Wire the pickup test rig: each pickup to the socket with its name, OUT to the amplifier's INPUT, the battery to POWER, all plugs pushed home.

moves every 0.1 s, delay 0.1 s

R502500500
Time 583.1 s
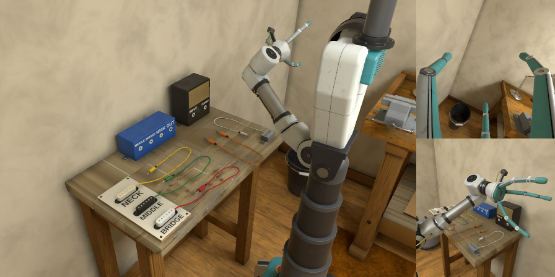C534 R587624606552507585585506448175t500404700i583548700m417548700e590674485

Re502501506
Re508503513
hold
hold
Re501501507
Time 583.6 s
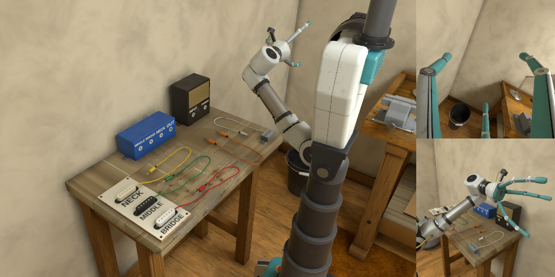C534 R587624606552507585585506448175t500404700i583548700m417548700e593675488

hold
hold
hold
hold
B498502500
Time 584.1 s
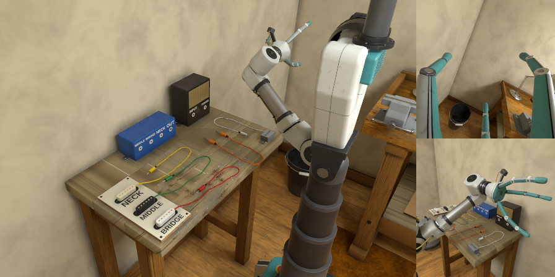C534 R587624606552507585585506448175t500404700i583548700m417548700e593675489

B491509500
B480520500
B469531501
B462538501
B460540501
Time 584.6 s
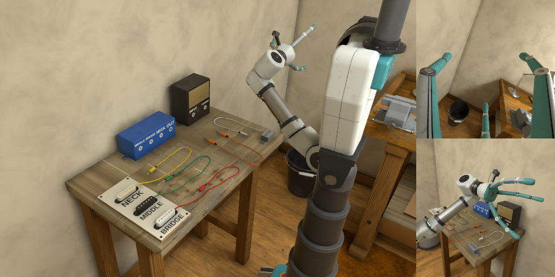C534 R591624591552507585585506448175t500404700i583548700m417548700e596675473

R498499497 B463537501
B471527500
B483515500
hold
hold
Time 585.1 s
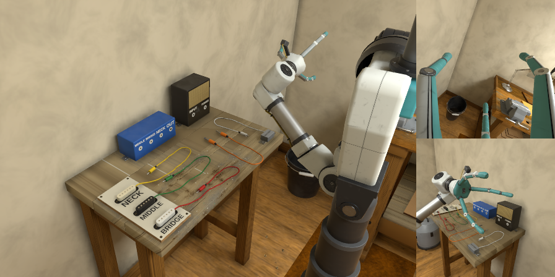C534 R593623571552506585585506448175t500404700i583548700m417548700e600675456

hold
hold
hold
hold
hold
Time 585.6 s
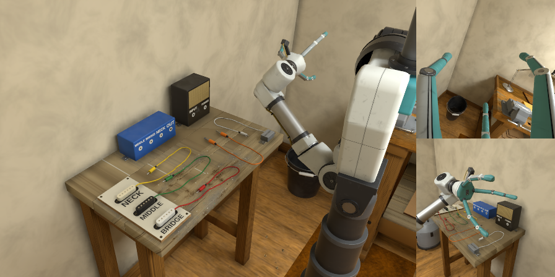C534 R594624574551507585585506448175t500404700i583548700m417548700e600675458

hold
hold
hold
hold
hold
R491501495t500505500i496498500m504498500e496499502
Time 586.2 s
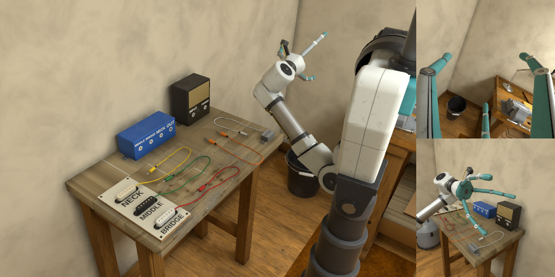C534 R593624573551507586585506448175t500404700i583548700m417548700e600675457

R482502490t500510500i491495500m509495500e499500509
R482502490t500512500i490494500m510494500e500501510
Rt500511500i491494500m509495500
Rt500511500i491495500m509495500
R501500500t500511500i490495500m509495500
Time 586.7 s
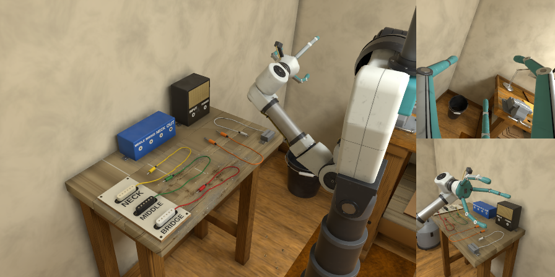C534 R588625571551507585585506448145t500422700i568539700m431540700e601676460

Rt500511500i490495500m509495500
Rt500511500i491494500m509494500
Rt500511500i491494500m510494500
Rt500511500i490494500m510494500
R503500501t500511500i490495500m510495500
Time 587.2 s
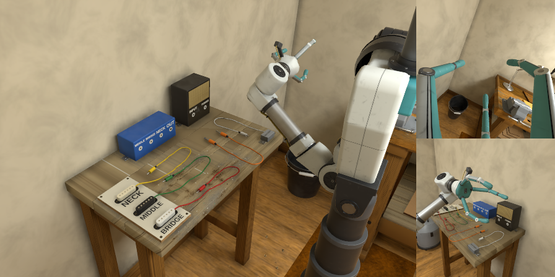C534 R588625571551507586585506448104t500443700i551529700m449529700e601676460

Rt500511500i490495500m510495500
Rt500512500i490494500m510494500
Rt500512500i490494500m510494500
Rt500512500i490494500m510494500
Rt500512500i489494500m511494500
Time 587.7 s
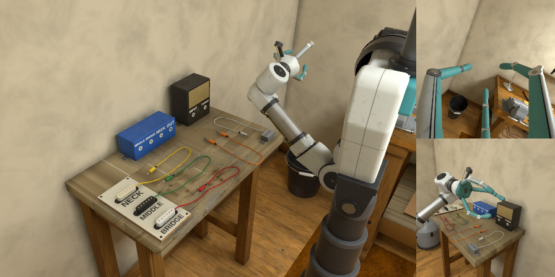C534 R588625571551507586585506448070t500461700i536521700m463521700e601676460

Rt500512500i489494500m511494500
R502501500t500513500i489494500m511494500
Rt500512500i489494500m511494500
Rt500506500i495497500m510494500
R500500501t500503500i495497500m505497500
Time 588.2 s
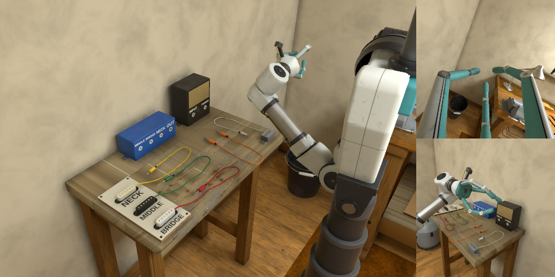C534 R588625571551507586585506448031t500480700i520512700m481511700e601676460

R496499502500498498500t500504499i495497499m503498499
R490497504499496496500t500510497i488493496m509494496
R482495506499494494500t500499500i499499500m501499500
R474493508499492492500t500496501m498501501
R465491509499489489500
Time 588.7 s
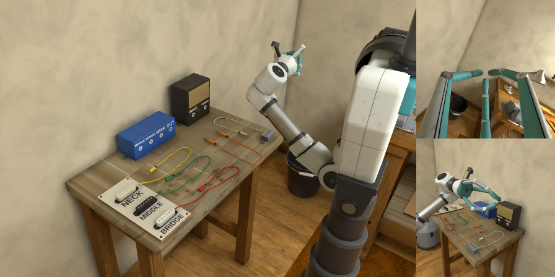C534 R582623573547505588588500453022t500482699i515509699m485508699e600676461

R457489510499486486500
R449487509499484482500
R440485508500482480500
R432482506502481477500e487497513
R424480503503480474500
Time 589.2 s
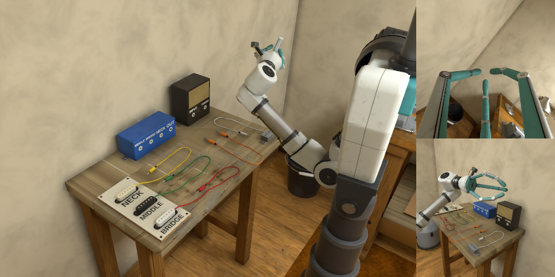C534 R559617577527497596593477473024t500481699i516509700m484509699e597675466

R417478499505478471500
R410477493508477468500
R404477487511476465500
R399477479515476463500e484493521
R394477470518476461500
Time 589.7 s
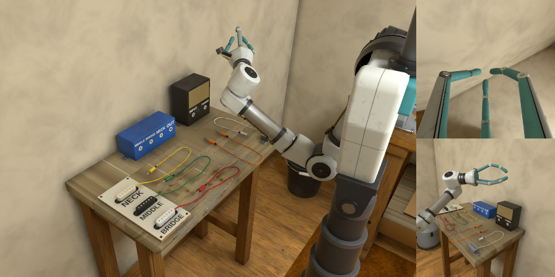C534 R519607575491482598578438495024t500481699i516509700m484509699e591673474

R391479460522476459500
R390482450527476458500
R391485441533476457500e483489528
R392489432538476458500e482487530
R395494423545475459500e481485532
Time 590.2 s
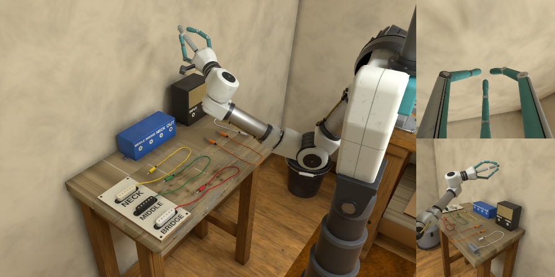C534 R470599555447468578532407483024t500481699i516509700m484509699e585669484

R400500414551473461500e482482538
R410507411555472464500e484479542
R425514411558471469500e485476545
R440523415559470473500e486474547
R456534420559469477500e488472547
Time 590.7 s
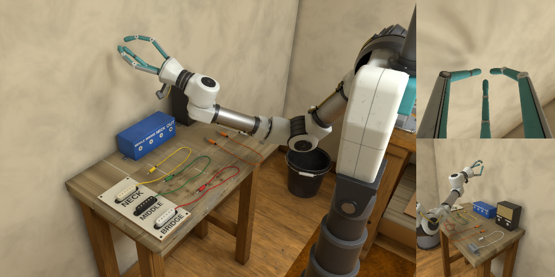C534 R429601516409467523505434425024t500481699i516509700m484509699e579661500

R471542427560468481500e488469547
R485547436563468486500e487466545
R495545446564470492500e484464540
R502537456564472500500e481464534
R505527465563475506500e478464527
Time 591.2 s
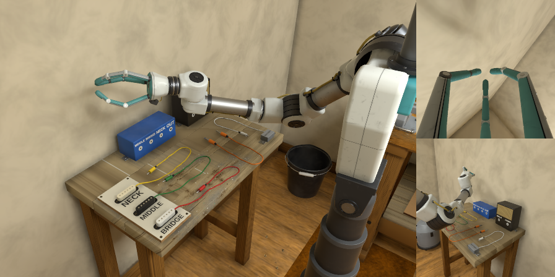C534 R420621486407493465535511407024t500481699i516509700m484509699e576649517

R506520472561477512500e476465521
R506515478559477515500e475466516
R507514482556477518500e475466513
R508513487554476519500e475466511
R509513493552475520500e477466510
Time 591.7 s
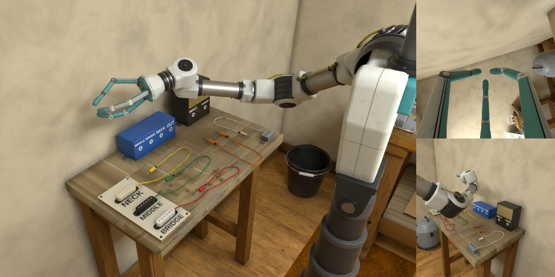C534 R423630475422518441548579461024t500481699i516509700m484509699e569636526

R511512498550473520500e477466509
R513512503548472520500e478466508
R515511507545471519500e480466508
R516510511542470519500e482466507
R517508515540470518500e482466505
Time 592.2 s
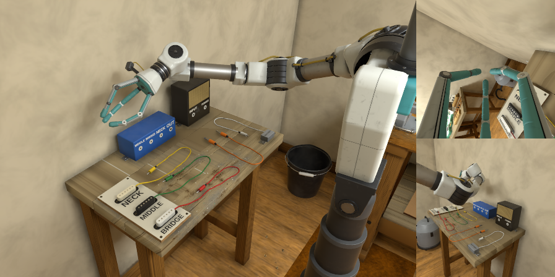C534 R429637475438543434524590537024t500481699i516509700m484509699e562623531

R517507518537470517500e483467504
R518505520534469516500e484467503
R518503522532469514500
R519501524529470513500
R519499525527471512500
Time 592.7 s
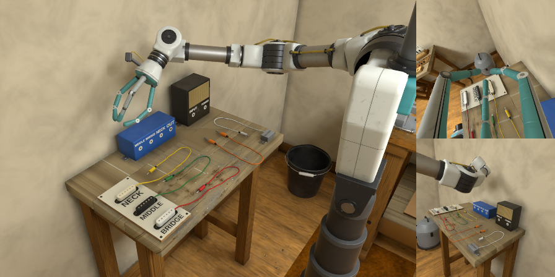C534 R436641483455564438481561577024t500481699i516509700m484509699e559610534

R519498526524472511500
R519496526522472509500
R518495526520474508500
R518494524518475507500e490474499
R517494523516477506500
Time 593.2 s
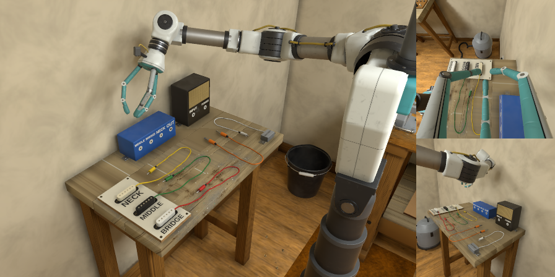C534 R444641494469578445445532577024t500481699i516509700m484509699e557601536

R517492522513479505500
R515492521512480504500
R514493519510482503500
R513493516509484503500
R512493514507487502500
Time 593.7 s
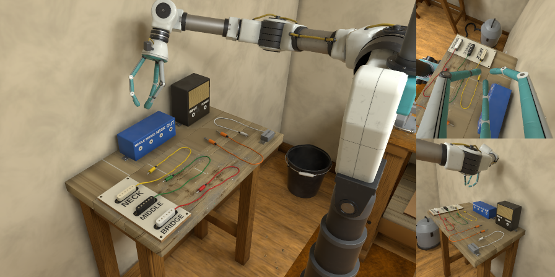C534 R451638503479585452422515561024t500481699i516509700m484509699e556594537

R511493512506489502500
R509495510504491501500
R507496507503493501500
R505497505502495501500
hold
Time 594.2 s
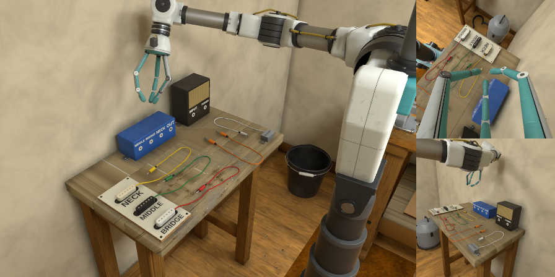C534 R454637507483587455416511553024t500481699i516509700m484509699e556591538

R504499501501499500500
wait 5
R502499500
hold
hold
hold
R502502500
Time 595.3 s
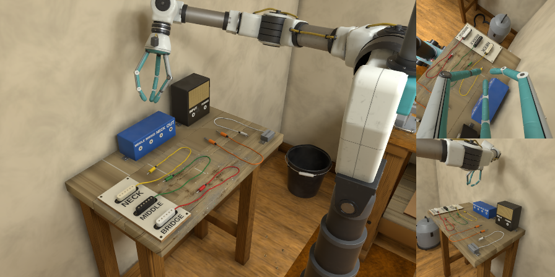C534 R454636507483588455415511552024t500481699i516509700m484509699e556590538

R502508500e494506495
R502515500e494513495
R502522500e494521496
R502527500e493527496
R502533500e493532496
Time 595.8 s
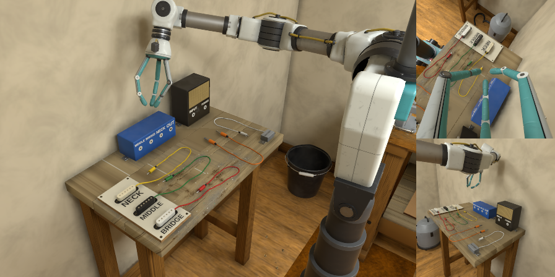C534 R454643507483588455415511552024t500481699i516509700m484509699e556596538

R502532500e493532496
R502528501e493529497
R502527500e493528497
R502524500e493526498
R502527500e493528498
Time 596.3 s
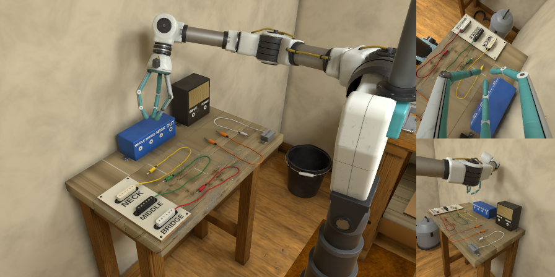C534 R454656507483588455415511552024t500481699i516509700m484509699e556608539

R502524500e493527498
R502525501e493526498
R502522500e493524499
R502523500e493525499
R502523500e493525500
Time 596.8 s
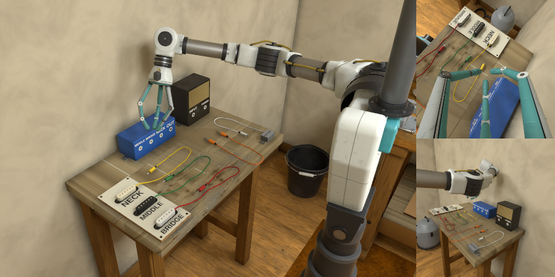C534 R454666507483588455415511552024t500481699i516509700m484509699e556619540

R502523500e492526500
R502523500e492526500
R502523500e492526500
R502522500e492525501
R502523501e492526502
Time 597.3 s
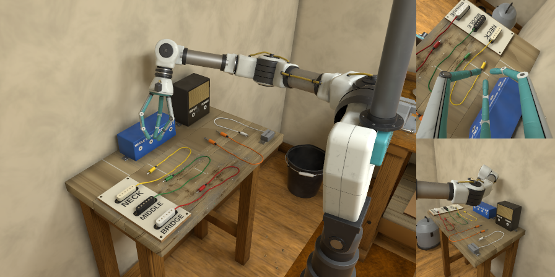C534 R454675507483588455415511552024t500481699i516509700m484509699e556630542

R502524500e492527502
R502522500e492526502
R502521500e492525502
R502519500e492525503
R502520500e492526504
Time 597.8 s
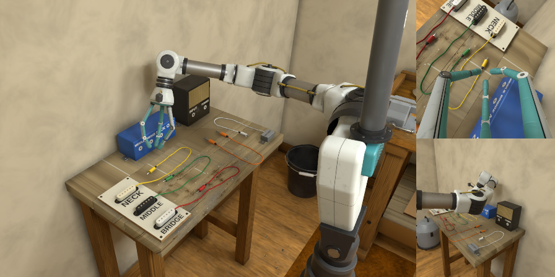C534 R454685507483588455415511552024t500481699i516509700m484509699e555641545

R502518500e491526505
R502513500e492522504
Re493514501
R502501500
hold
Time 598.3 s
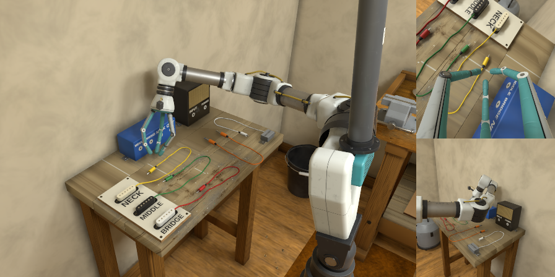C534 R454690507483588455415511552024t500481699i516509700m484509699e554648548

hold
hold
R497509487500499500500
R494515475
R493520469500498500500
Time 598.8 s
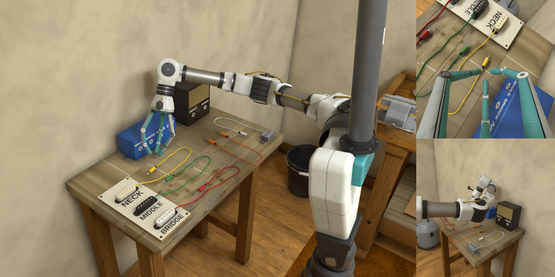C534 R453691504484588455415510552024t500481699i516509700m484509699e553649547

R494521474
R497519483
R499517490
R500511495
hold
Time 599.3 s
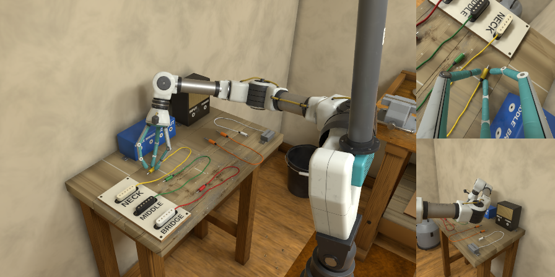C534 R451698497484588455414511551023t500481699i516509700m485508698e550653544

Rm498501501
hold
Rm496502502
hold
R502504499t500505500i496497500m501499502
R502508499
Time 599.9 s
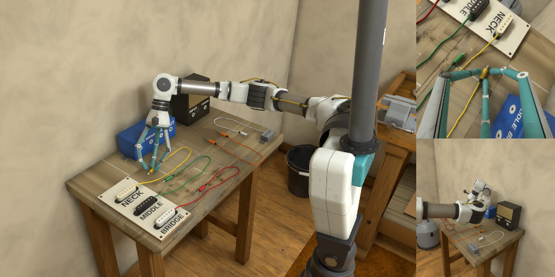C534 R451699497484588455414510551022t500481699i516509700m486508698e550653544

R502511499500501500500t500505500i495498500m502499501
R502511499t500499500i495498500m501499501
R502511499i495498500m500499502
Rt500501500i496497500m498499503
Rt500501500i496497500m498499503
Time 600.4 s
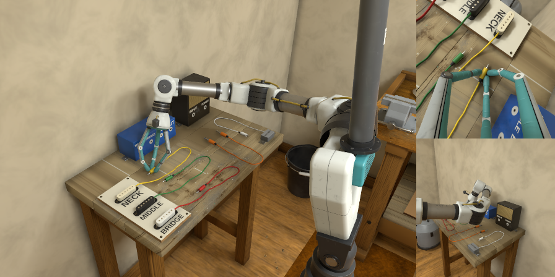C534 R451700496483588455415510552009t500483699i508505700m497505697e551654544

Rt500501500i499499500m498498503
Rt500500499m499498502
Rm499497502
Rm499497502
Rt500502500i493497498m499497501
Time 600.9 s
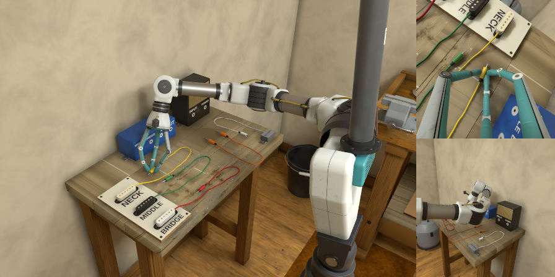C534 R451701496483588455415510552008t500482699i509504701m499504697e551654544

Rt500508498i486493494m505494497
Rt500514496i479489491m512490494
Rt500515495i478488489m514488492
hold
Rt500515496i478489490
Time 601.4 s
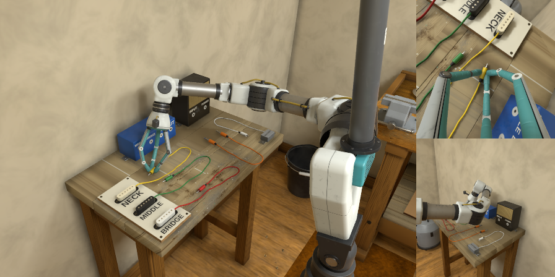C534 R451701496483588455415510551006t500484698i507503700m500503697e551654544

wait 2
R502499500
R502491501500501500500
R504484503500505500500
R507478506500510501500t500513496i481490491m511490494
R513478512501519501500t500510497i485492493m509492496
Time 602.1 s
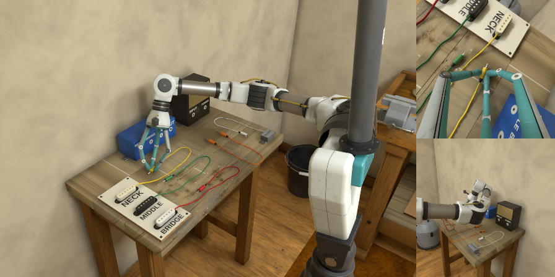C534 R452696497481588456418510557006t500483699i507503700m499503697e552653546

R516481517502526501500
R518483520502532502500m509492496
R519483520501534502500
R519484520501535501500
R519484519501535501500
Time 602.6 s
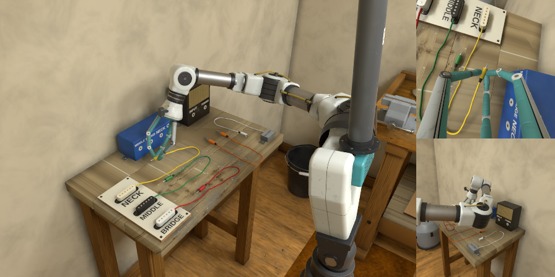C534 R457690505464588470447507585006t500483699i507503700m499504697e566649555

R518486519502535500500
R517489519502535500500t500512496i483491492m511491494
R516494519502535500500t500514496i480490491m513489494
R516498519502535500500t500515495i479489490m515488492
R516501519502535500500
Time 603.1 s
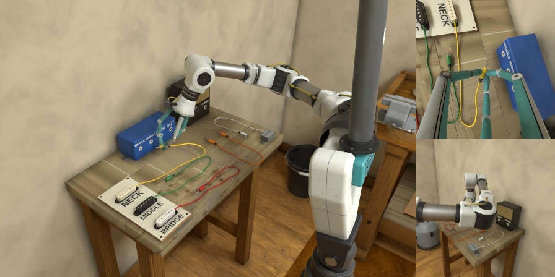C534 R463686515454589496499504600005t500484698i507503700m499503697e574644559

R515501519503535500500
R515501519503535499500
R513502518503535499500
R509503518502533499500
R504505517502531499500t500510497i485492493m509492496
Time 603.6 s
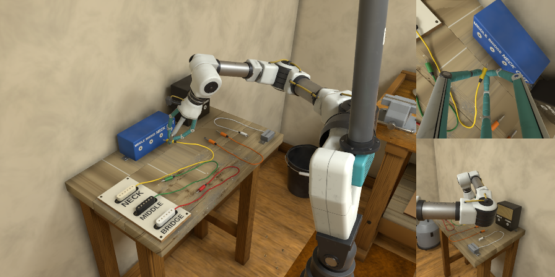C534 R468687523458589519542501591005t500484698i507503700m499503697e573640559

R496509516501527499500
R490511514501523500500
R490509510500515500500
hold
hold
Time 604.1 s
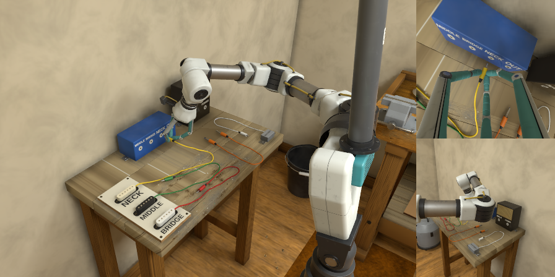C534 R466690529466589530566500575006t500483698i507503700m499504698e566640556

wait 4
R501500500
hold
hold
R500500501
R499500503
R497500505
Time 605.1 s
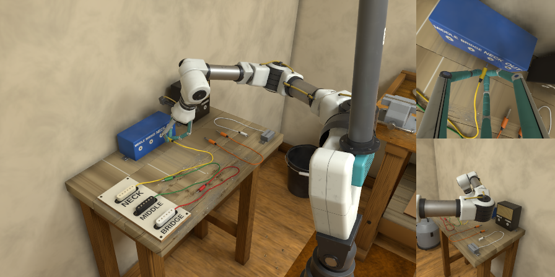C534 R466691530466589530566500575006t500483698i507503700m499504698e566640556

R496500506500499501500
R496500505
R497499504
R497499504
R497499504
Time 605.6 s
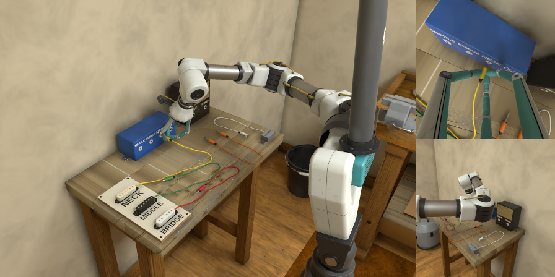C534 R464691532465589530566500575006t500483698i507503700m499504698e566641556

R497499504
R497500503
hold
hold
Rt500511496i483491492m511491494
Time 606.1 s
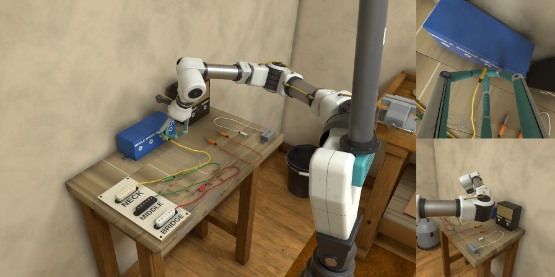C534 R462691533465589530566500575006t500483698i506503700m498504698e565641556

Rt500513496i481489491m514489493
Rt500515495i480488490m516488492
Rt500516495i479488489m517488491
R500499502t500518494i475486487m520486489
R499499503t500519494
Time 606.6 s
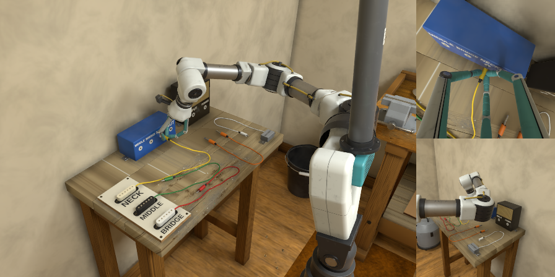C534 R462691533465589530566500575005t500484698i506503699m498504697e565641556

R497499504m520486489
R496500505
hold
hold
hold
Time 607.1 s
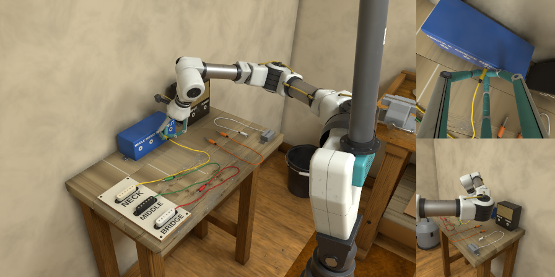C534 R461691533465589530566500576005t500484698i505503699m498504697e565641555

R500500502t500512496i483490492m514490493
R501500501501501501500t500503499i496498498m503498499
R502500500502501503500t500499500i501500500m499500500
R504501499505499505500t500499500i501501500m499500500
R507502496511493507500t500499500i502501500m499500500
R510503492518487508500t500498500i502501500m498501500
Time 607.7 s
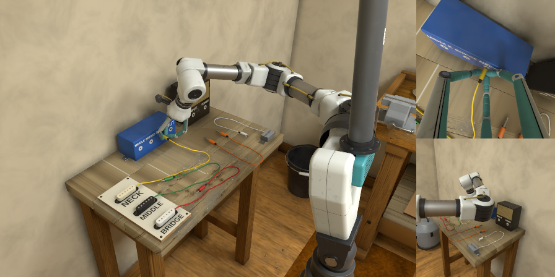C534 R461691533462587533565500576009t500482698i507505700m496505698e567641556

R512504489523482509500t500497500i502501500m497501500
R512504488526481509500m498501500
R512505489527481509500t500501500
R512505489528482508500t500503500i500499499
R512506489529483508500t500504500
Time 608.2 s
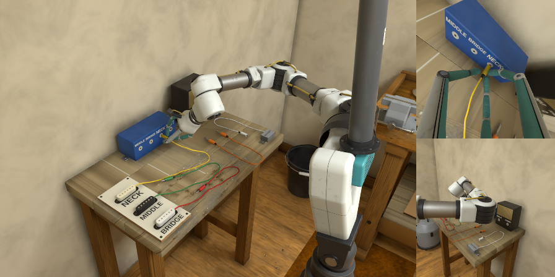C534 R464692530441565549545476586015t500481698i511508700m494506698e571641558

R511506489528485507500t500504500
R508504492520490505500
Ri498498499
Ri501500500m497501500
Rt500499501i506503501m493503501
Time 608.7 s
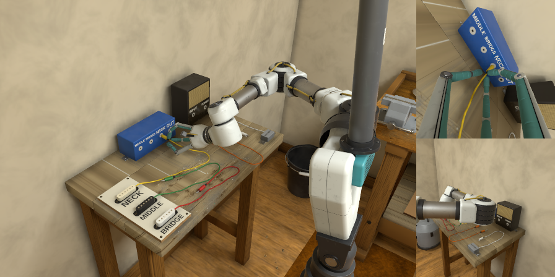C534 R466692528431547555535456583011t500485698i510505699m494506698e571642558

Rt500498501m492503502
Ri504503500m494502501
R502500501t500504501i495498500m503497501
Rt500505500i495497500m504497500
R502500502t500506500i495497500m504497500
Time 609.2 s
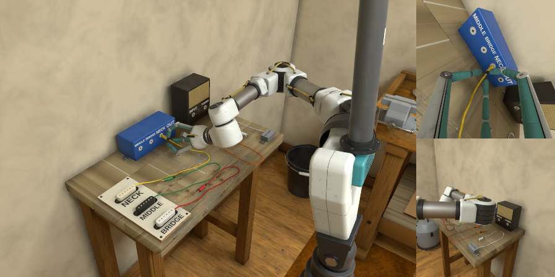C534 R466692528431547555535456582016t500486700i513507700m488507700e572642558

Rt500506500i495497500m505497500
R501499502t500505500i495497500
R500499501t500506500i499500500m505497500
R500499502t500506499m505497499
R499500502t500507499
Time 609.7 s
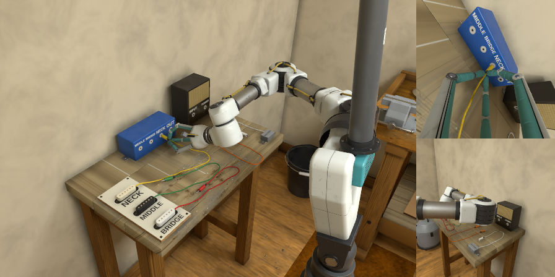C534 R466692528431547555535456582004t500493700i508505700m494504700e572642559

R499499502t500502499m505496499
R498498502t500503499i498498499m502498499
R497497502t500510496i490493496m510493495
R495497504
R494497506m510494496
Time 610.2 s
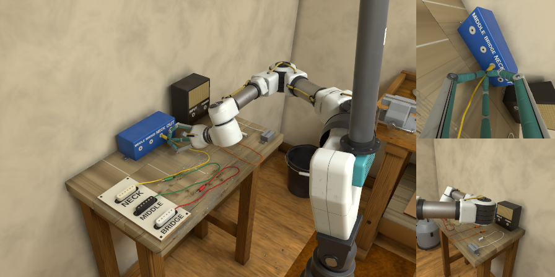C534 R466692528431547555535456583002t500493700i507505699m494504700e572641558

R493498508
R492499509
R492499509
R492500509
R492501509
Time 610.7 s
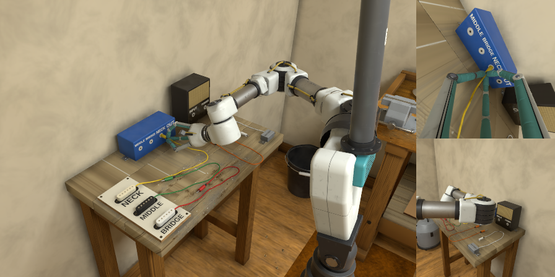C534 R465691529431548554535456583002t500493700i507505699m494504699e572641559

R493502508
hold
R493502508500500501500
hold
hold
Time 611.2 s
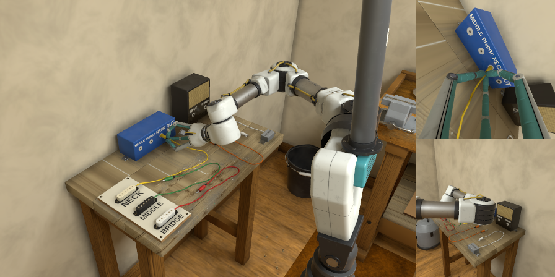C534 R464691529431547554535456583002t500493700i506504698m494503699e573641559

hold
R495502505t500510497i493495498
R498501503t500505498i497497499m505497498
R500501501t500496499i504502501m497502500
R502500499t500489499i509504501m490506500
R505497497t500489500i510505501m490507500
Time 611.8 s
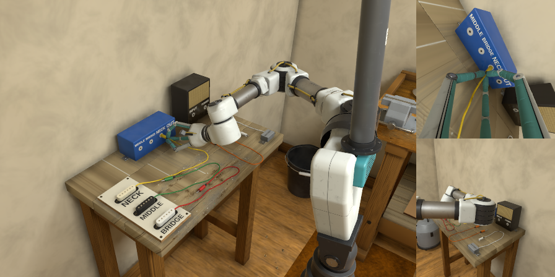C534 R464691529431547554535456583006t500490699i508505698m492504699e572641559

R508492494500500499500i511505502
R510483493499500499500i505503501m498501500
R510477491497498497500i501500500
R511477488491493495500i499499500
R511481484486488493500
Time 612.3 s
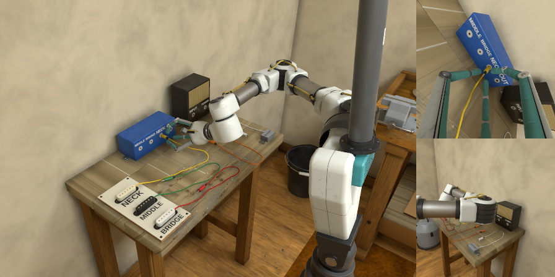C534 R467685526431551551532458585026t500481699i518510699m484509699e574638560

R512488479480482489500i499500500
R511492474477478485500
R508494470476476482500
R507496467477475480500
R506501463480473480500
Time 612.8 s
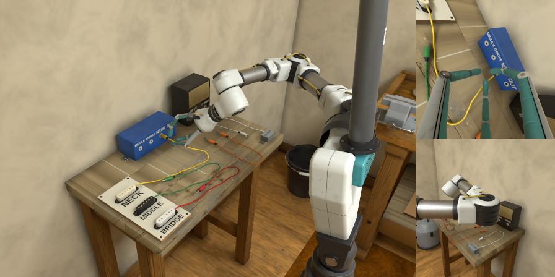C534 R471684514433572518503479598025t500481699i517510699m484509699e586634563

R507507459482471481500
R508513453484469482500
R508515453487470483500
R506511464491478488500
R504506480
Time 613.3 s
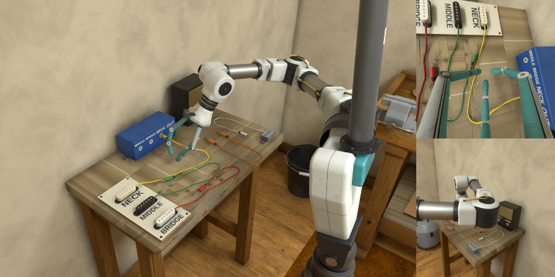C534 R474689494457587476462507592025t500481699i517510699m484509699e579639561

hold
hold
hold
hold
R499502497497510497500e491497497
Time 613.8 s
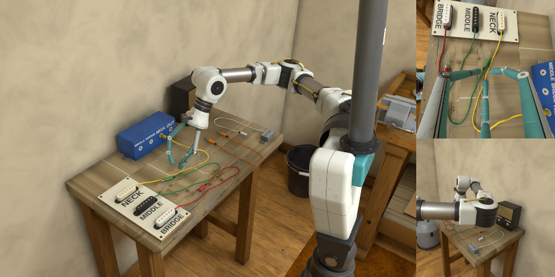C534 R475690491461588471457511590025t500481699i517510699m484509699e578640561

R498504493494520495500
R496505489492528494500
R496505488491531494500
R496505488490532494500
R496505488490532494500
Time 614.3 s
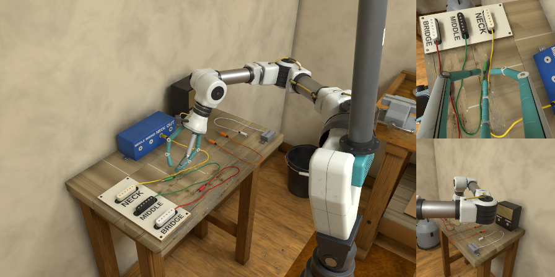C534 R473692487459588476491523597025t500481699i517510699m484509699e574638560

R496506488490532494500
R495506489490531495500
R495508490492525496500
R496510493494518497500
R497513495496510498500
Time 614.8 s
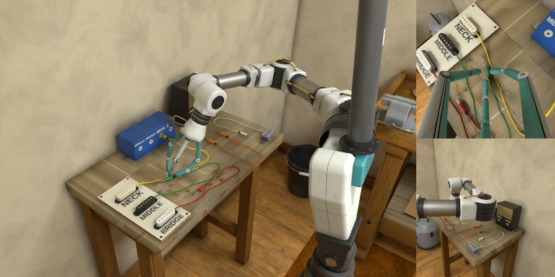C534 R470695483456588481530534589025t500481699i517510699m484509699e569639557

R497514497
R498511498
hold
hold
Rm499501501
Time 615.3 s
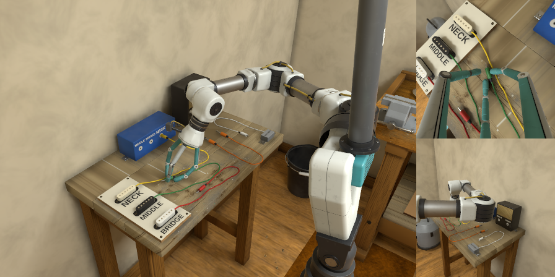C534 R469699482456588481534535587024t500481699i517510699m485508698e567641557

Rm498502502
hold
R501503500500503501500t500505500i496498500m502499501e496498498
R501508499500508501500m503499501
R502511498500511500500t500505500i496498500m503499501
R503511497500511500500t500505500i501500500m502499501
R502510498500508500500t500505500i500501500m501500502
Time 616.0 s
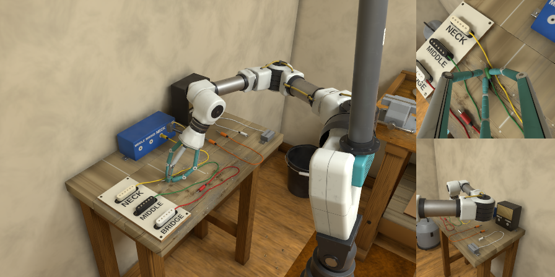C534 R469700482454588485541536584013t500487699i516507700m493503697e566640556

Rt500505500m500501503
Rt500505500m499502503
Rt500505500i498502500m500502503
Rt500506500m500502503
R500506500500500499500t500507499i498502500m500501503
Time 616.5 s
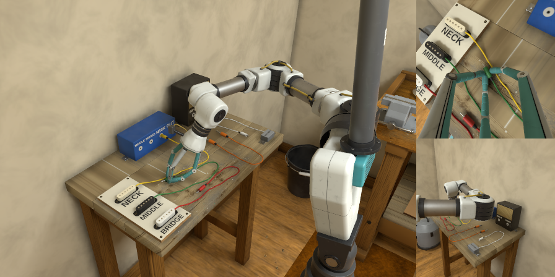C534 R469701482453587488545536582007t500492701i519508700m498500697e566640556

Rt500508499m501500502
Rt500509499
Rm502499501
Ri498500499
hold
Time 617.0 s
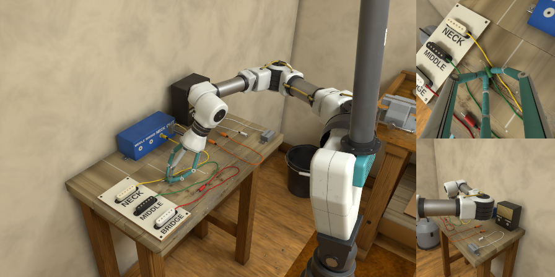C534 R469700482453587487545536582007t500494702i519510700m499502699e566640556

Rt500508497i496499499m500499500
Rt500513495i488495497m507495497
Rt500519492i481490493m514491493
Rt500523490i477488491m519488491
hold
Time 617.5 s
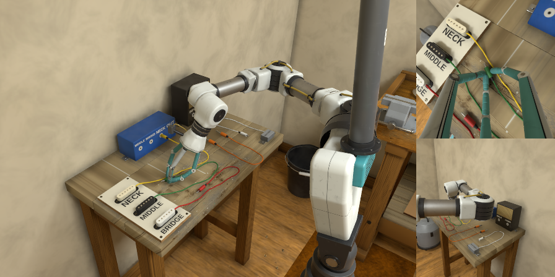C534 R469700481453587487545536582005t500495701i518508699m499502698e566640556

hold
hold
R502500502
R502493503501501499500
R500485504501504499500
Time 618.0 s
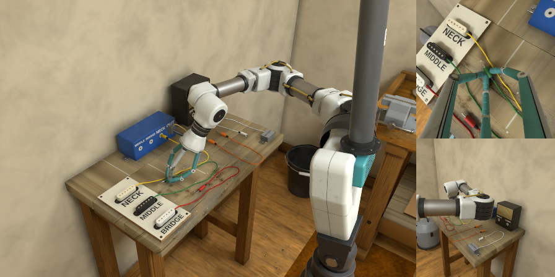C534 R469700481453587487545536582004t500495701i517507699m499502698e565639556

R497479505500508500500
R493476509499516500500t500515494i484494495m513490494
R489478513498523499500
R485478516497529499500
R484479517497532499500
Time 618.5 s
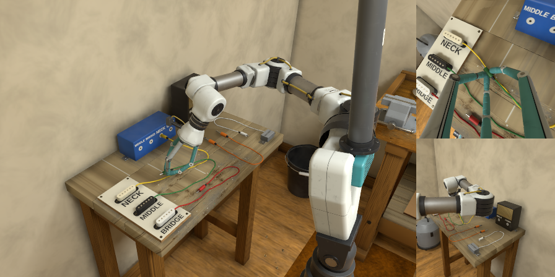C534 R466692486453588497563536569005t500497700i518507699m499504699e562634554

R483481518497533500500
R483485518497533500500
R482491519498533501500
R482496518498533501500
R482500518498533501500
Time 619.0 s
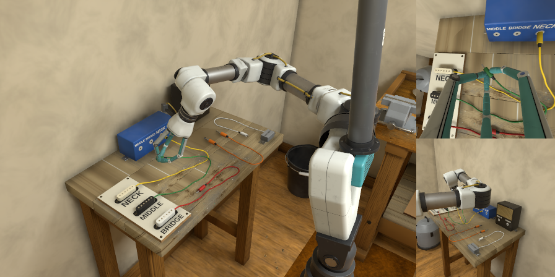C534 R458686495455588515587539531005t500497700i518507699m499504699e554629549

R482502518497533501500e477495481
R482503519498530502500e478497481
R482505518499526502500
R482508516499520501500
R483511514500514501500
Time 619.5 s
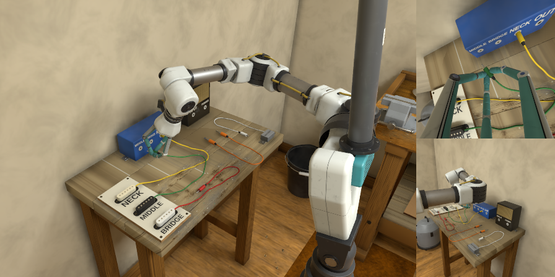C534 R451688503462588528591540496005t500497700i518507699m499504699e546628542

R489508510500508500500
R495504505
R500501501500501501500
R501500500
hold
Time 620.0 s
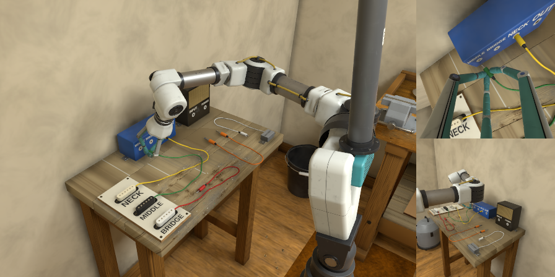C534 R448690506465588532590541487005t500497700i518507699m499504699e544629541

hold
R500499500500502500500
R498500500500505500500
R495500500500508500500
R494500500500511500500
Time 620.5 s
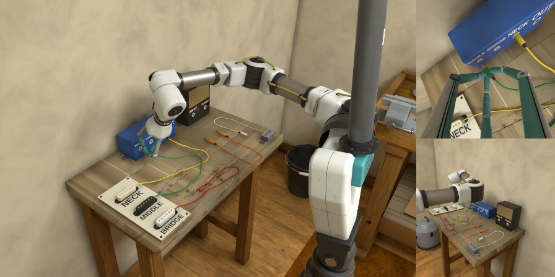C534 R447690506466588533590541483005t500497700i518507699m499504699e542629539

R494499501500513500500
R495499501500513500500
R496499502500509500500
R497500503500505500500
R497499504
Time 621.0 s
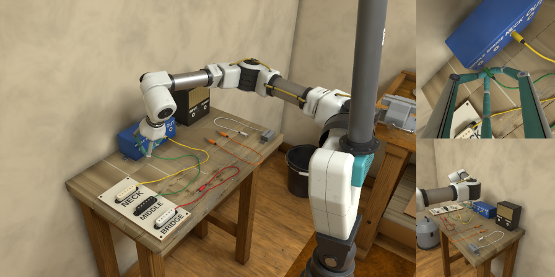C534 R444690507472588537586540470005t500497700i518507699m499504699e538628535

R497499504
R497499504
R498499503
hold
R500500502t500515494i483493494m514488493
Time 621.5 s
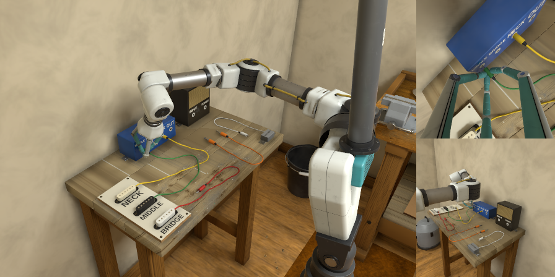C534 R443690508472588538586540469005t500498700i518508699m498505699e537628534

Rt500517493i481491493m517486492
Rt500518492i479490492m519485490
Rt500519492i478489492
hold
R500500502
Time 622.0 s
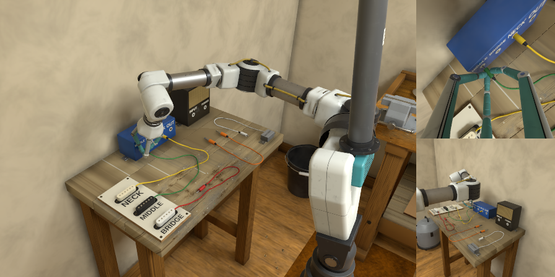C534 R443690508472588538586540469005t500499700i518508699m499506699e537629534

R499500503
hold
hold
hold
R499500503t500519491i475487490m522482488
R497500505t500521490i473486489m524481487
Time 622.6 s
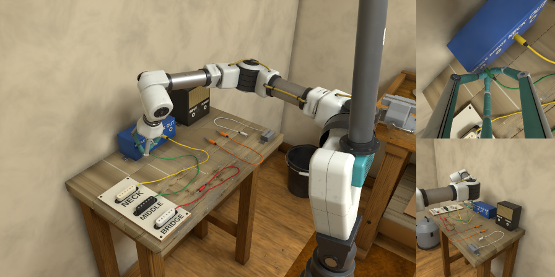C534 R443690509472588538586540469005t500499700i518509699m499506699e537629534

R496500506m524481486
R496499506
hold
R498499504
hold
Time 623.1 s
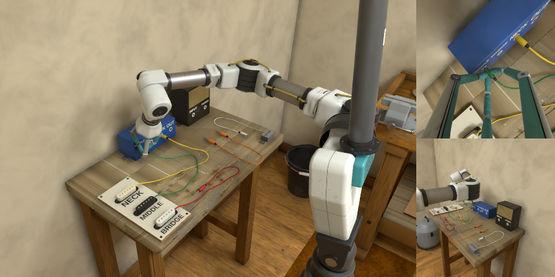C534 R442690509472588537586540469006t500500699i517509699m499507699e537629534

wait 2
R500500503t500516492i476486490m521482488
R501501502501500502500t500501497i485492495m507490495
R503501501503500503500t500485500i496499499m490500499
R504501499505500505500t500480501i501501500m484503501
R509502496507502511500t500484501m483506501
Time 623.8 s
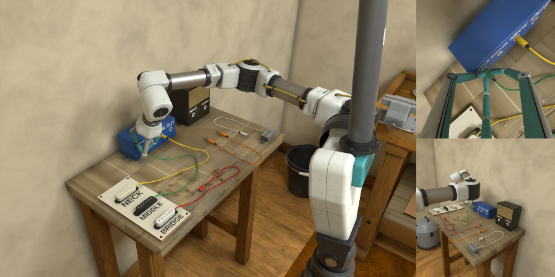C534 R442690510470587540585543470015t500490698i517510699m490507698e537628534

R513503494509505519500t500487502m491504501
R516504494509506525500t500488502m498501500
R518505494508506528500t500492501
R519507493506505529500t500498500m501500500
R519507493504504530500t500503500
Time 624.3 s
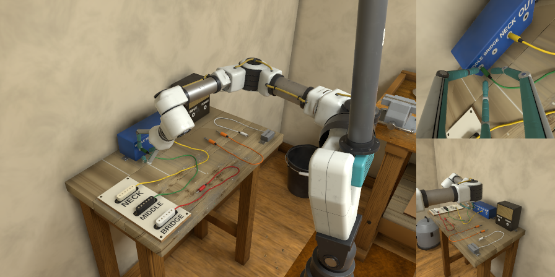C534 R446691508449568552565571472032t500475700i518510699m481510699e542630539

R518507493503503531500t500504500e506513507
R517506494501501530500e504505504
R513504496500500521500e500499499
R508502498500500512500
hold
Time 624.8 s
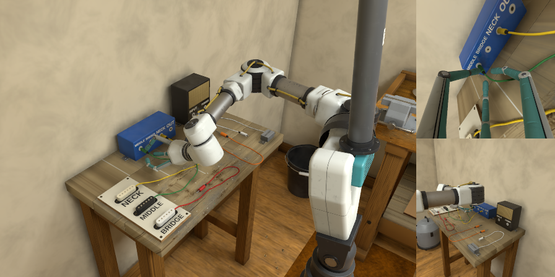C534 R450692506429544555535590473030t500479700i518510699m481511699e544632541

hold
hold
hold
R502500499t500505500i496498500m504498500e496498496
R502500498e495494495
Rt500505500i496498500m504498500e494490494
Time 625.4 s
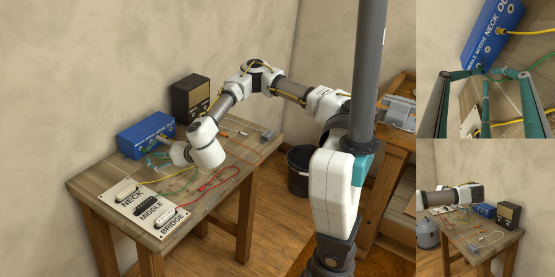C534 R450692506429544555534590473022t500483700i515509699m484509699e544631541

R501499499t500505500i496498500m503498500
R500498501t500505500i496498500m503498500e496492496
Rt500505500i496498500m503498500
R500499502t500505500i496498500m503498500
Rt500505500i497498500m503498500
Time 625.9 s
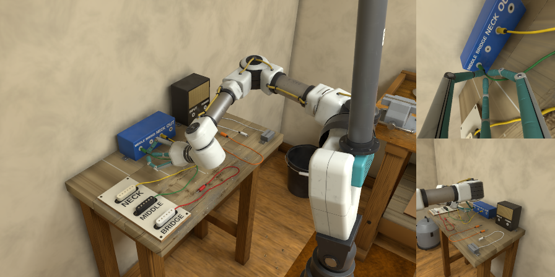C534 R450692506429544556534590473009t500491700i509506699m489506699e543628540

R500499501t500505500i497498500m503498500
R500500501t500500499i496497500m504498500
R499500501t500499499
R499500502t500499500i495497500m504498501
R499498502t500499500i495497499m504498500
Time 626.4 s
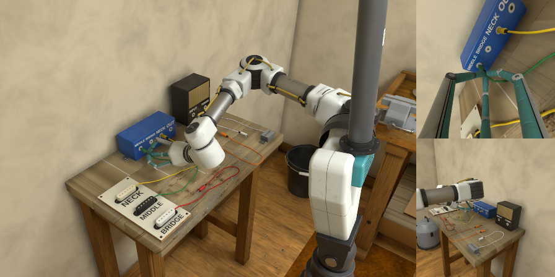C534 R449692506429544556534590473003t500492699i507505700m493504700e543628540

R499496503i499499500m505497500
R497496505t500499500i499499499m506497499
R495496507i497498499m503498499
R494497509t500507498i487492495m511493495
R493497510i488492495m510493495
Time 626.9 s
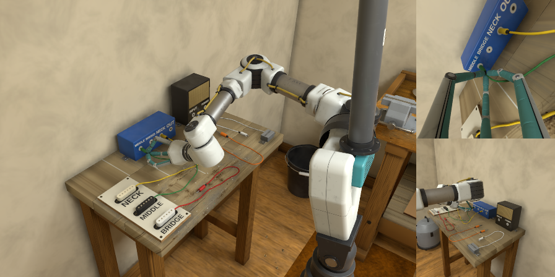C534 R449691507429544555535590473003t500493699i508505700m494504700e543627540

R492497511t500506498i487492495m511493495
R490498512t500506497i486491494m513492494
R491499511t500506497i485489494m514491494
R493501508t500507497i483489493m516490493
R495500507t500508497i482488493m517489493
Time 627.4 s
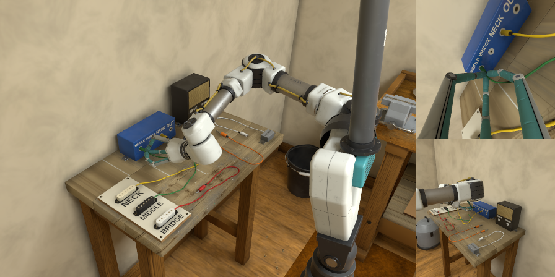C534 R447691508429544555535590473001t500495697i507506699m494504699e544627541

R495498507t500509497i481487492m519489492
Rt500510496i479487491m520488491
Rt500511496i478486491m521487491
Rt500512496i477485490m522486490
Rt500513495i475484489m524485489
Rt500513495i474483488m525484488
Rt500514494i473483487m526484487
R496499506t500511495i476484489m523486489
R499500504t500501499i489492495m510493495
R501500502t500489502i504500499m495502499
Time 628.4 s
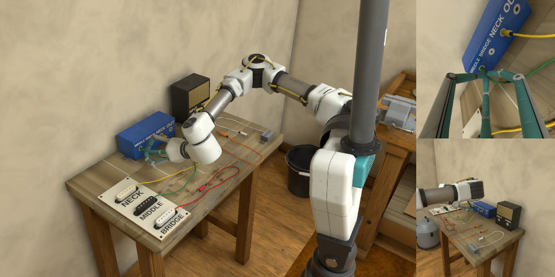C534 R447690508429544555535590473001t500496697i507506699m494505699e544627541

R503500500t500485503i509503500m490505500
R506498497t500486503i511504501m489506501
R510495493500500500500t500494501i507503501
R511488492499499499500t500499500i502501500m498501500
R511480493499499497500i499500500e501486499
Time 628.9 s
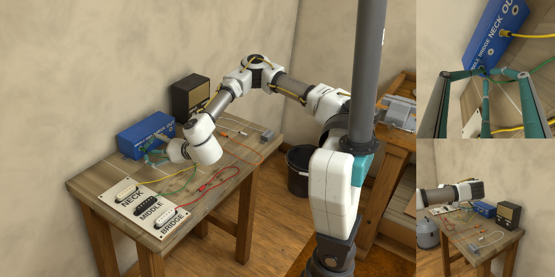C534 R449690507429544555535590473027t500480700i517509699m483510699e544627541

R514477493499494494500m501499500e510480506
R517479493501486490500
R522485494504477486500
R525490496506470483500
R526493496508465481500
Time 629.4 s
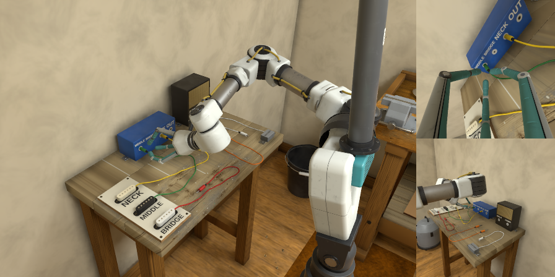C534 R455683503427552544549585481025t500481700i516509699m484509699e554617547

R526494495509462481500e553477528
R525495494510461482500e550479523
R525495494511460483500e547481519
R524495494512460484500
R523495494512459485500
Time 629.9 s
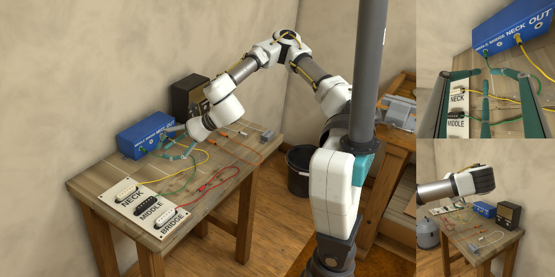C534 R465682499428568513569568525025t500481700i516509699m484509699e575609556

R522495493513458486500
R522496493513457488500
R522497492514457490500
R523501492513456493500e512511507
R524504492513456497500
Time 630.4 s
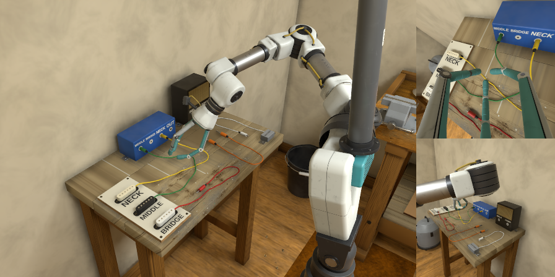C534 R474682494442581488551547572025t500481700i516509699m484509699e586609560

R524506492512455500500
R524508491512455502500
R524508491511455503500
R523507491510455504500
R524507491510454505500e499519503
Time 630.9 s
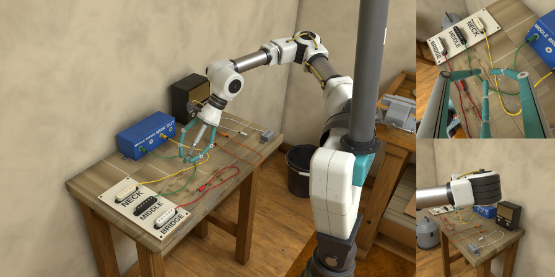C534 R484685489456585470497532595025t500481700i516509699m484509699e590617563

R523508491509454506500
R523508490509454506500
R523508489509455507500
R523508489508455507500
R520507491506462506500e488510498
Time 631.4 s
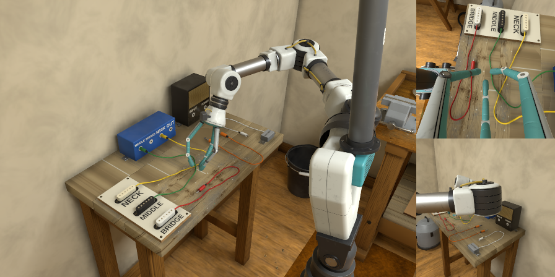C534 R494688484473587459438517576025t500481700i516509699m484509699e590624564

R513504495504475504500
hold
hold
hold
hold
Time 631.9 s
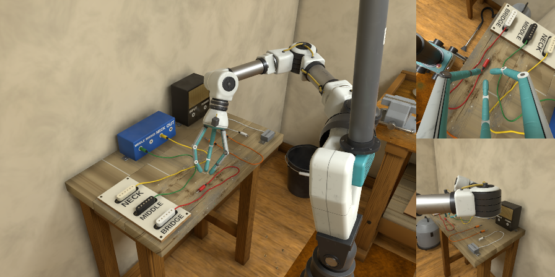C534 R499690482481588456418510557025t500481700i516509699m484509699e588625563

R497506488500501500500
R492513477500502500500
R491518473
R493519479
R497517487
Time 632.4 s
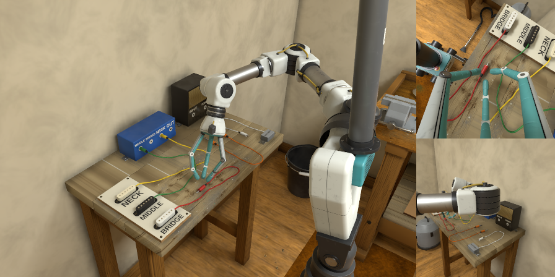C534 R496694475481588457419511558025t500481700i516509699m484509699e581626562

R499515493
R499510496
hold
hold
R502501500
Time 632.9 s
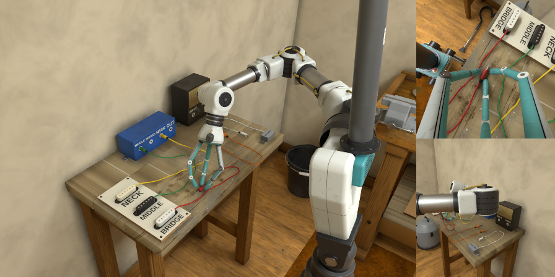C534 R495698473480588457419510558024t500481700i516509699m485509699e579628561

Rm498501501
hold
R502502500499501500500t500505500i496498500m502498501
R502506500499502500500
R502509500500503500500t500505500i496498500m503498501
R502510500500503500500t500505500i496498500m502498501
R502509500t500501500m501498502
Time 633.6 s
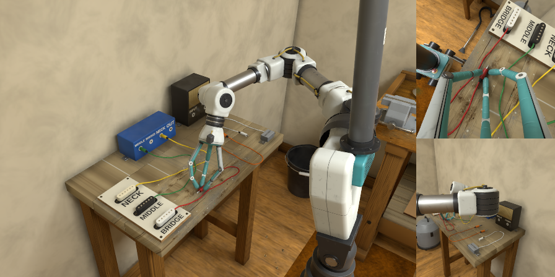C534 R495700473479588457420511560013t500485700i512507699m493506698e580628561

Rt500501499i496498500m500498502e496501499
Rt500501499i497498500m499498502
Ri496497500m499497502
Rt500501500i496497500
Ri499500500m499497502
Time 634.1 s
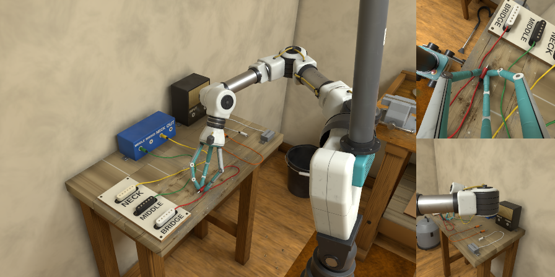C534 R495700473479588457421511561008t500483700i508505700m498504698e580628562

Rt500503499i496498498m498498501
Rt500510497i488494495m505494498
Rt500515495i481490492m512490494
Rt500517495i479489491m514489493
Rt500517494i479488490m515488492
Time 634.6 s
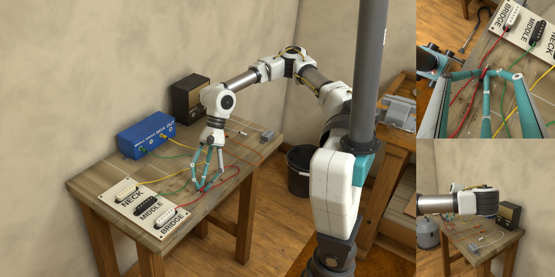C534 R495700473479588457421511561006t500484699i507504699m499504697e580628562

Rt500518494
Rm516488492
hold
hold
R501496501
R500488502501501501500
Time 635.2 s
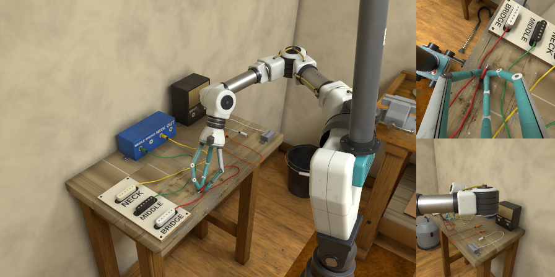C534 R495700473479588457421511561005t500484699i507504699m499504697e580628562

R497481506501506501500
R493476511501512501500t500512496i485492493m510491495
R488477519501521501500
R482478526502528501500
R478479530502534502500e506474498
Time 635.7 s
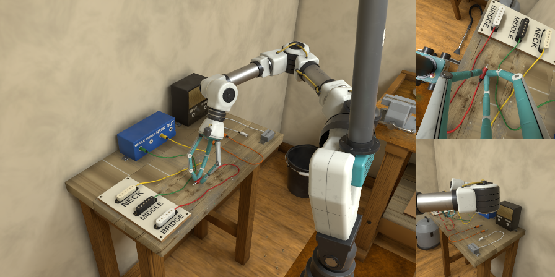C534 R490692480469588465438509578006t500484699i507504699m498504698e583622562

R477479532502536502500e500471494
R476481532503537502500
R475482532503537501500t500512497
R474488531503537500500
R473492530503537500500
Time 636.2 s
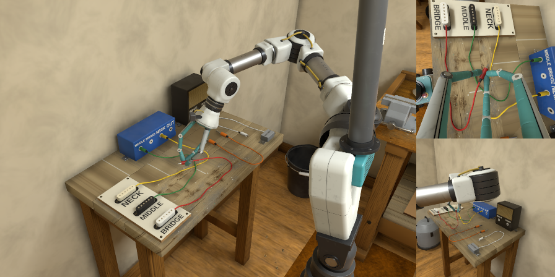C534 R480685493456589486480506598006t500484699i507504699m498504698e582611559

R473498531503537500500e471480483
R472502531503537501500e468481481
R472503531503537501500e466482479
R472504531503537500500
R472505529502535500500
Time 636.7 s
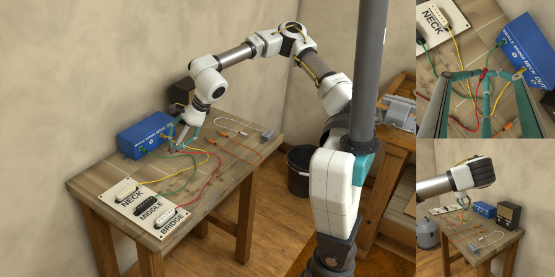C534 R468685508456589513532502595006t500484699i507504699m498504698e571603552

R472508527502532499500
R475510522501528500500
R478512517501523500500
R486509511501515500500
R494505506
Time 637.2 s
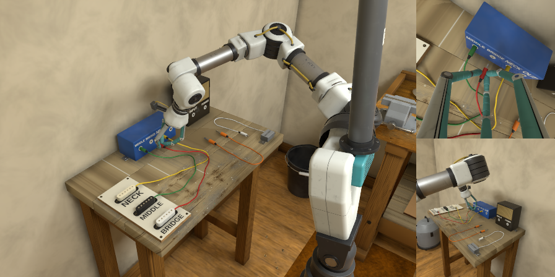C534 R458690518465589530565500576006t500484699i507504699m498504698e557603545

hold
R502500501500501501500
hold
R501500500
hold
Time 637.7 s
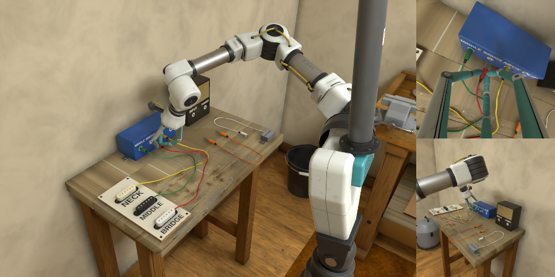C534 R458690519465589531567500574006t500484699i507504699m498504698e557603544

R500500501500499500500
R499500503500498500500
R498500504500496500500
R497500505500496500500
R496500505
R496500505
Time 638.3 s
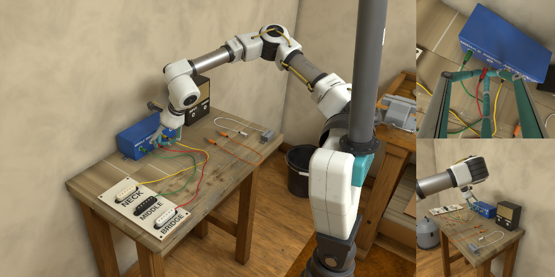C534 R456690520465589529564500577006t500484699i507504699m498504698e557604545

R496500504
R497500504
R497499503
R498499503
R499499502
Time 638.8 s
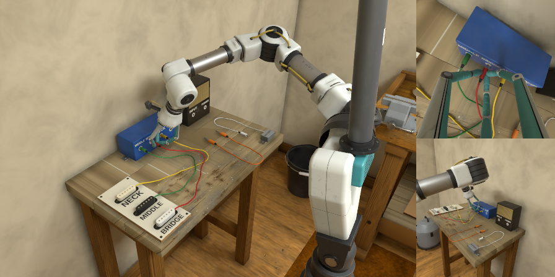C534 R454690522465589529563500577006t500484699i506504699m498504698e556604545

hold
Rt500514495i484490492m514490493
Rt500515494i482489491m516489492
Rt500517494i480488490m518488491
hold
R500500502t500519494i476486488m522486489
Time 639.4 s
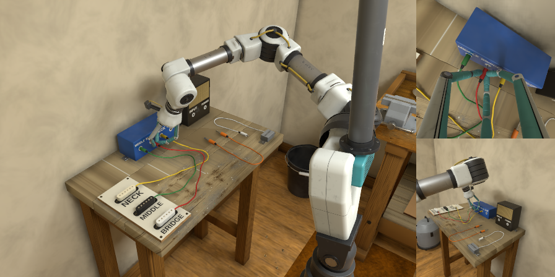C534 R454690522465589529563500577005t500485699i506504699m498504698e556605545

R498500503t500520493i475485487m521485489
R497500505
R496500505
R496500505t500520493m522484488
hold
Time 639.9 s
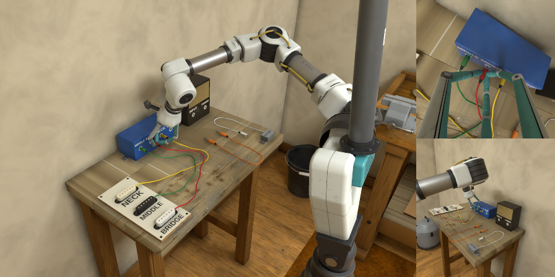C534 R453690523465589529563500577005t500485699i505504699m498504698e556605545

hold
R499500503
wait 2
R500500502500500501500t500514495i483489491m516489492
R501500501501500502500t500504499i495497498m505497498
R503500500502500503500t500499500i501500500m499500500
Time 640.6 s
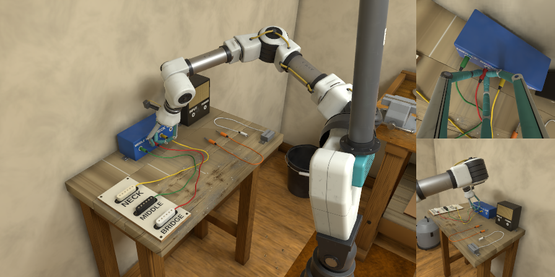C534 R453690523464589529563500578005t500485699i505504699m497504698e556605545

R504501499504499505500t500499500i501501500m499500500
R507502496510495508500t500499500i501501500m499500500e498490495
R510503493517490511500t500498500i502501500m499501500
R511504491522487512500t500497500m497501500
R511505490524486513500
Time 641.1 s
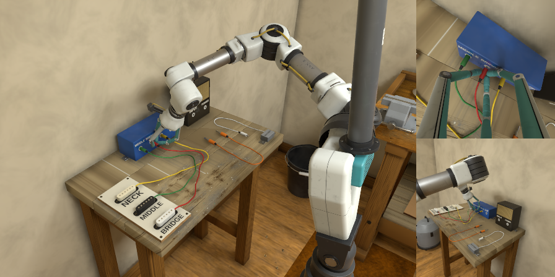C534 R454691522454581537558495581012t500481699i508506699m495506698e557600544

R511506490525487512500t500500499i503501500m497501500
R511506491526487512500t500502500i505502500m495502500
R510505491527488511500t500503500
R509505491528489511500t500503501i503502500m496502501
R509506491528491511500i502501500m497501501
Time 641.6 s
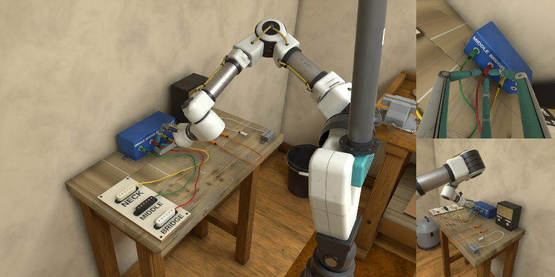C534 R457691519433552553544470585019t500483699i514508700m489509699e550598537

R509506491527492510500t500500501m497500501
R506504494520495507500t500499500
R504501497
Rm499500500
R502499500501500501500
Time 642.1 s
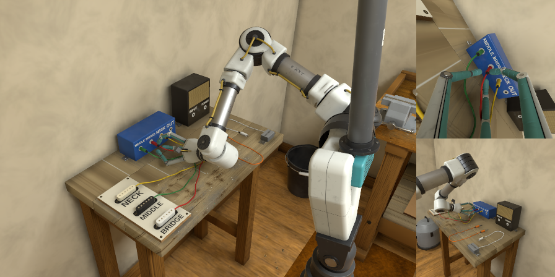C534 R458692517425532559541452578021t500483699i515509700m486508699e540601528

hold
hold
hold
R502500501t500505500i496497500m504497500
R502501502
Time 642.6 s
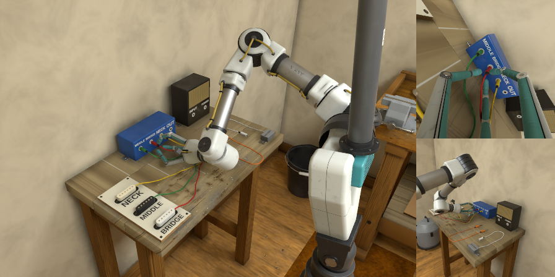C534 R458692517425531559541452578016t500486699i513507700m487507700e540602528

R501500502t500505500i496497500m504498500
Rt500505500i495498500m505498500
Rt500505500i495498500m504498500
R500499501t500505500i495498500m504497500
R500499502t500505500i496497500m504497500
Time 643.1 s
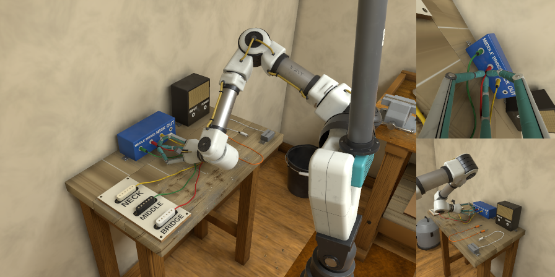C534 R458692517425531559541452578004t500492700i507504700m493504700e540602529

Rt500505500i500499500m505497500
R499498502t500501499m505497499
R498497502t500501499m506496499
R496497504t500507497i492495497m508495496
R495497505t500511497i489494496m511494495
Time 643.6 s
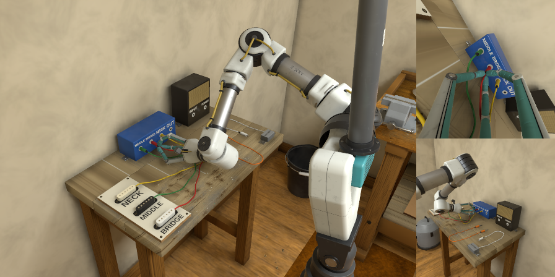C534 R458691517425531559541452578002t500492700i506503700m493503700e540601529

R493498507
R491499509e499501500
R490499510e498499499
R489499511i490493496m512493495
R492500509i490494496
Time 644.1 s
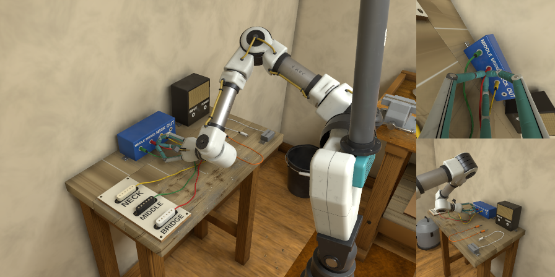C534 R456691518425531559541452578002t500493700i505504699m493504700e540601529

R492501508t500511496i489493495m513492495
Rt500512496i488492495m514492494
R493501508t500513496i487491495m516491494
Rt500514495i485490494m517490493
Rt500515494i484490493m519489492
Rt500516494i482489492m520488492
Rt500517494i481488492m521488491
R495501507t500515495i484490493m518489492
R497500505t500504498i495496497m507496497
R500500502t500492500i507503500m495503500
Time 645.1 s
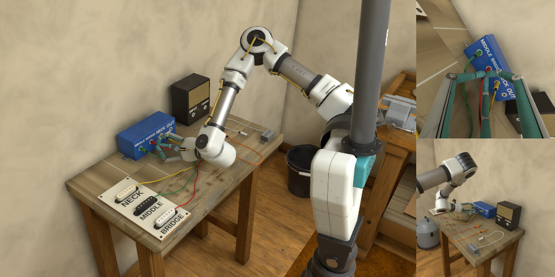C534 R456691519425531558541452578001t500493699i505504699m493504699e540601529

R502499500t500488500i511506501m490505500
R506498497t500488501i513507502m489506501
R510493493499500500500t500495500i506503501m494503500
R512486492499500499500m499501500
R513479493497500498500t500501500
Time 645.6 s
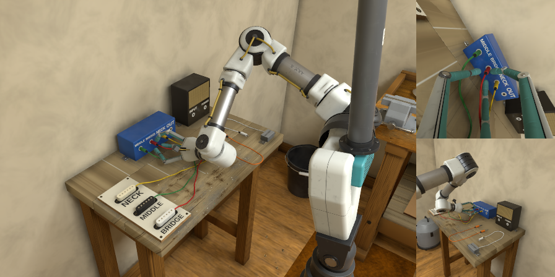C534 R457690518425531559541453578027t500480699i517510699m483509699e541599529

R522475499492502497500
R536476507483504495500
R552481516474508494500
R564485522467511493500e585484555
R570490525465514492500
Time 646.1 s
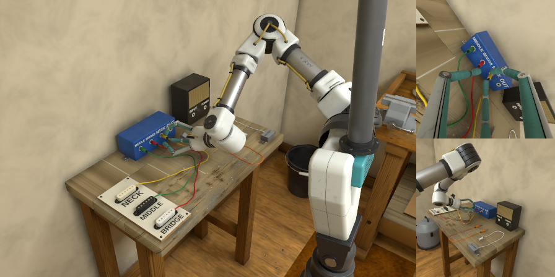C534 R470683519431547555543467584026t500481699i517510699m483509699e562591541

R570496525465515491500
R566503523468516491500
R562510523470517491500
R560514522473518490500e570527525
R559515522474519489500e566529519
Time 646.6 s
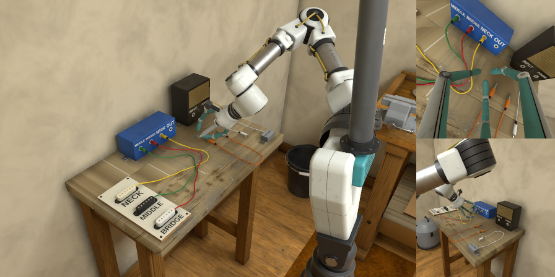C534 R499685527448576539560500580026t500481699i517510699m483510699e600596558

R549513518479516490500e551524512
R531508511
R514504505494505497500
hold
hold
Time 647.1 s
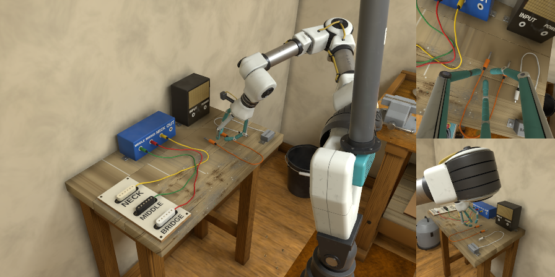C534 R514690532461588528573511567026t500481699i517510699m483510699e615603561

hold
R491506509500497500500
R482513517500494500500
R479518519500494500500
R483519516500495500500
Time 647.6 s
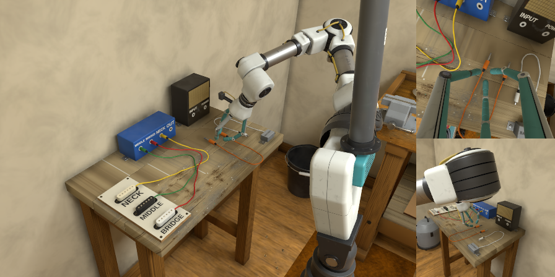C534 R510693535461588526570511570026t500481699i517510699m483510699e613605561

R490517510e489514504
R494515505e489515504
R498511503
hold
hold
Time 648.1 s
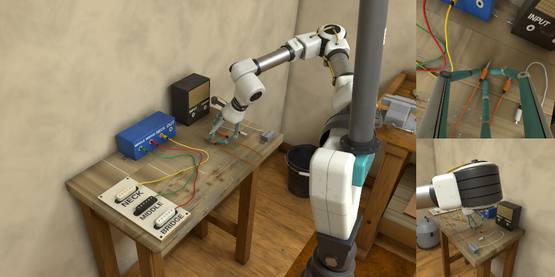C534 R507698538460588525569510572025t500481699i517510699m485509698e611610563

Rm499501501
hold
Rm498501502
R501503500t500505500i496498500m502499501
R501506500m502498501
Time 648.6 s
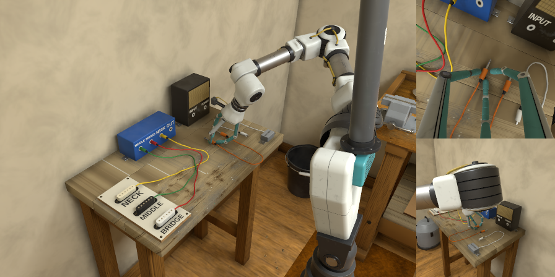C534 R507699538460588525569510572019t500484699i515508699m488508699e611610563

R501509500t500505500i496498500m503498501
R501509500t500499500i496498500m498500501
R501509501i496498500
Rt500501499i496497500
Ri496497500
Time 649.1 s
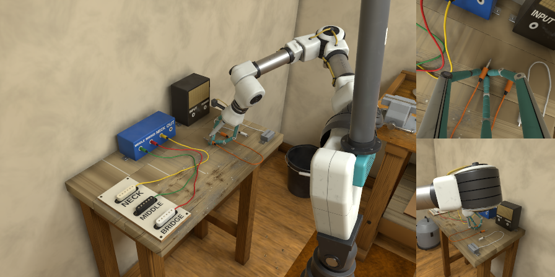C534 R506700538460588525569511572011t500482700i509505700m495506696e610610563

Rt500501500i496497500
Rt500506498i494497497m499498501
Rt500512496i488493494m506494498
Rt500517494i484489491m511491495
Ri486489493
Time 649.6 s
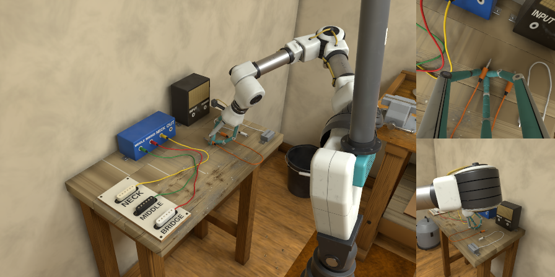C534 R506701538459588525569511572007t500483699i505504698m497505696e610611563

Rm510491496
hold
R502503501
R502497501
R501489501
R497481500501500499500
R490474498502499499500t500510497i493492496m505493497
R478471496503497498500
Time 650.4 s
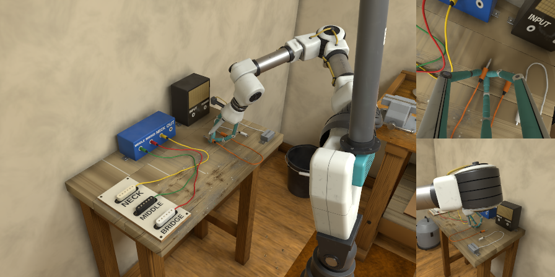C534 R505696538460588526569510572007t500483699i506505698m496505696e610609563

R465471494503495497500e460476490
R455475493504494497500
R450482492504493496500
R451493494504494497500
R456501498503495497500
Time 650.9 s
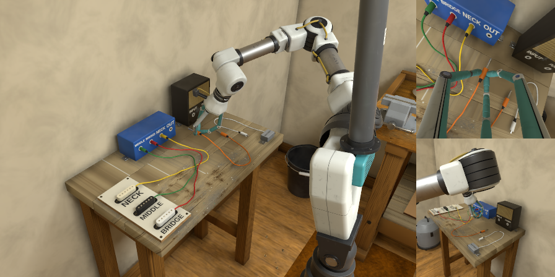C534 R488687536463589527563502578008t500483699i506505698m496505696e592601558

R465507504
R475509508i493491496m505492497
R486508508
hold
R499501502
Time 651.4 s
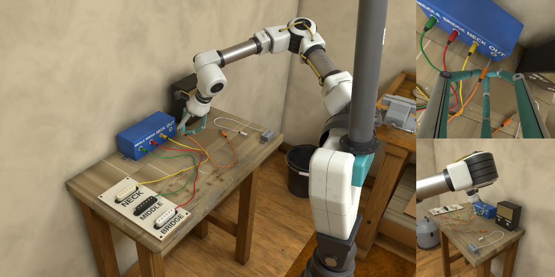C534 R477690538464589528561500579008t500483699i506504698m496505696e582602557

hold
Rt499511497i494491497
hold
R501500501
R499501503500501500500
R498502504
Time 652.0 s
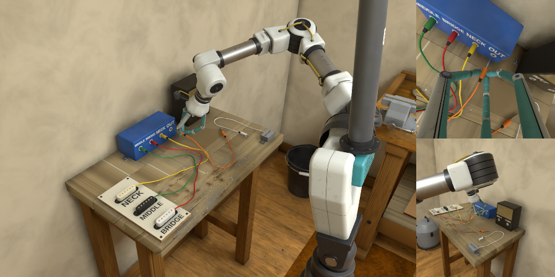C534 R477690538464589528561500579008t500482699i506504699m496504696e582602557

R497502504500502500500
R497501504
R497500504
R497500504
R497500504t499512497i495492497m505492497e492500497
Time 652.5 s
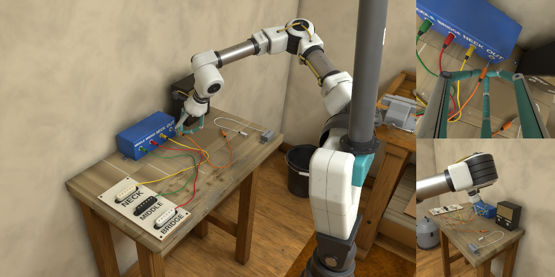C534 R475691540464589529563500578008t500482699i506504699m496504696e581603556

R497499503
R498499503
hold
hold
hold
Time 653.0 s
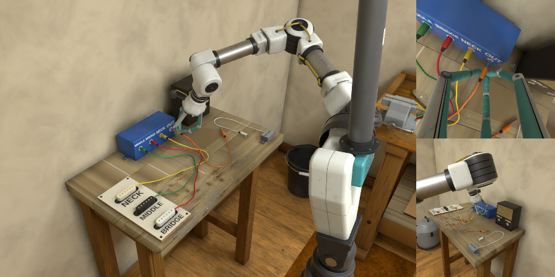C534 R474691541464589529563500578008t500482699i506504699m496504696e580602556

R499499502
R497499503t499515495i492489495m509489495
R496500505t499516495i491489495
R495500505t499516495i491489495
R495500506t499516494m509489494
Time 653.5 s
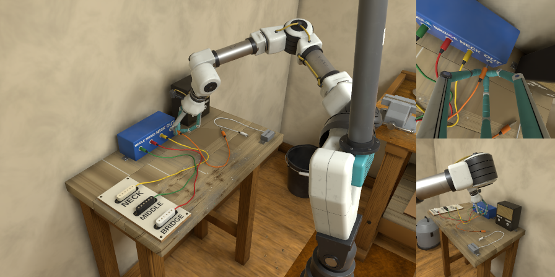C534 R473691542464589528563500578007t500482699i506503699m497504696e579603556

R494499506t499518494i489487494m512487493
R496500505t499520493i486486492m514486492
Rt499522492i483484490m516484490
Rt499521493i484484491
Rt499521492i485484491
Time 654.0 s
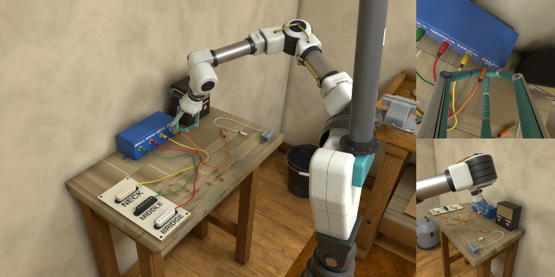C534 R471691543464589528562500578006t500482699i505503698m497503695e579603556

Rt499521493
hold
Rt500511497i493492496m508492496
R501500502501500501500t500501500i500500501m500500501
R502500501502500502500t500499500i501500500m499500500
R503500500503500504500t500499500i501501500m499500500
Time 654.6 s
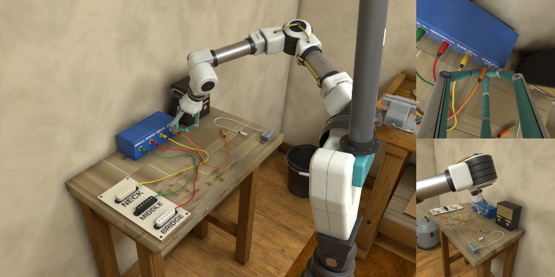C534 R471691543464589529562500578009t500480700i506504699m495504696e579603556

R505501497508497507500t500499499i502501499m499501499
R508503493515491510500t500498500i502501500m498501500
R511504490523486512500t500497500i503501500m496502500
R513505488527483513500m497501500
R513505488530483513500t500501500
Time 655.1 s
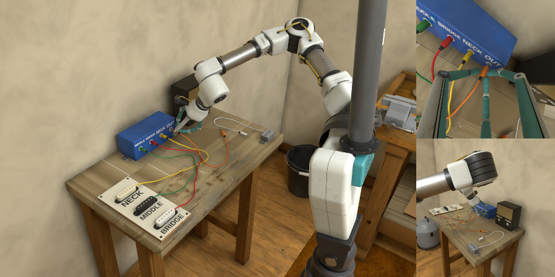C534 R473691542446572544551486585018t500476699i510506699m492506696e581601556

R512505488531484513500t500503500
R511505488532486512500t500504500e469504489
R510505488533487512500e460509486
R508504490527490510500i499498499
R505502493517494507500
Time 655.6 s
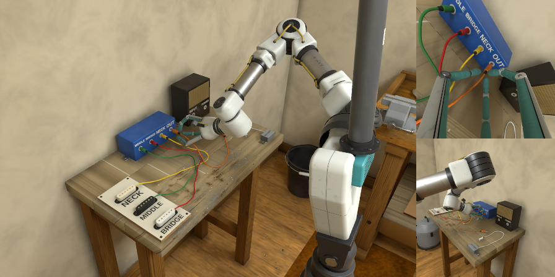C534 R476692538429543556539458582015t500481699i511506699m492506696e571602552

Ri501500500m499501501
R502500500503500501500t500499500i506504501m494503502
R501499500501500500500i507505501m493503503
Rm494503502
Rt500503500i498499501m499500502
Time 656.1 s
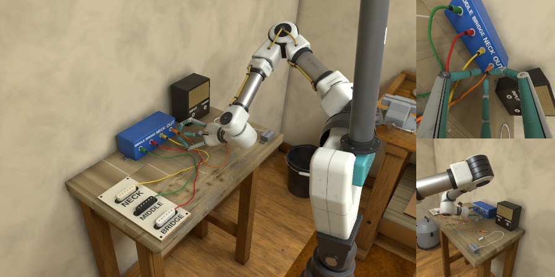C534 R476691537427538557539454580025t500480699i517510699m485509699e568603551

R502500501t500505500m502498501
Rt500505500i496498500m503498500
Rt500505500i495497500m505497500
Rt500505500i495497500
R501499501t500505500i495497500m504498500
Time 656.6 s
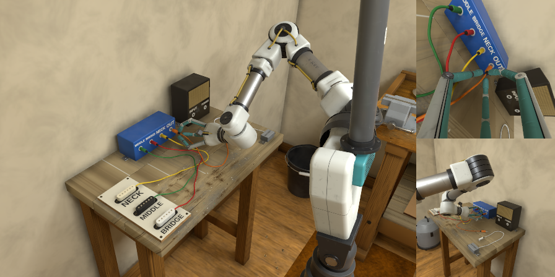C534 R476691537427538557539454580011t500488699i510506700m489506700e568603551

R500499501t500505500i495497500m505497500
Rt500505500i495497500
R500500501t500505500i499499500m504497500
R499500502t500506500m505497500
Rt500507499m506497499
R498499502t500502499m506496499
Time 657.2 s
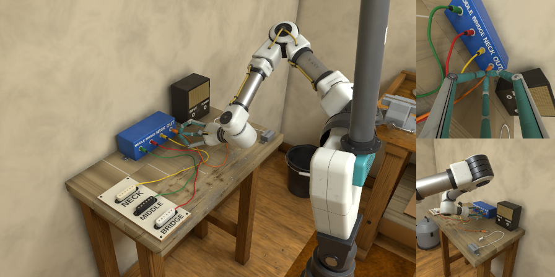C534 R476691537427538557538454580003t500493701i507505700m494504701e568603551

R497499503t500508497i492495497m508494496
R495498505t500511496i489493496m512492495
R493498507t500511496
R491498509
R489498510
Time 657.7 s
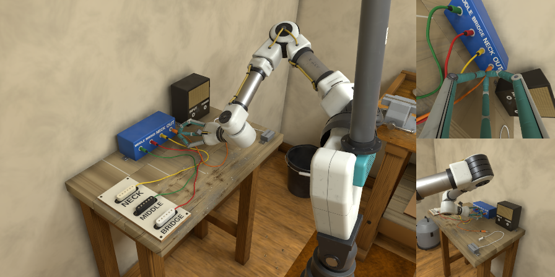C534 R475691538427538557538454580001t500493700i506504700m494504700e568603551

R488498511
R489498510
R491499509
R492500508
R492501508t500512496i489493495m513492494
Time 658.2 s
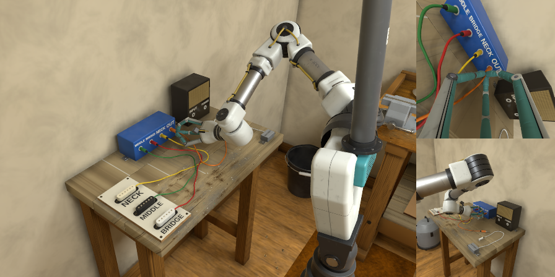C534 R473691540427538557538454580001t500493700i505504699m494504700e569603552

Rt500513496i488493495m514491494
Rt500514495i487492494m516490493
Rt500514495i485490494m517489493
Rt500516495i484490493m518488492
Rt500517494i483489492m520487491
R494500507t500514495i485490494m517489492
R496500505t500503497i495496497m506495496
R499500503t500492500i507503500m494502499
R501499500t500488500i511506501m490505500
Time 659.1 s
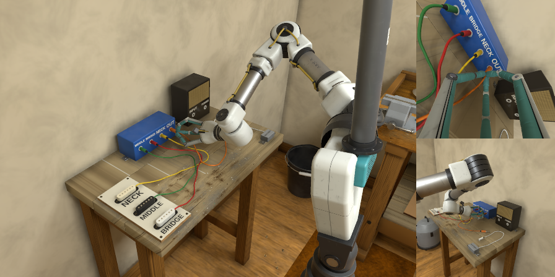C534 R473691540427538557538454580002t500492698i505504698m493504699e569604552

R505498497t500488501i513507502m490506501
R508495494500500500500t500495500i513507503
R510489494499500499500i504502501m499501500e501492497
R511482493498500498500t500501500i499499500e506484496
R518477496494502497500
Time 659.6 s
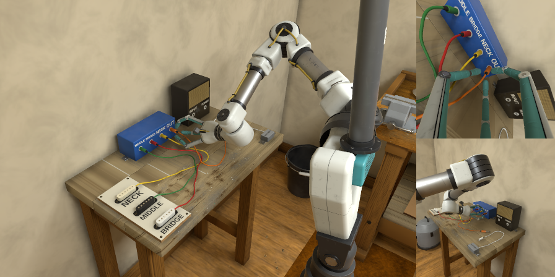C534 R474689539427538557538454580028t500480699i519511700m483510700e570601551

R529476500487504496500
R545480506479507495500
R558485511471511494500
R566491513466514494500i499500500e599517527
R567497513465516493500e598530523
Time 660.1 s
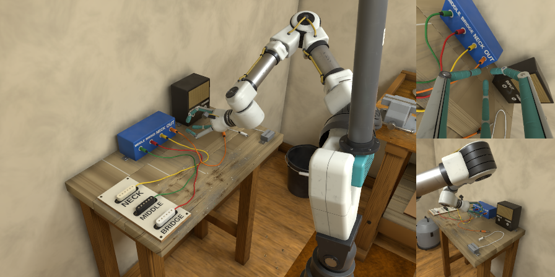C534 R490683539435556551543472586026t500481699i517510700m483510699e598597558

R564503513467517493500
R560509512471517492500
R557512512473518491500e560543505
R557515512475519490500
R548513510480516491500
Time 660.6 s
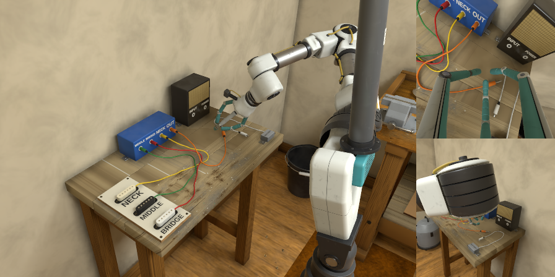C534 R516686543452581535563504578025t500481699i516510699m483510699e631614561

R531509506488510494500
hold
R504501501
hold
hold
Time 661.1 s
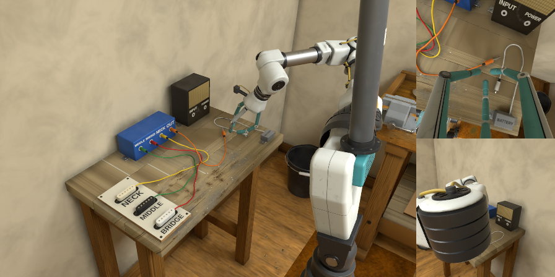C534 R527690544461588528572510569025t500481699i516510699m483510699e637619561

hold
hold
R496502503500511501500
R491505505500523501500
R485507506500532500500e438467505
R483508507500535500500e431467502
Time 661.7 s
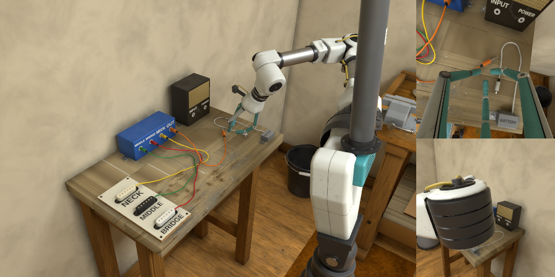C534 R525691546467588534584510554025t500481699i516510699m483510699e628614562

R483507508500535500500e430471498
R485507508500534501500e437478496
R487509508500529501500
R490512507500522500500
R494514507
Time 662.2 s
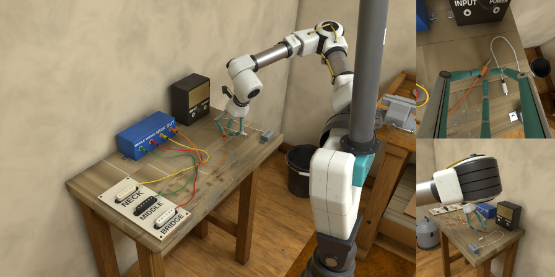C534 R519695550485588545599510513025t500481699i516510699m483510699e605605562

R498515506500506500500
R500511504
hold
R501502501
hold
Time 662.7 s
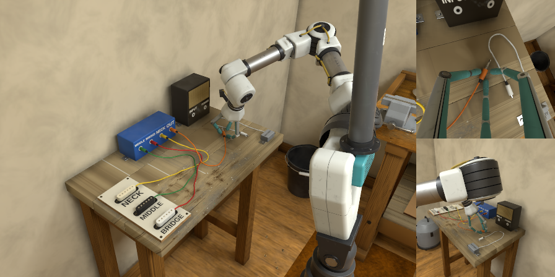C534 R518698551488588546599510507024t500481699i516510699m485510699e602607562

Rm498500501
Rm497500501
R501503501t500504500i496497500m502498501
R501506501
R501509501t500504500i496497500m502498501
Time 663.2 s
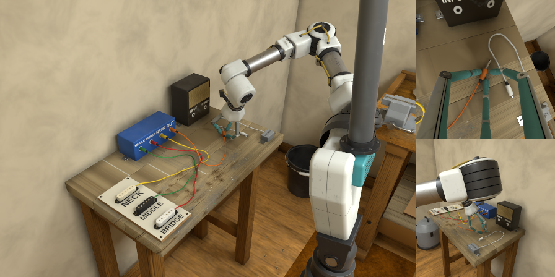C534 R518699551487588546599510508017t500484699i513508700m489507698e601607562

R502509500t500499500i496498500m502498501
R502508501i496498500m501498501
R502507501i496498500m495501502
Ri496497500
Ri499499500m495500503
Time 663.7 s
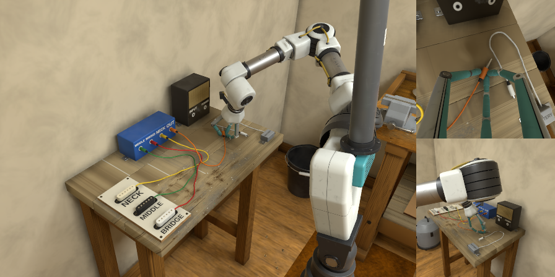C534 R518700551487588546599511508010t500481700i508505700m496505696e601608562

Rt500507498i493495497m502496500
Rt500513496i486491493m508492497
Rt500517494i482489491m512490494
Rt500516495
hold
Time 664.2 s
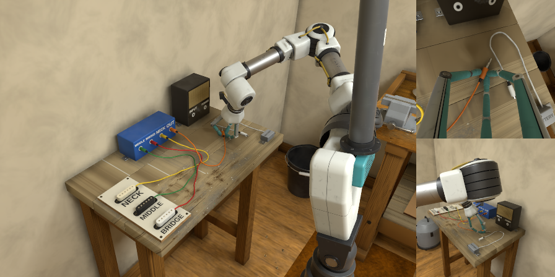C534 R518701551487588546599511508007t500483699i506504699m498504696e601608562

Rm511490495
R503502502
R503496502
R503489502500499499500
R500481503500496499500
R496476504500492499500t500510497i490492495m506492497
R491475508500484498500
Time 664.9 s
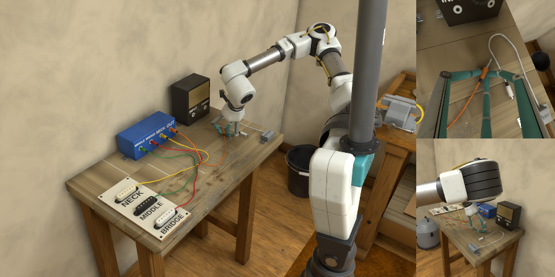C534 R518697552487588546599510510007t500483699i506504699m497505697e604607562

R486476512501476497500e516495500
R483478515501470496500e516498500
R482481516502468496500e516501501
R481488517502467496500e514505502
R481495517502467497500
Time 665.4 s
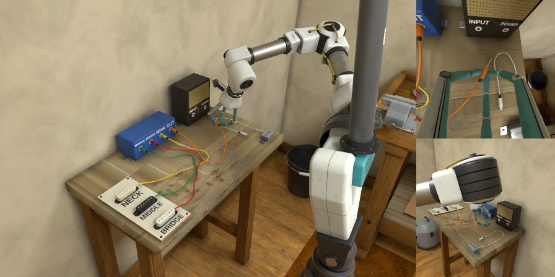C534 R510688557474588539588504548007t500483699i506504699m497504697e611606562

R480500517502469497500m507491496
R480503517502471498500
R481506517502477499500
R483508516501484500500
R489507511501491500500
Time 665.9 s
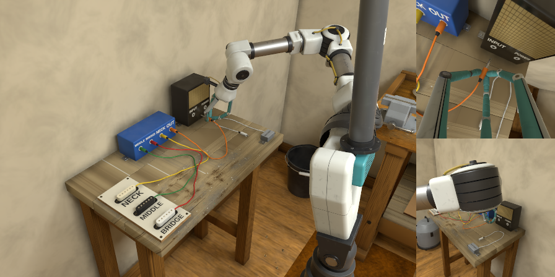C534 R502689563465589530565500576007t500482699i506504699m497504697e614611563

R494504506
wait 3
Ri491492496m507490496
R501500500
R499500502
R497501504
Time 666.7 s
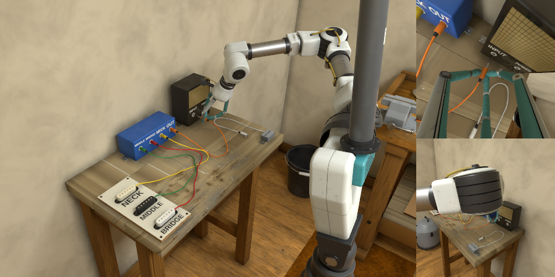C534 R499690565464589529561500579007t500482699i506504699m497504697e613611563

R496501505
R496501505499501500500
R497501504
R497501504
R497500504
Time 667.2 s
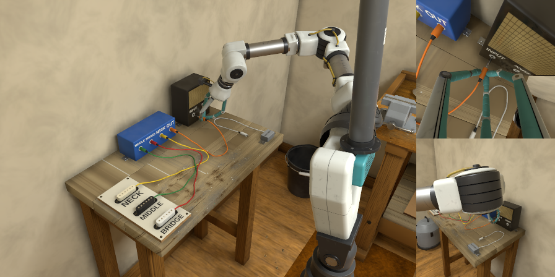C534 R497691567464589528562500579007t500482699i506504699m497504697e611611563

R497500504
R497499504
R498500503t499511497i492493496m508490495
hold
hold
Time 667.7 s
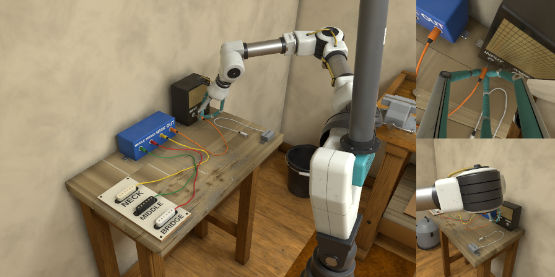C534 R495691568464589528562500579007t500482699i506504699m497504696e610611563

hold
R499499502t499513496i490492495m510489494
R497499504t499515496i488491494m512488494
R495500505t499515496i487490494
R495500505t499515496
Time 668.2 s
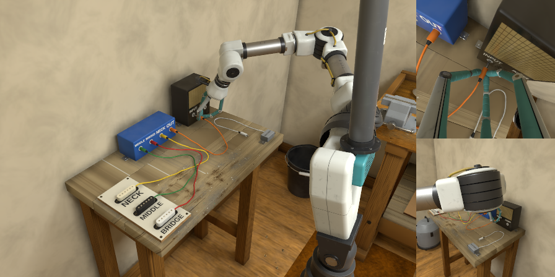C534 R494691569464589528562500578007t500482699i506504699m498503696e609611563

R494500505t499515495m512488493e490497499
R494499506t499517494i485489492m515487491
Rt499519493i483488491m517485490
Rt499521493i481486490m519484489
R499499502501500501500t499521493
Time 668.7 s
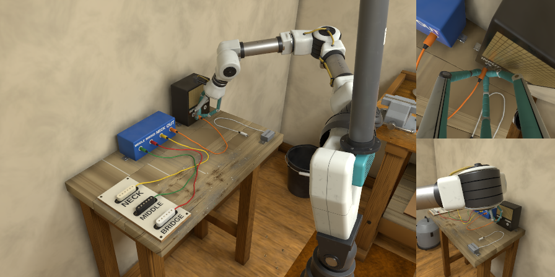C534 R493691570464589528562500579006t500482699i505503699m497503696e607611563

Rt499520493
Rt499520493
hold
Rt499510497i491493495m510492495
R500499501t500501500i500500501m501500500
R501500500501500502500t500499500i501500500m499500500
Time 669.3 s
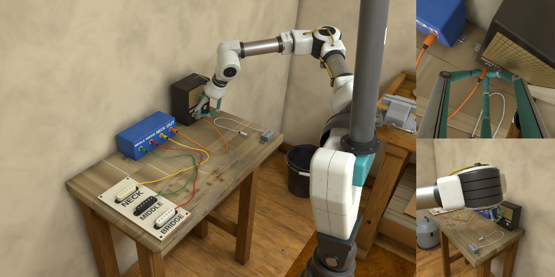C534 R493691571464589529562500579008t500481699i506504699m497504697e607611563

R503500500503500504500t500499500i501500500m499500500
R506501497507497507500t500498499i502500499m499500499
R509502494514491509500t500498500i502501500m498500500
R511503490520486510500t500496500i508504500m490505501
R512504488524483510500i509505500m489505502
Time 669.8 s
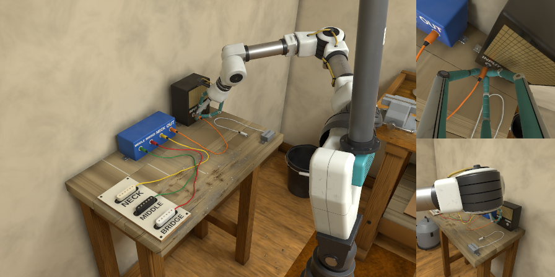C534 R494691569452579538554492584021t500476699i512507699m489507697e613612564

R512505488526483510500t500499500i507504500m491504502
R512505489527484509500t500502501
R511505489528485509500t500504500m498501501
R511505489529486508500t500503500i501500501
R509504491525489507500e502521502
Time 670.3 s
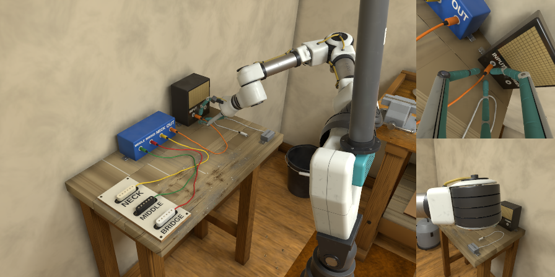C534 R497692565434555552537463585028t500479699i518510700m483510699e621618564

R506501494e499514502
hold
hold
R501500500501500501500
hold
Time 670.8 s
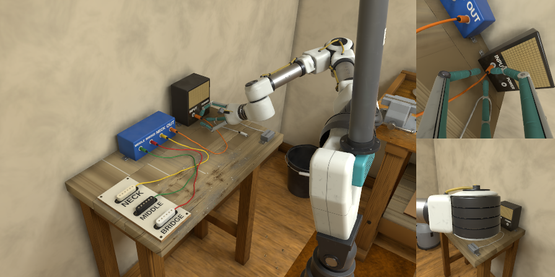C534 R497691564431547554535456583028t500479699i518510700m483510699e622621564

hold
R501499500500500500500
hold
hold
R503500501t500502500i497498499m502499500
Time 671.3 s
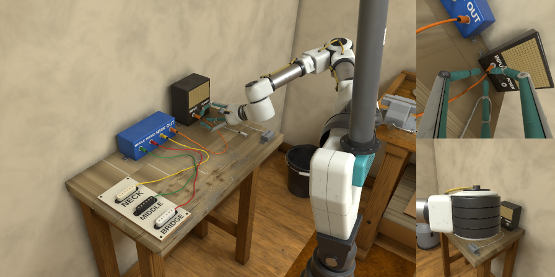C534 R497691564431547554535456583028t500479699i518510700m483510699e622621564

R504501500t500505500i495497499m503498500
R503500500i495497500m504498500
Rt500505500i496498500m503498500
R500499501t500505500i496498500m503498500
Rt500505500i496498500m503498500
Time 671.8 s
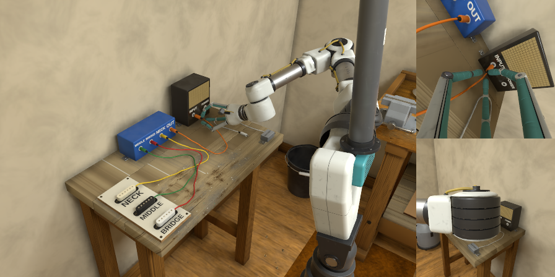C534 R498691564431547555535456583012t500488699i510506699m488507699e622622564

R500499502t500505500i496498500m503498500
Rt500505500i496498500m503498500
R500500502t500505500i496498500m503498500
R500500502t500505500i501500500m504498500
Rt500506500i501500500
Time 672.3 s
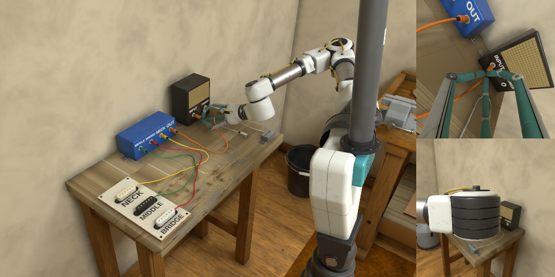C534 R497691565431547554535456583004t500493700i507505700m492505699e622622564

R499500502t500506499m504498500
Rt500502499m504497500
R498499503m505496500
R496498504t500510496i491495496m509494496
R494498506i491494496
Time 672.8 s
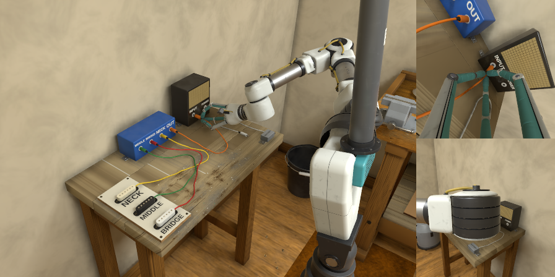C534 R497691565431547554535456583002t500494700i507504699m493505700e622621564

R493498507
R492498509
R491498509
R490498511
R490499510
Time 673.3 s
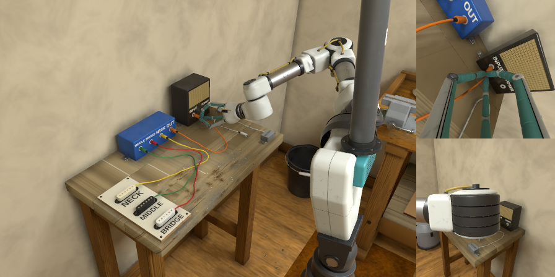C534 R495691566431547554535456583002t500494700i505504698m492505699e620621565

R492498509
R493499508
R493501508
hold
hold
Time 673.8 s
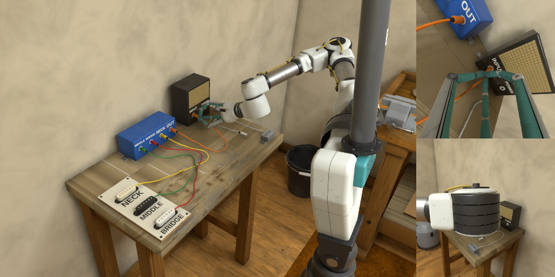C534 R494691567431548554535456583002t500494700i505503697m491504699e619621565

hold
R497501506t500509497i496497499m509496497
R500501504t500500499i502501501m502500499
R502500502t500491499i509505501m495504500
R504499499t500488500i511506502m493506501
R508495495t500489500i512507502m493505501
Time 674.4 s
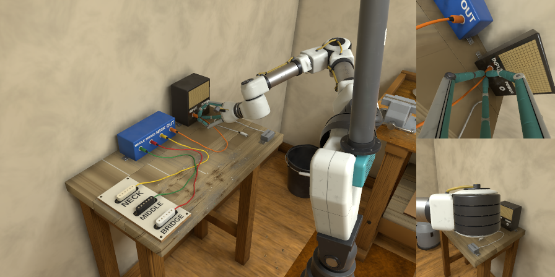C534 R494691567431547554535456583014t500485699i509505697m487507699e620621565

R510489493499500499500t500496500i511507503
R511483492498501498500i503502501e503490499
R510477493496503497500i499500500e499485498
R509479493493511495500i498499500
R507483494489519493500
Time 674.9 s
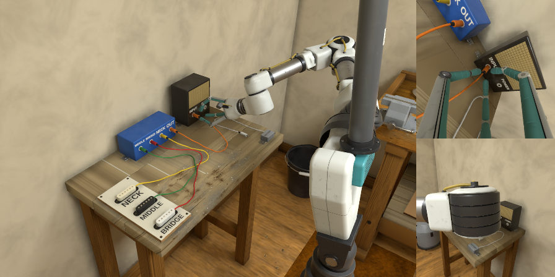C534 R498684564436553556539459583026t500481699i517510700m484510699e622618564

R506490494484528492500
R505493495482534491500
R506496495480537492500e439479492
R506496496479538493500e447482491
R506497497478538496500
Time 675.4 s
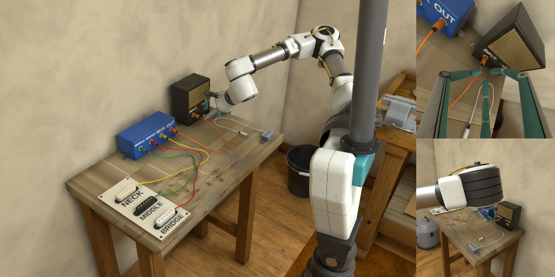C534 R502683563472574561571474565026t500481699i517510700m484510699e601608562

R507497499478539497500
R507498500479539499500
R507499501479540500500
R508499500482540503500
R510499500485541504500
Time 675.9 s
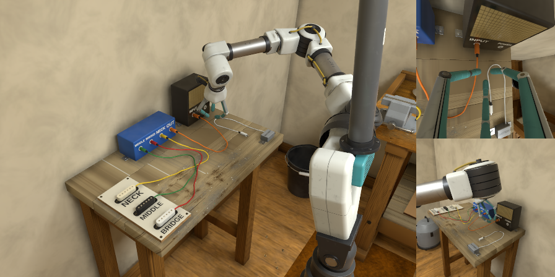C534 R506683562500589546595487527026t500481699i517510700m484510699e591608561

R510499500490542505500e483502497
R511499500493544505500
R511499499496544505500
R512499499497545505500
R512500500497544505500
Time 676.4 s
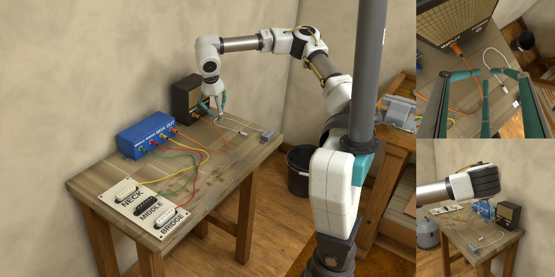C534 R511683560516594531594494468026t500481699i517510700m484510699e587610560

R512500500497545505500
R513500500498545506500
R513500500499545505500
R513501499502544503500e497503500
R512504499503544500500e493503499
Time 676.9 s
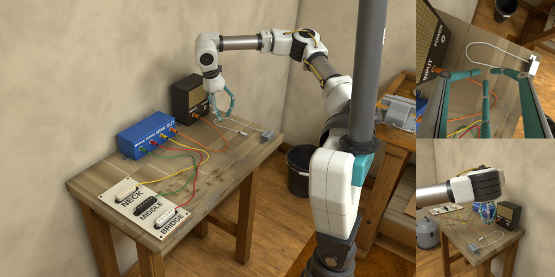C534 R516684559524596515557499418026t500481699i517510700m484510699e589612561

R512506499504544497500e487501497
R511507499505545494500e484499495
R512507500505545493500e483498495
R512508499505544492500e483499495
R512509501504544492500
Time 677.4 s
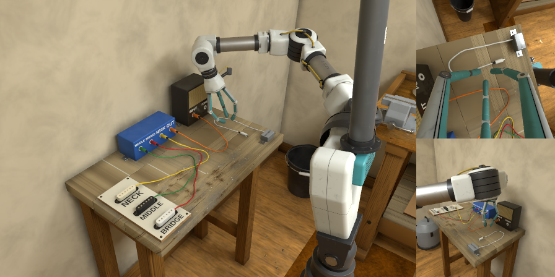C534 R521686557537593502497503400026t500481699i517510700m484510699e585612560

R512509502503544492500
R513508502502544491500
R513508501502541491500
R510506501501530493500
hold
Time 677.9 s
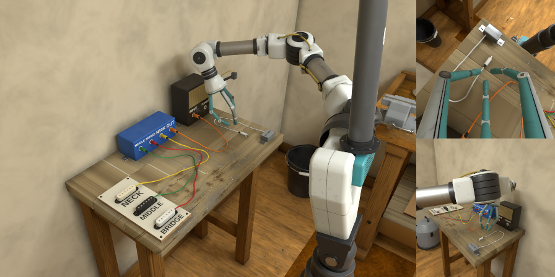C534 R526690556543588479441510420026t500481699i517510700m484510699e585616561

hold
hold
hold
hold
R513507495500501501500
R523513489
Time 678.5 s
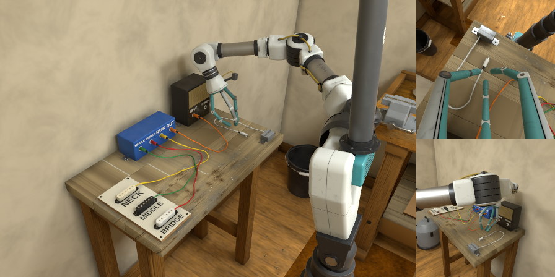C534 R527690556543588478439511422026t500481699i517510700m484510699e586616562

R528518488500502501500
R523518490
R514518494
R509516496
R506511498
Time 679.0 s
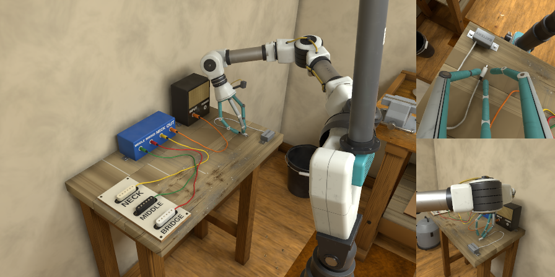C534 R535697552542588478437510423026t500481699i517510700m484510699e594620564

hold
hold
hold
R502505500t500502501i497498500m501499501
R502509500500501500500t500504501i495497500m502498501
R502511500t500505500i495497500m502498501
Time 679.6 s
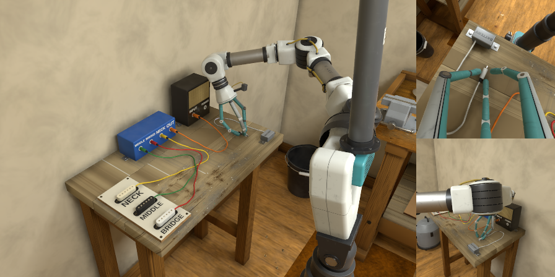C534 R535699551542588478437510423020t500482700i515509700m488508698e595620564

R502510500t500506500i495497500m501499502
R502508500500501499500t500501499i495497499m499499502
R502507500i495497500m498499503
Ri495497500m499499503
Rt500501500m498499503
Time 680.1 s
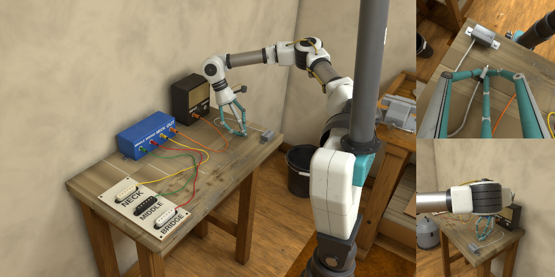C534 R535700551542588477436511424008t500483700i508504700m497504697e594621564

Rt500501500i499500499m499498502
Rt500501500m499498502
Rm500498502
Rt500503499i495497498m499499501
Rt500509497i487493495m505495497
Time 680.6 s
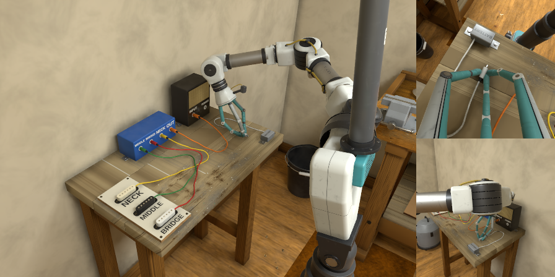C534 R535700551542588477436511424008t500482700i509504700m499503698e594621564

Rt500515495i480490492m512491494
R503501501t500516495i479489490m514489493
R503493500
R502486501499497501500e497491498
R500480501500493502500t500512497i483491493m511491495
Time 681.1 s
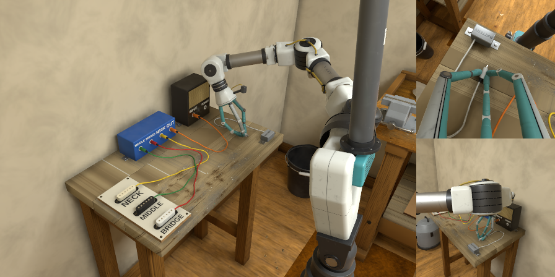C534 R535700551542588477436511424005t500484699i507503699m499503697e595620564

R498479502501486504500t500510497i486493494m508493496
R495481504501478506500
R494483506501472508500
R493485508501468509500
R493485508501467510500
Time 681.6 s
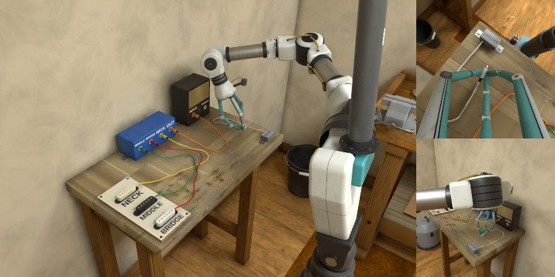C534 R533692554540591489457508410006t500483699i506504699m498504698e595615563

R494486508500467510500
R494486509499466509500
R494486509498466509500
R494487510498466508500
R494488510497466507500e509495500
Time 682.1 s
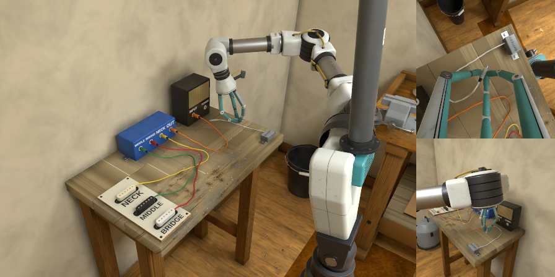C534 R529686559527596506508504400006t500483699i506504699m498504698e600613563

R494491510497466505500
R494495510498466503500
R493499511499466502500
R493500511499465501500
R493500511499465500500
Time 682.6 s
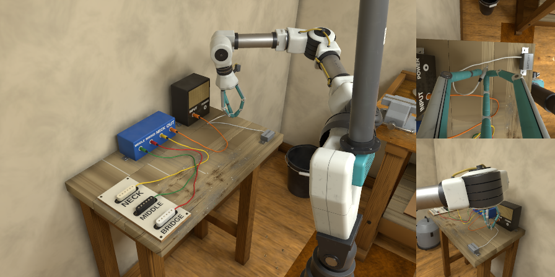C534 R525684563518597514549503413006t500483699i506504699m498504698e603612563

R493500510499465500500
R493500511500465500500e498499499
R493500511500465500500
R493499511501465500500
R493500511501465499500
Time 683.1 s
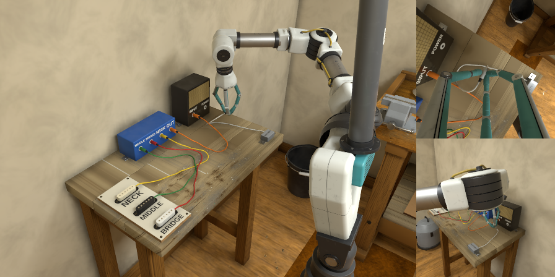C534 R521684568510597520585502447006t500483699i506504699m498504698e605612563

R493501511503465499500
R494502510505466499500
R494503509507466499500
R494502509508466500500e506500500
R494503510509466500500
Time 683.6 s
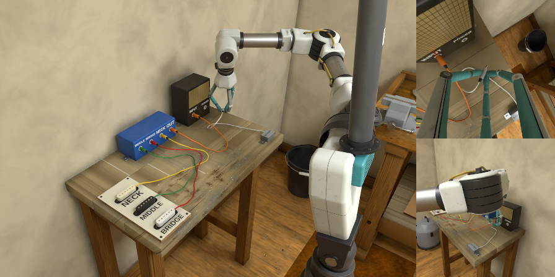C534 R518685573500596528600502493006t500483699i506504699m498504698e608613564

R495503511509466501500
R496504511509466502500
R496503511508466503500
R495504512507467503500
R493505512506467503500
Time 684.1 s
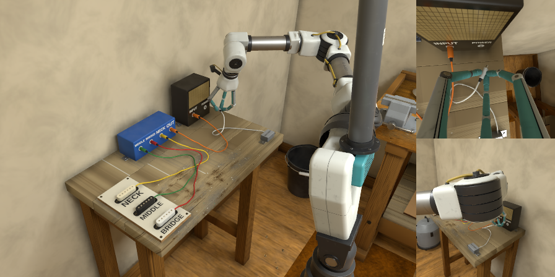C534 R514686578483592536591501541006t500483699i506504699m498504698e617616564

R491508514505468503500
R489511516503468502500
R490510514501474502500e507507501
R493508509e501503500
R497503505500493501500e496500500
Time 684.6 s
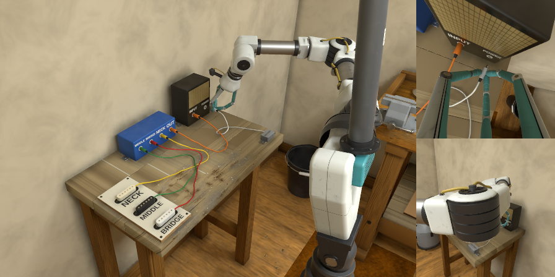C534 R508690583466589530566500575006t500483699i506504699m498504698e624621564

hold
hold
hold
hold
R500500501
R498500503
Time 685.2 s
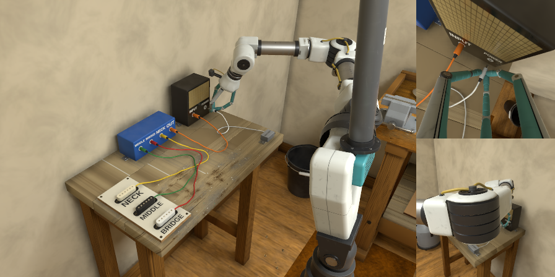C534 R508690584465589528563500577006t500483699i506504699m498504698e624621564

R497501505
R496501505
R497501505
R497500504
R497500504
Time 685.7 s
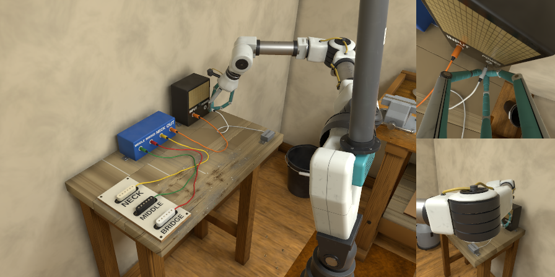C534 R506690586465589528563500577006t500483699i506504699m498504698e622621564

R496500504
R496500504
R496500504
hold
Rt500511497i486491494m511492496
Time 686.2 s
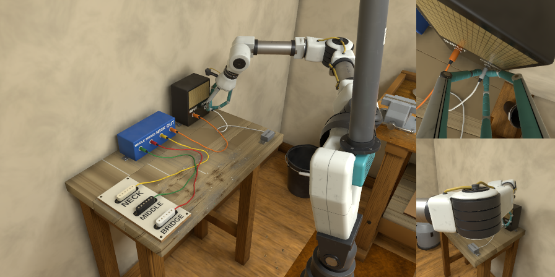C534 R504690587465589528563500577006t500483699i506504699m497504698e620621565

R499500502t500513496i484490492m513491494
R500500502t500514495i482490491m515490493
Rt500515495i482489491m516489492
hold
R500500502t500518494i477486488m520486489
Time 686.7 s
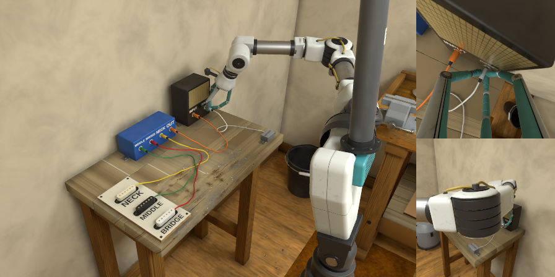C534 R504690587465589528563501577005t500484698i505503699m497504698e620621565

R499500503t500519493i476486487m522486488
R498500504t500520493
R497500504i476486487
R497499504m522485489
Ri476485487
hold
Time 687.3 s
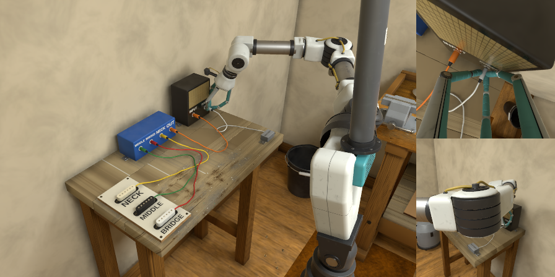C534 R503690587465589528563501577004t500484698i504503699m497503698e619621565

R498500504
hold
hold
R500500503t500510497i488492494m512493495
R501500502501500501500t500501500i501500500m501500500
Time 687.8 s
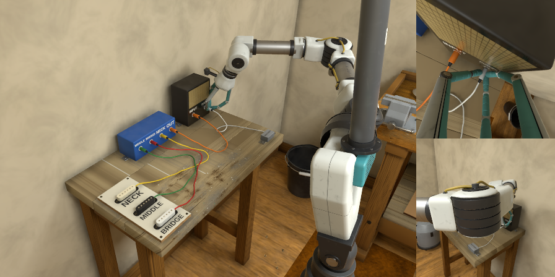C534 R503690587465589528563501577005t500484698i504503699m496503698e619621565

R503501500502500502500t500499500m499500500
R505501498505499504500t500499500i502501500m499500500
R509503495511494507500t500499500i503501500m499501500
R512504492518488510500t500498500i503501500
R514506489524483511500t500494500i508505500m491505500
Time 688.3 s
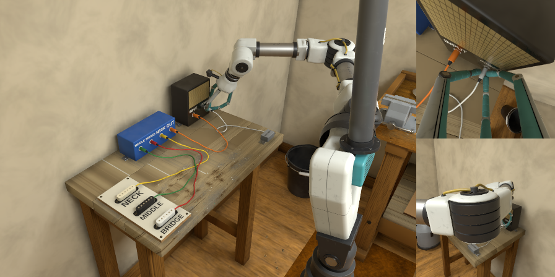C534 R504691587457583536559496580011t500480699i507505699m493505699e626623564

R513506488527482512500t500493500i510505500m490505500
R512507487528482511500t500496500
R511507488529483511500t500501500
R512507488530485510500t500503500
R511506489529487509500t500504500m499500500
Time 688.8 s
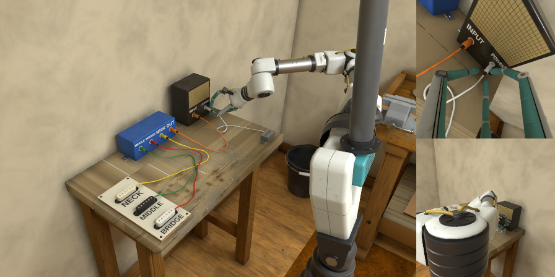C534 R507692583436558551541469586029t500476699i517510699m484510699e641631560

R508504492521491506500t500504500
R504502496512495504500
hold
hold
hold
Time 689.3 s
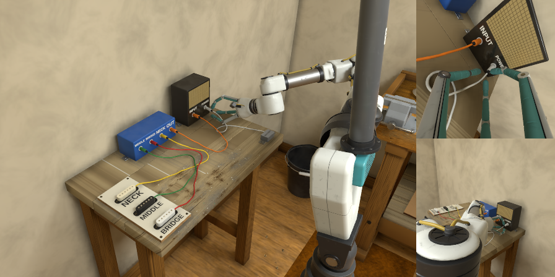C534 R509692581429544555536455582027t500480699i517510699m483510699e645633559

hold
R502499500t500503500i496497500m503498500
R503499499
Rt500503500i496498500m503498500
R502499500t500503500i496498500m503498500
R500499501t500503500i496498500m503498500
Rt500503500i496498500m503498500
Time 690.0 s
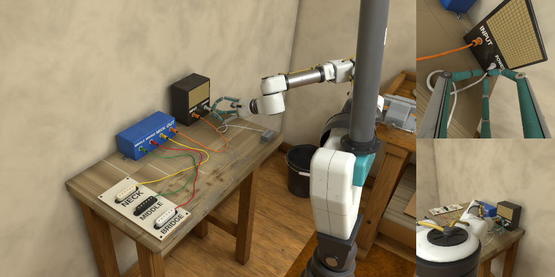C534 R509692581429544555536455582015t500485699i511506699m487507699e646633559

R500499501t500503500i496498500m503498500
R500500501t500503500i496498500m503498500
R500500502t500503500i496498500m503498500
Rt500503500i496497500m503498500
R500500502t500503501i501500500m503498501
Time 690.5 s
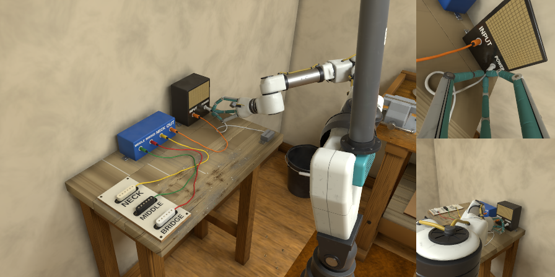C534 R508692581429544555536455582004t500490699i505503699m492504699e645633559

Rt500504500m504498500
R499498502t500505500m505498500
R499496503t500506500m506497500
R497495504
R496496506t500505498i496498499m506497497
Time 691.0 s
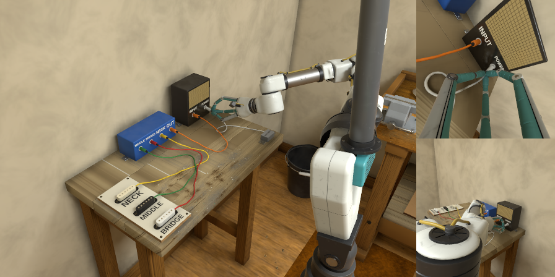C534 R508691581429544555536455582002t500493701i506504699m494503701e645633559

R494497507t500510496i489494496m513493494
R493498508
R492498508
R492499508
R492500508i492495497
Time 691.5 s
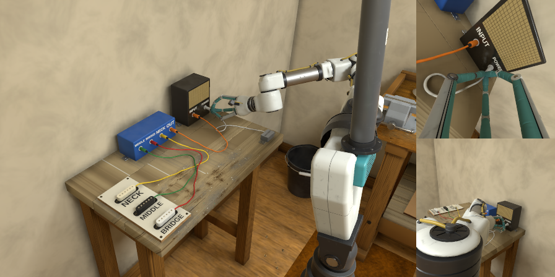C534 R507691583429544555536455582000t500493700i503502698m494502700e644633560

R493501507
R494501507
R494499507
hold
hold
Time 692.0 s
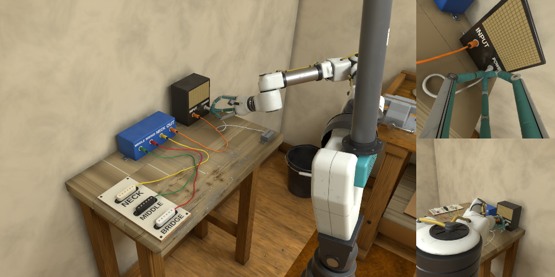C534 R507691583429544555536456582000t500493700i503502698m493501700e643633560

hold
R496500505t500509497i494496498m513495496
R499500503t500501498i501501499m505500498
R501500501t500485500i516509501m489509500
R503499499t500475500i525515502m479515500
R507496496500500500500t500476501i522513502m479514501
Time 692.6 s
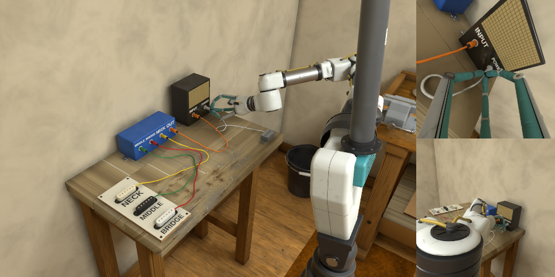C534 R506691583429544555536455582040t500472700i522513700m478513700e644633560

R510489493499500499500t500488500m488507500
R510481491498500498500
R509474488497501498500
R506470480495502498500
R503467471492503499500e489487504
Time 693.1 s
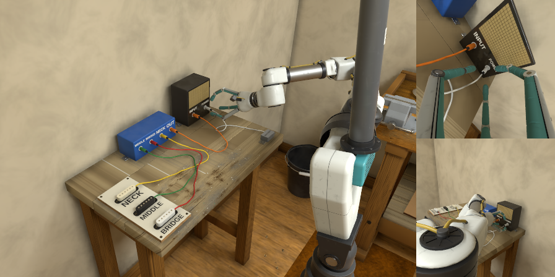C534 R510683579431547555536457583055t500466700i529517700m471517700e647632558

R500467462490504499500
R499466456488505500500
R498467453487506499500
R498466452487506499500
R497466452488507499500e459466507
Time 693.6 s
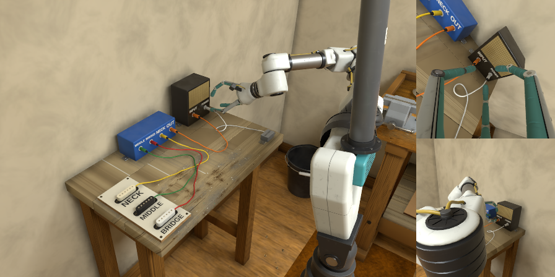C534 R509670561435556551542470586055t500466700i529517700m471517700e639625561

R498468454489507500500
R499476467492505500500
hold
hold
hold
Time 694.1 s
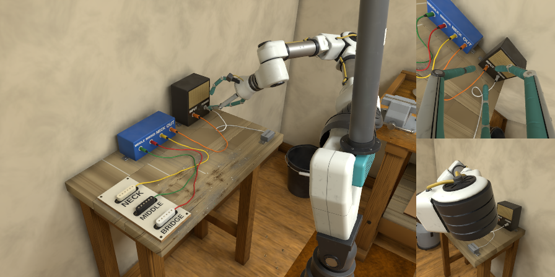C534 R508662549438561549547479586055t500466700i529517700m471517700e629616562

hold
hold
hold
hold
hold
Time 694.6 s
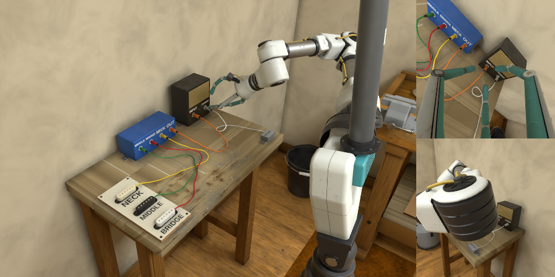C534 R507662549438561549547480586055t500466700i529517700m471517700e629616562

hold
hold
hold
hold
hold
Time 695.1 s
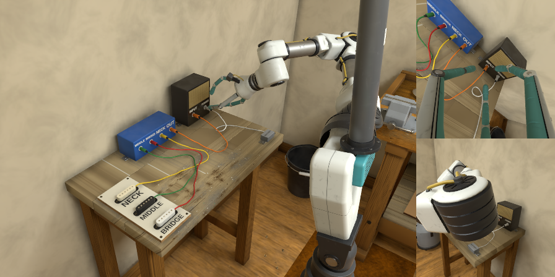C534 R508662549438561549547479586055t500466700i529517700m471517700e629616562

done
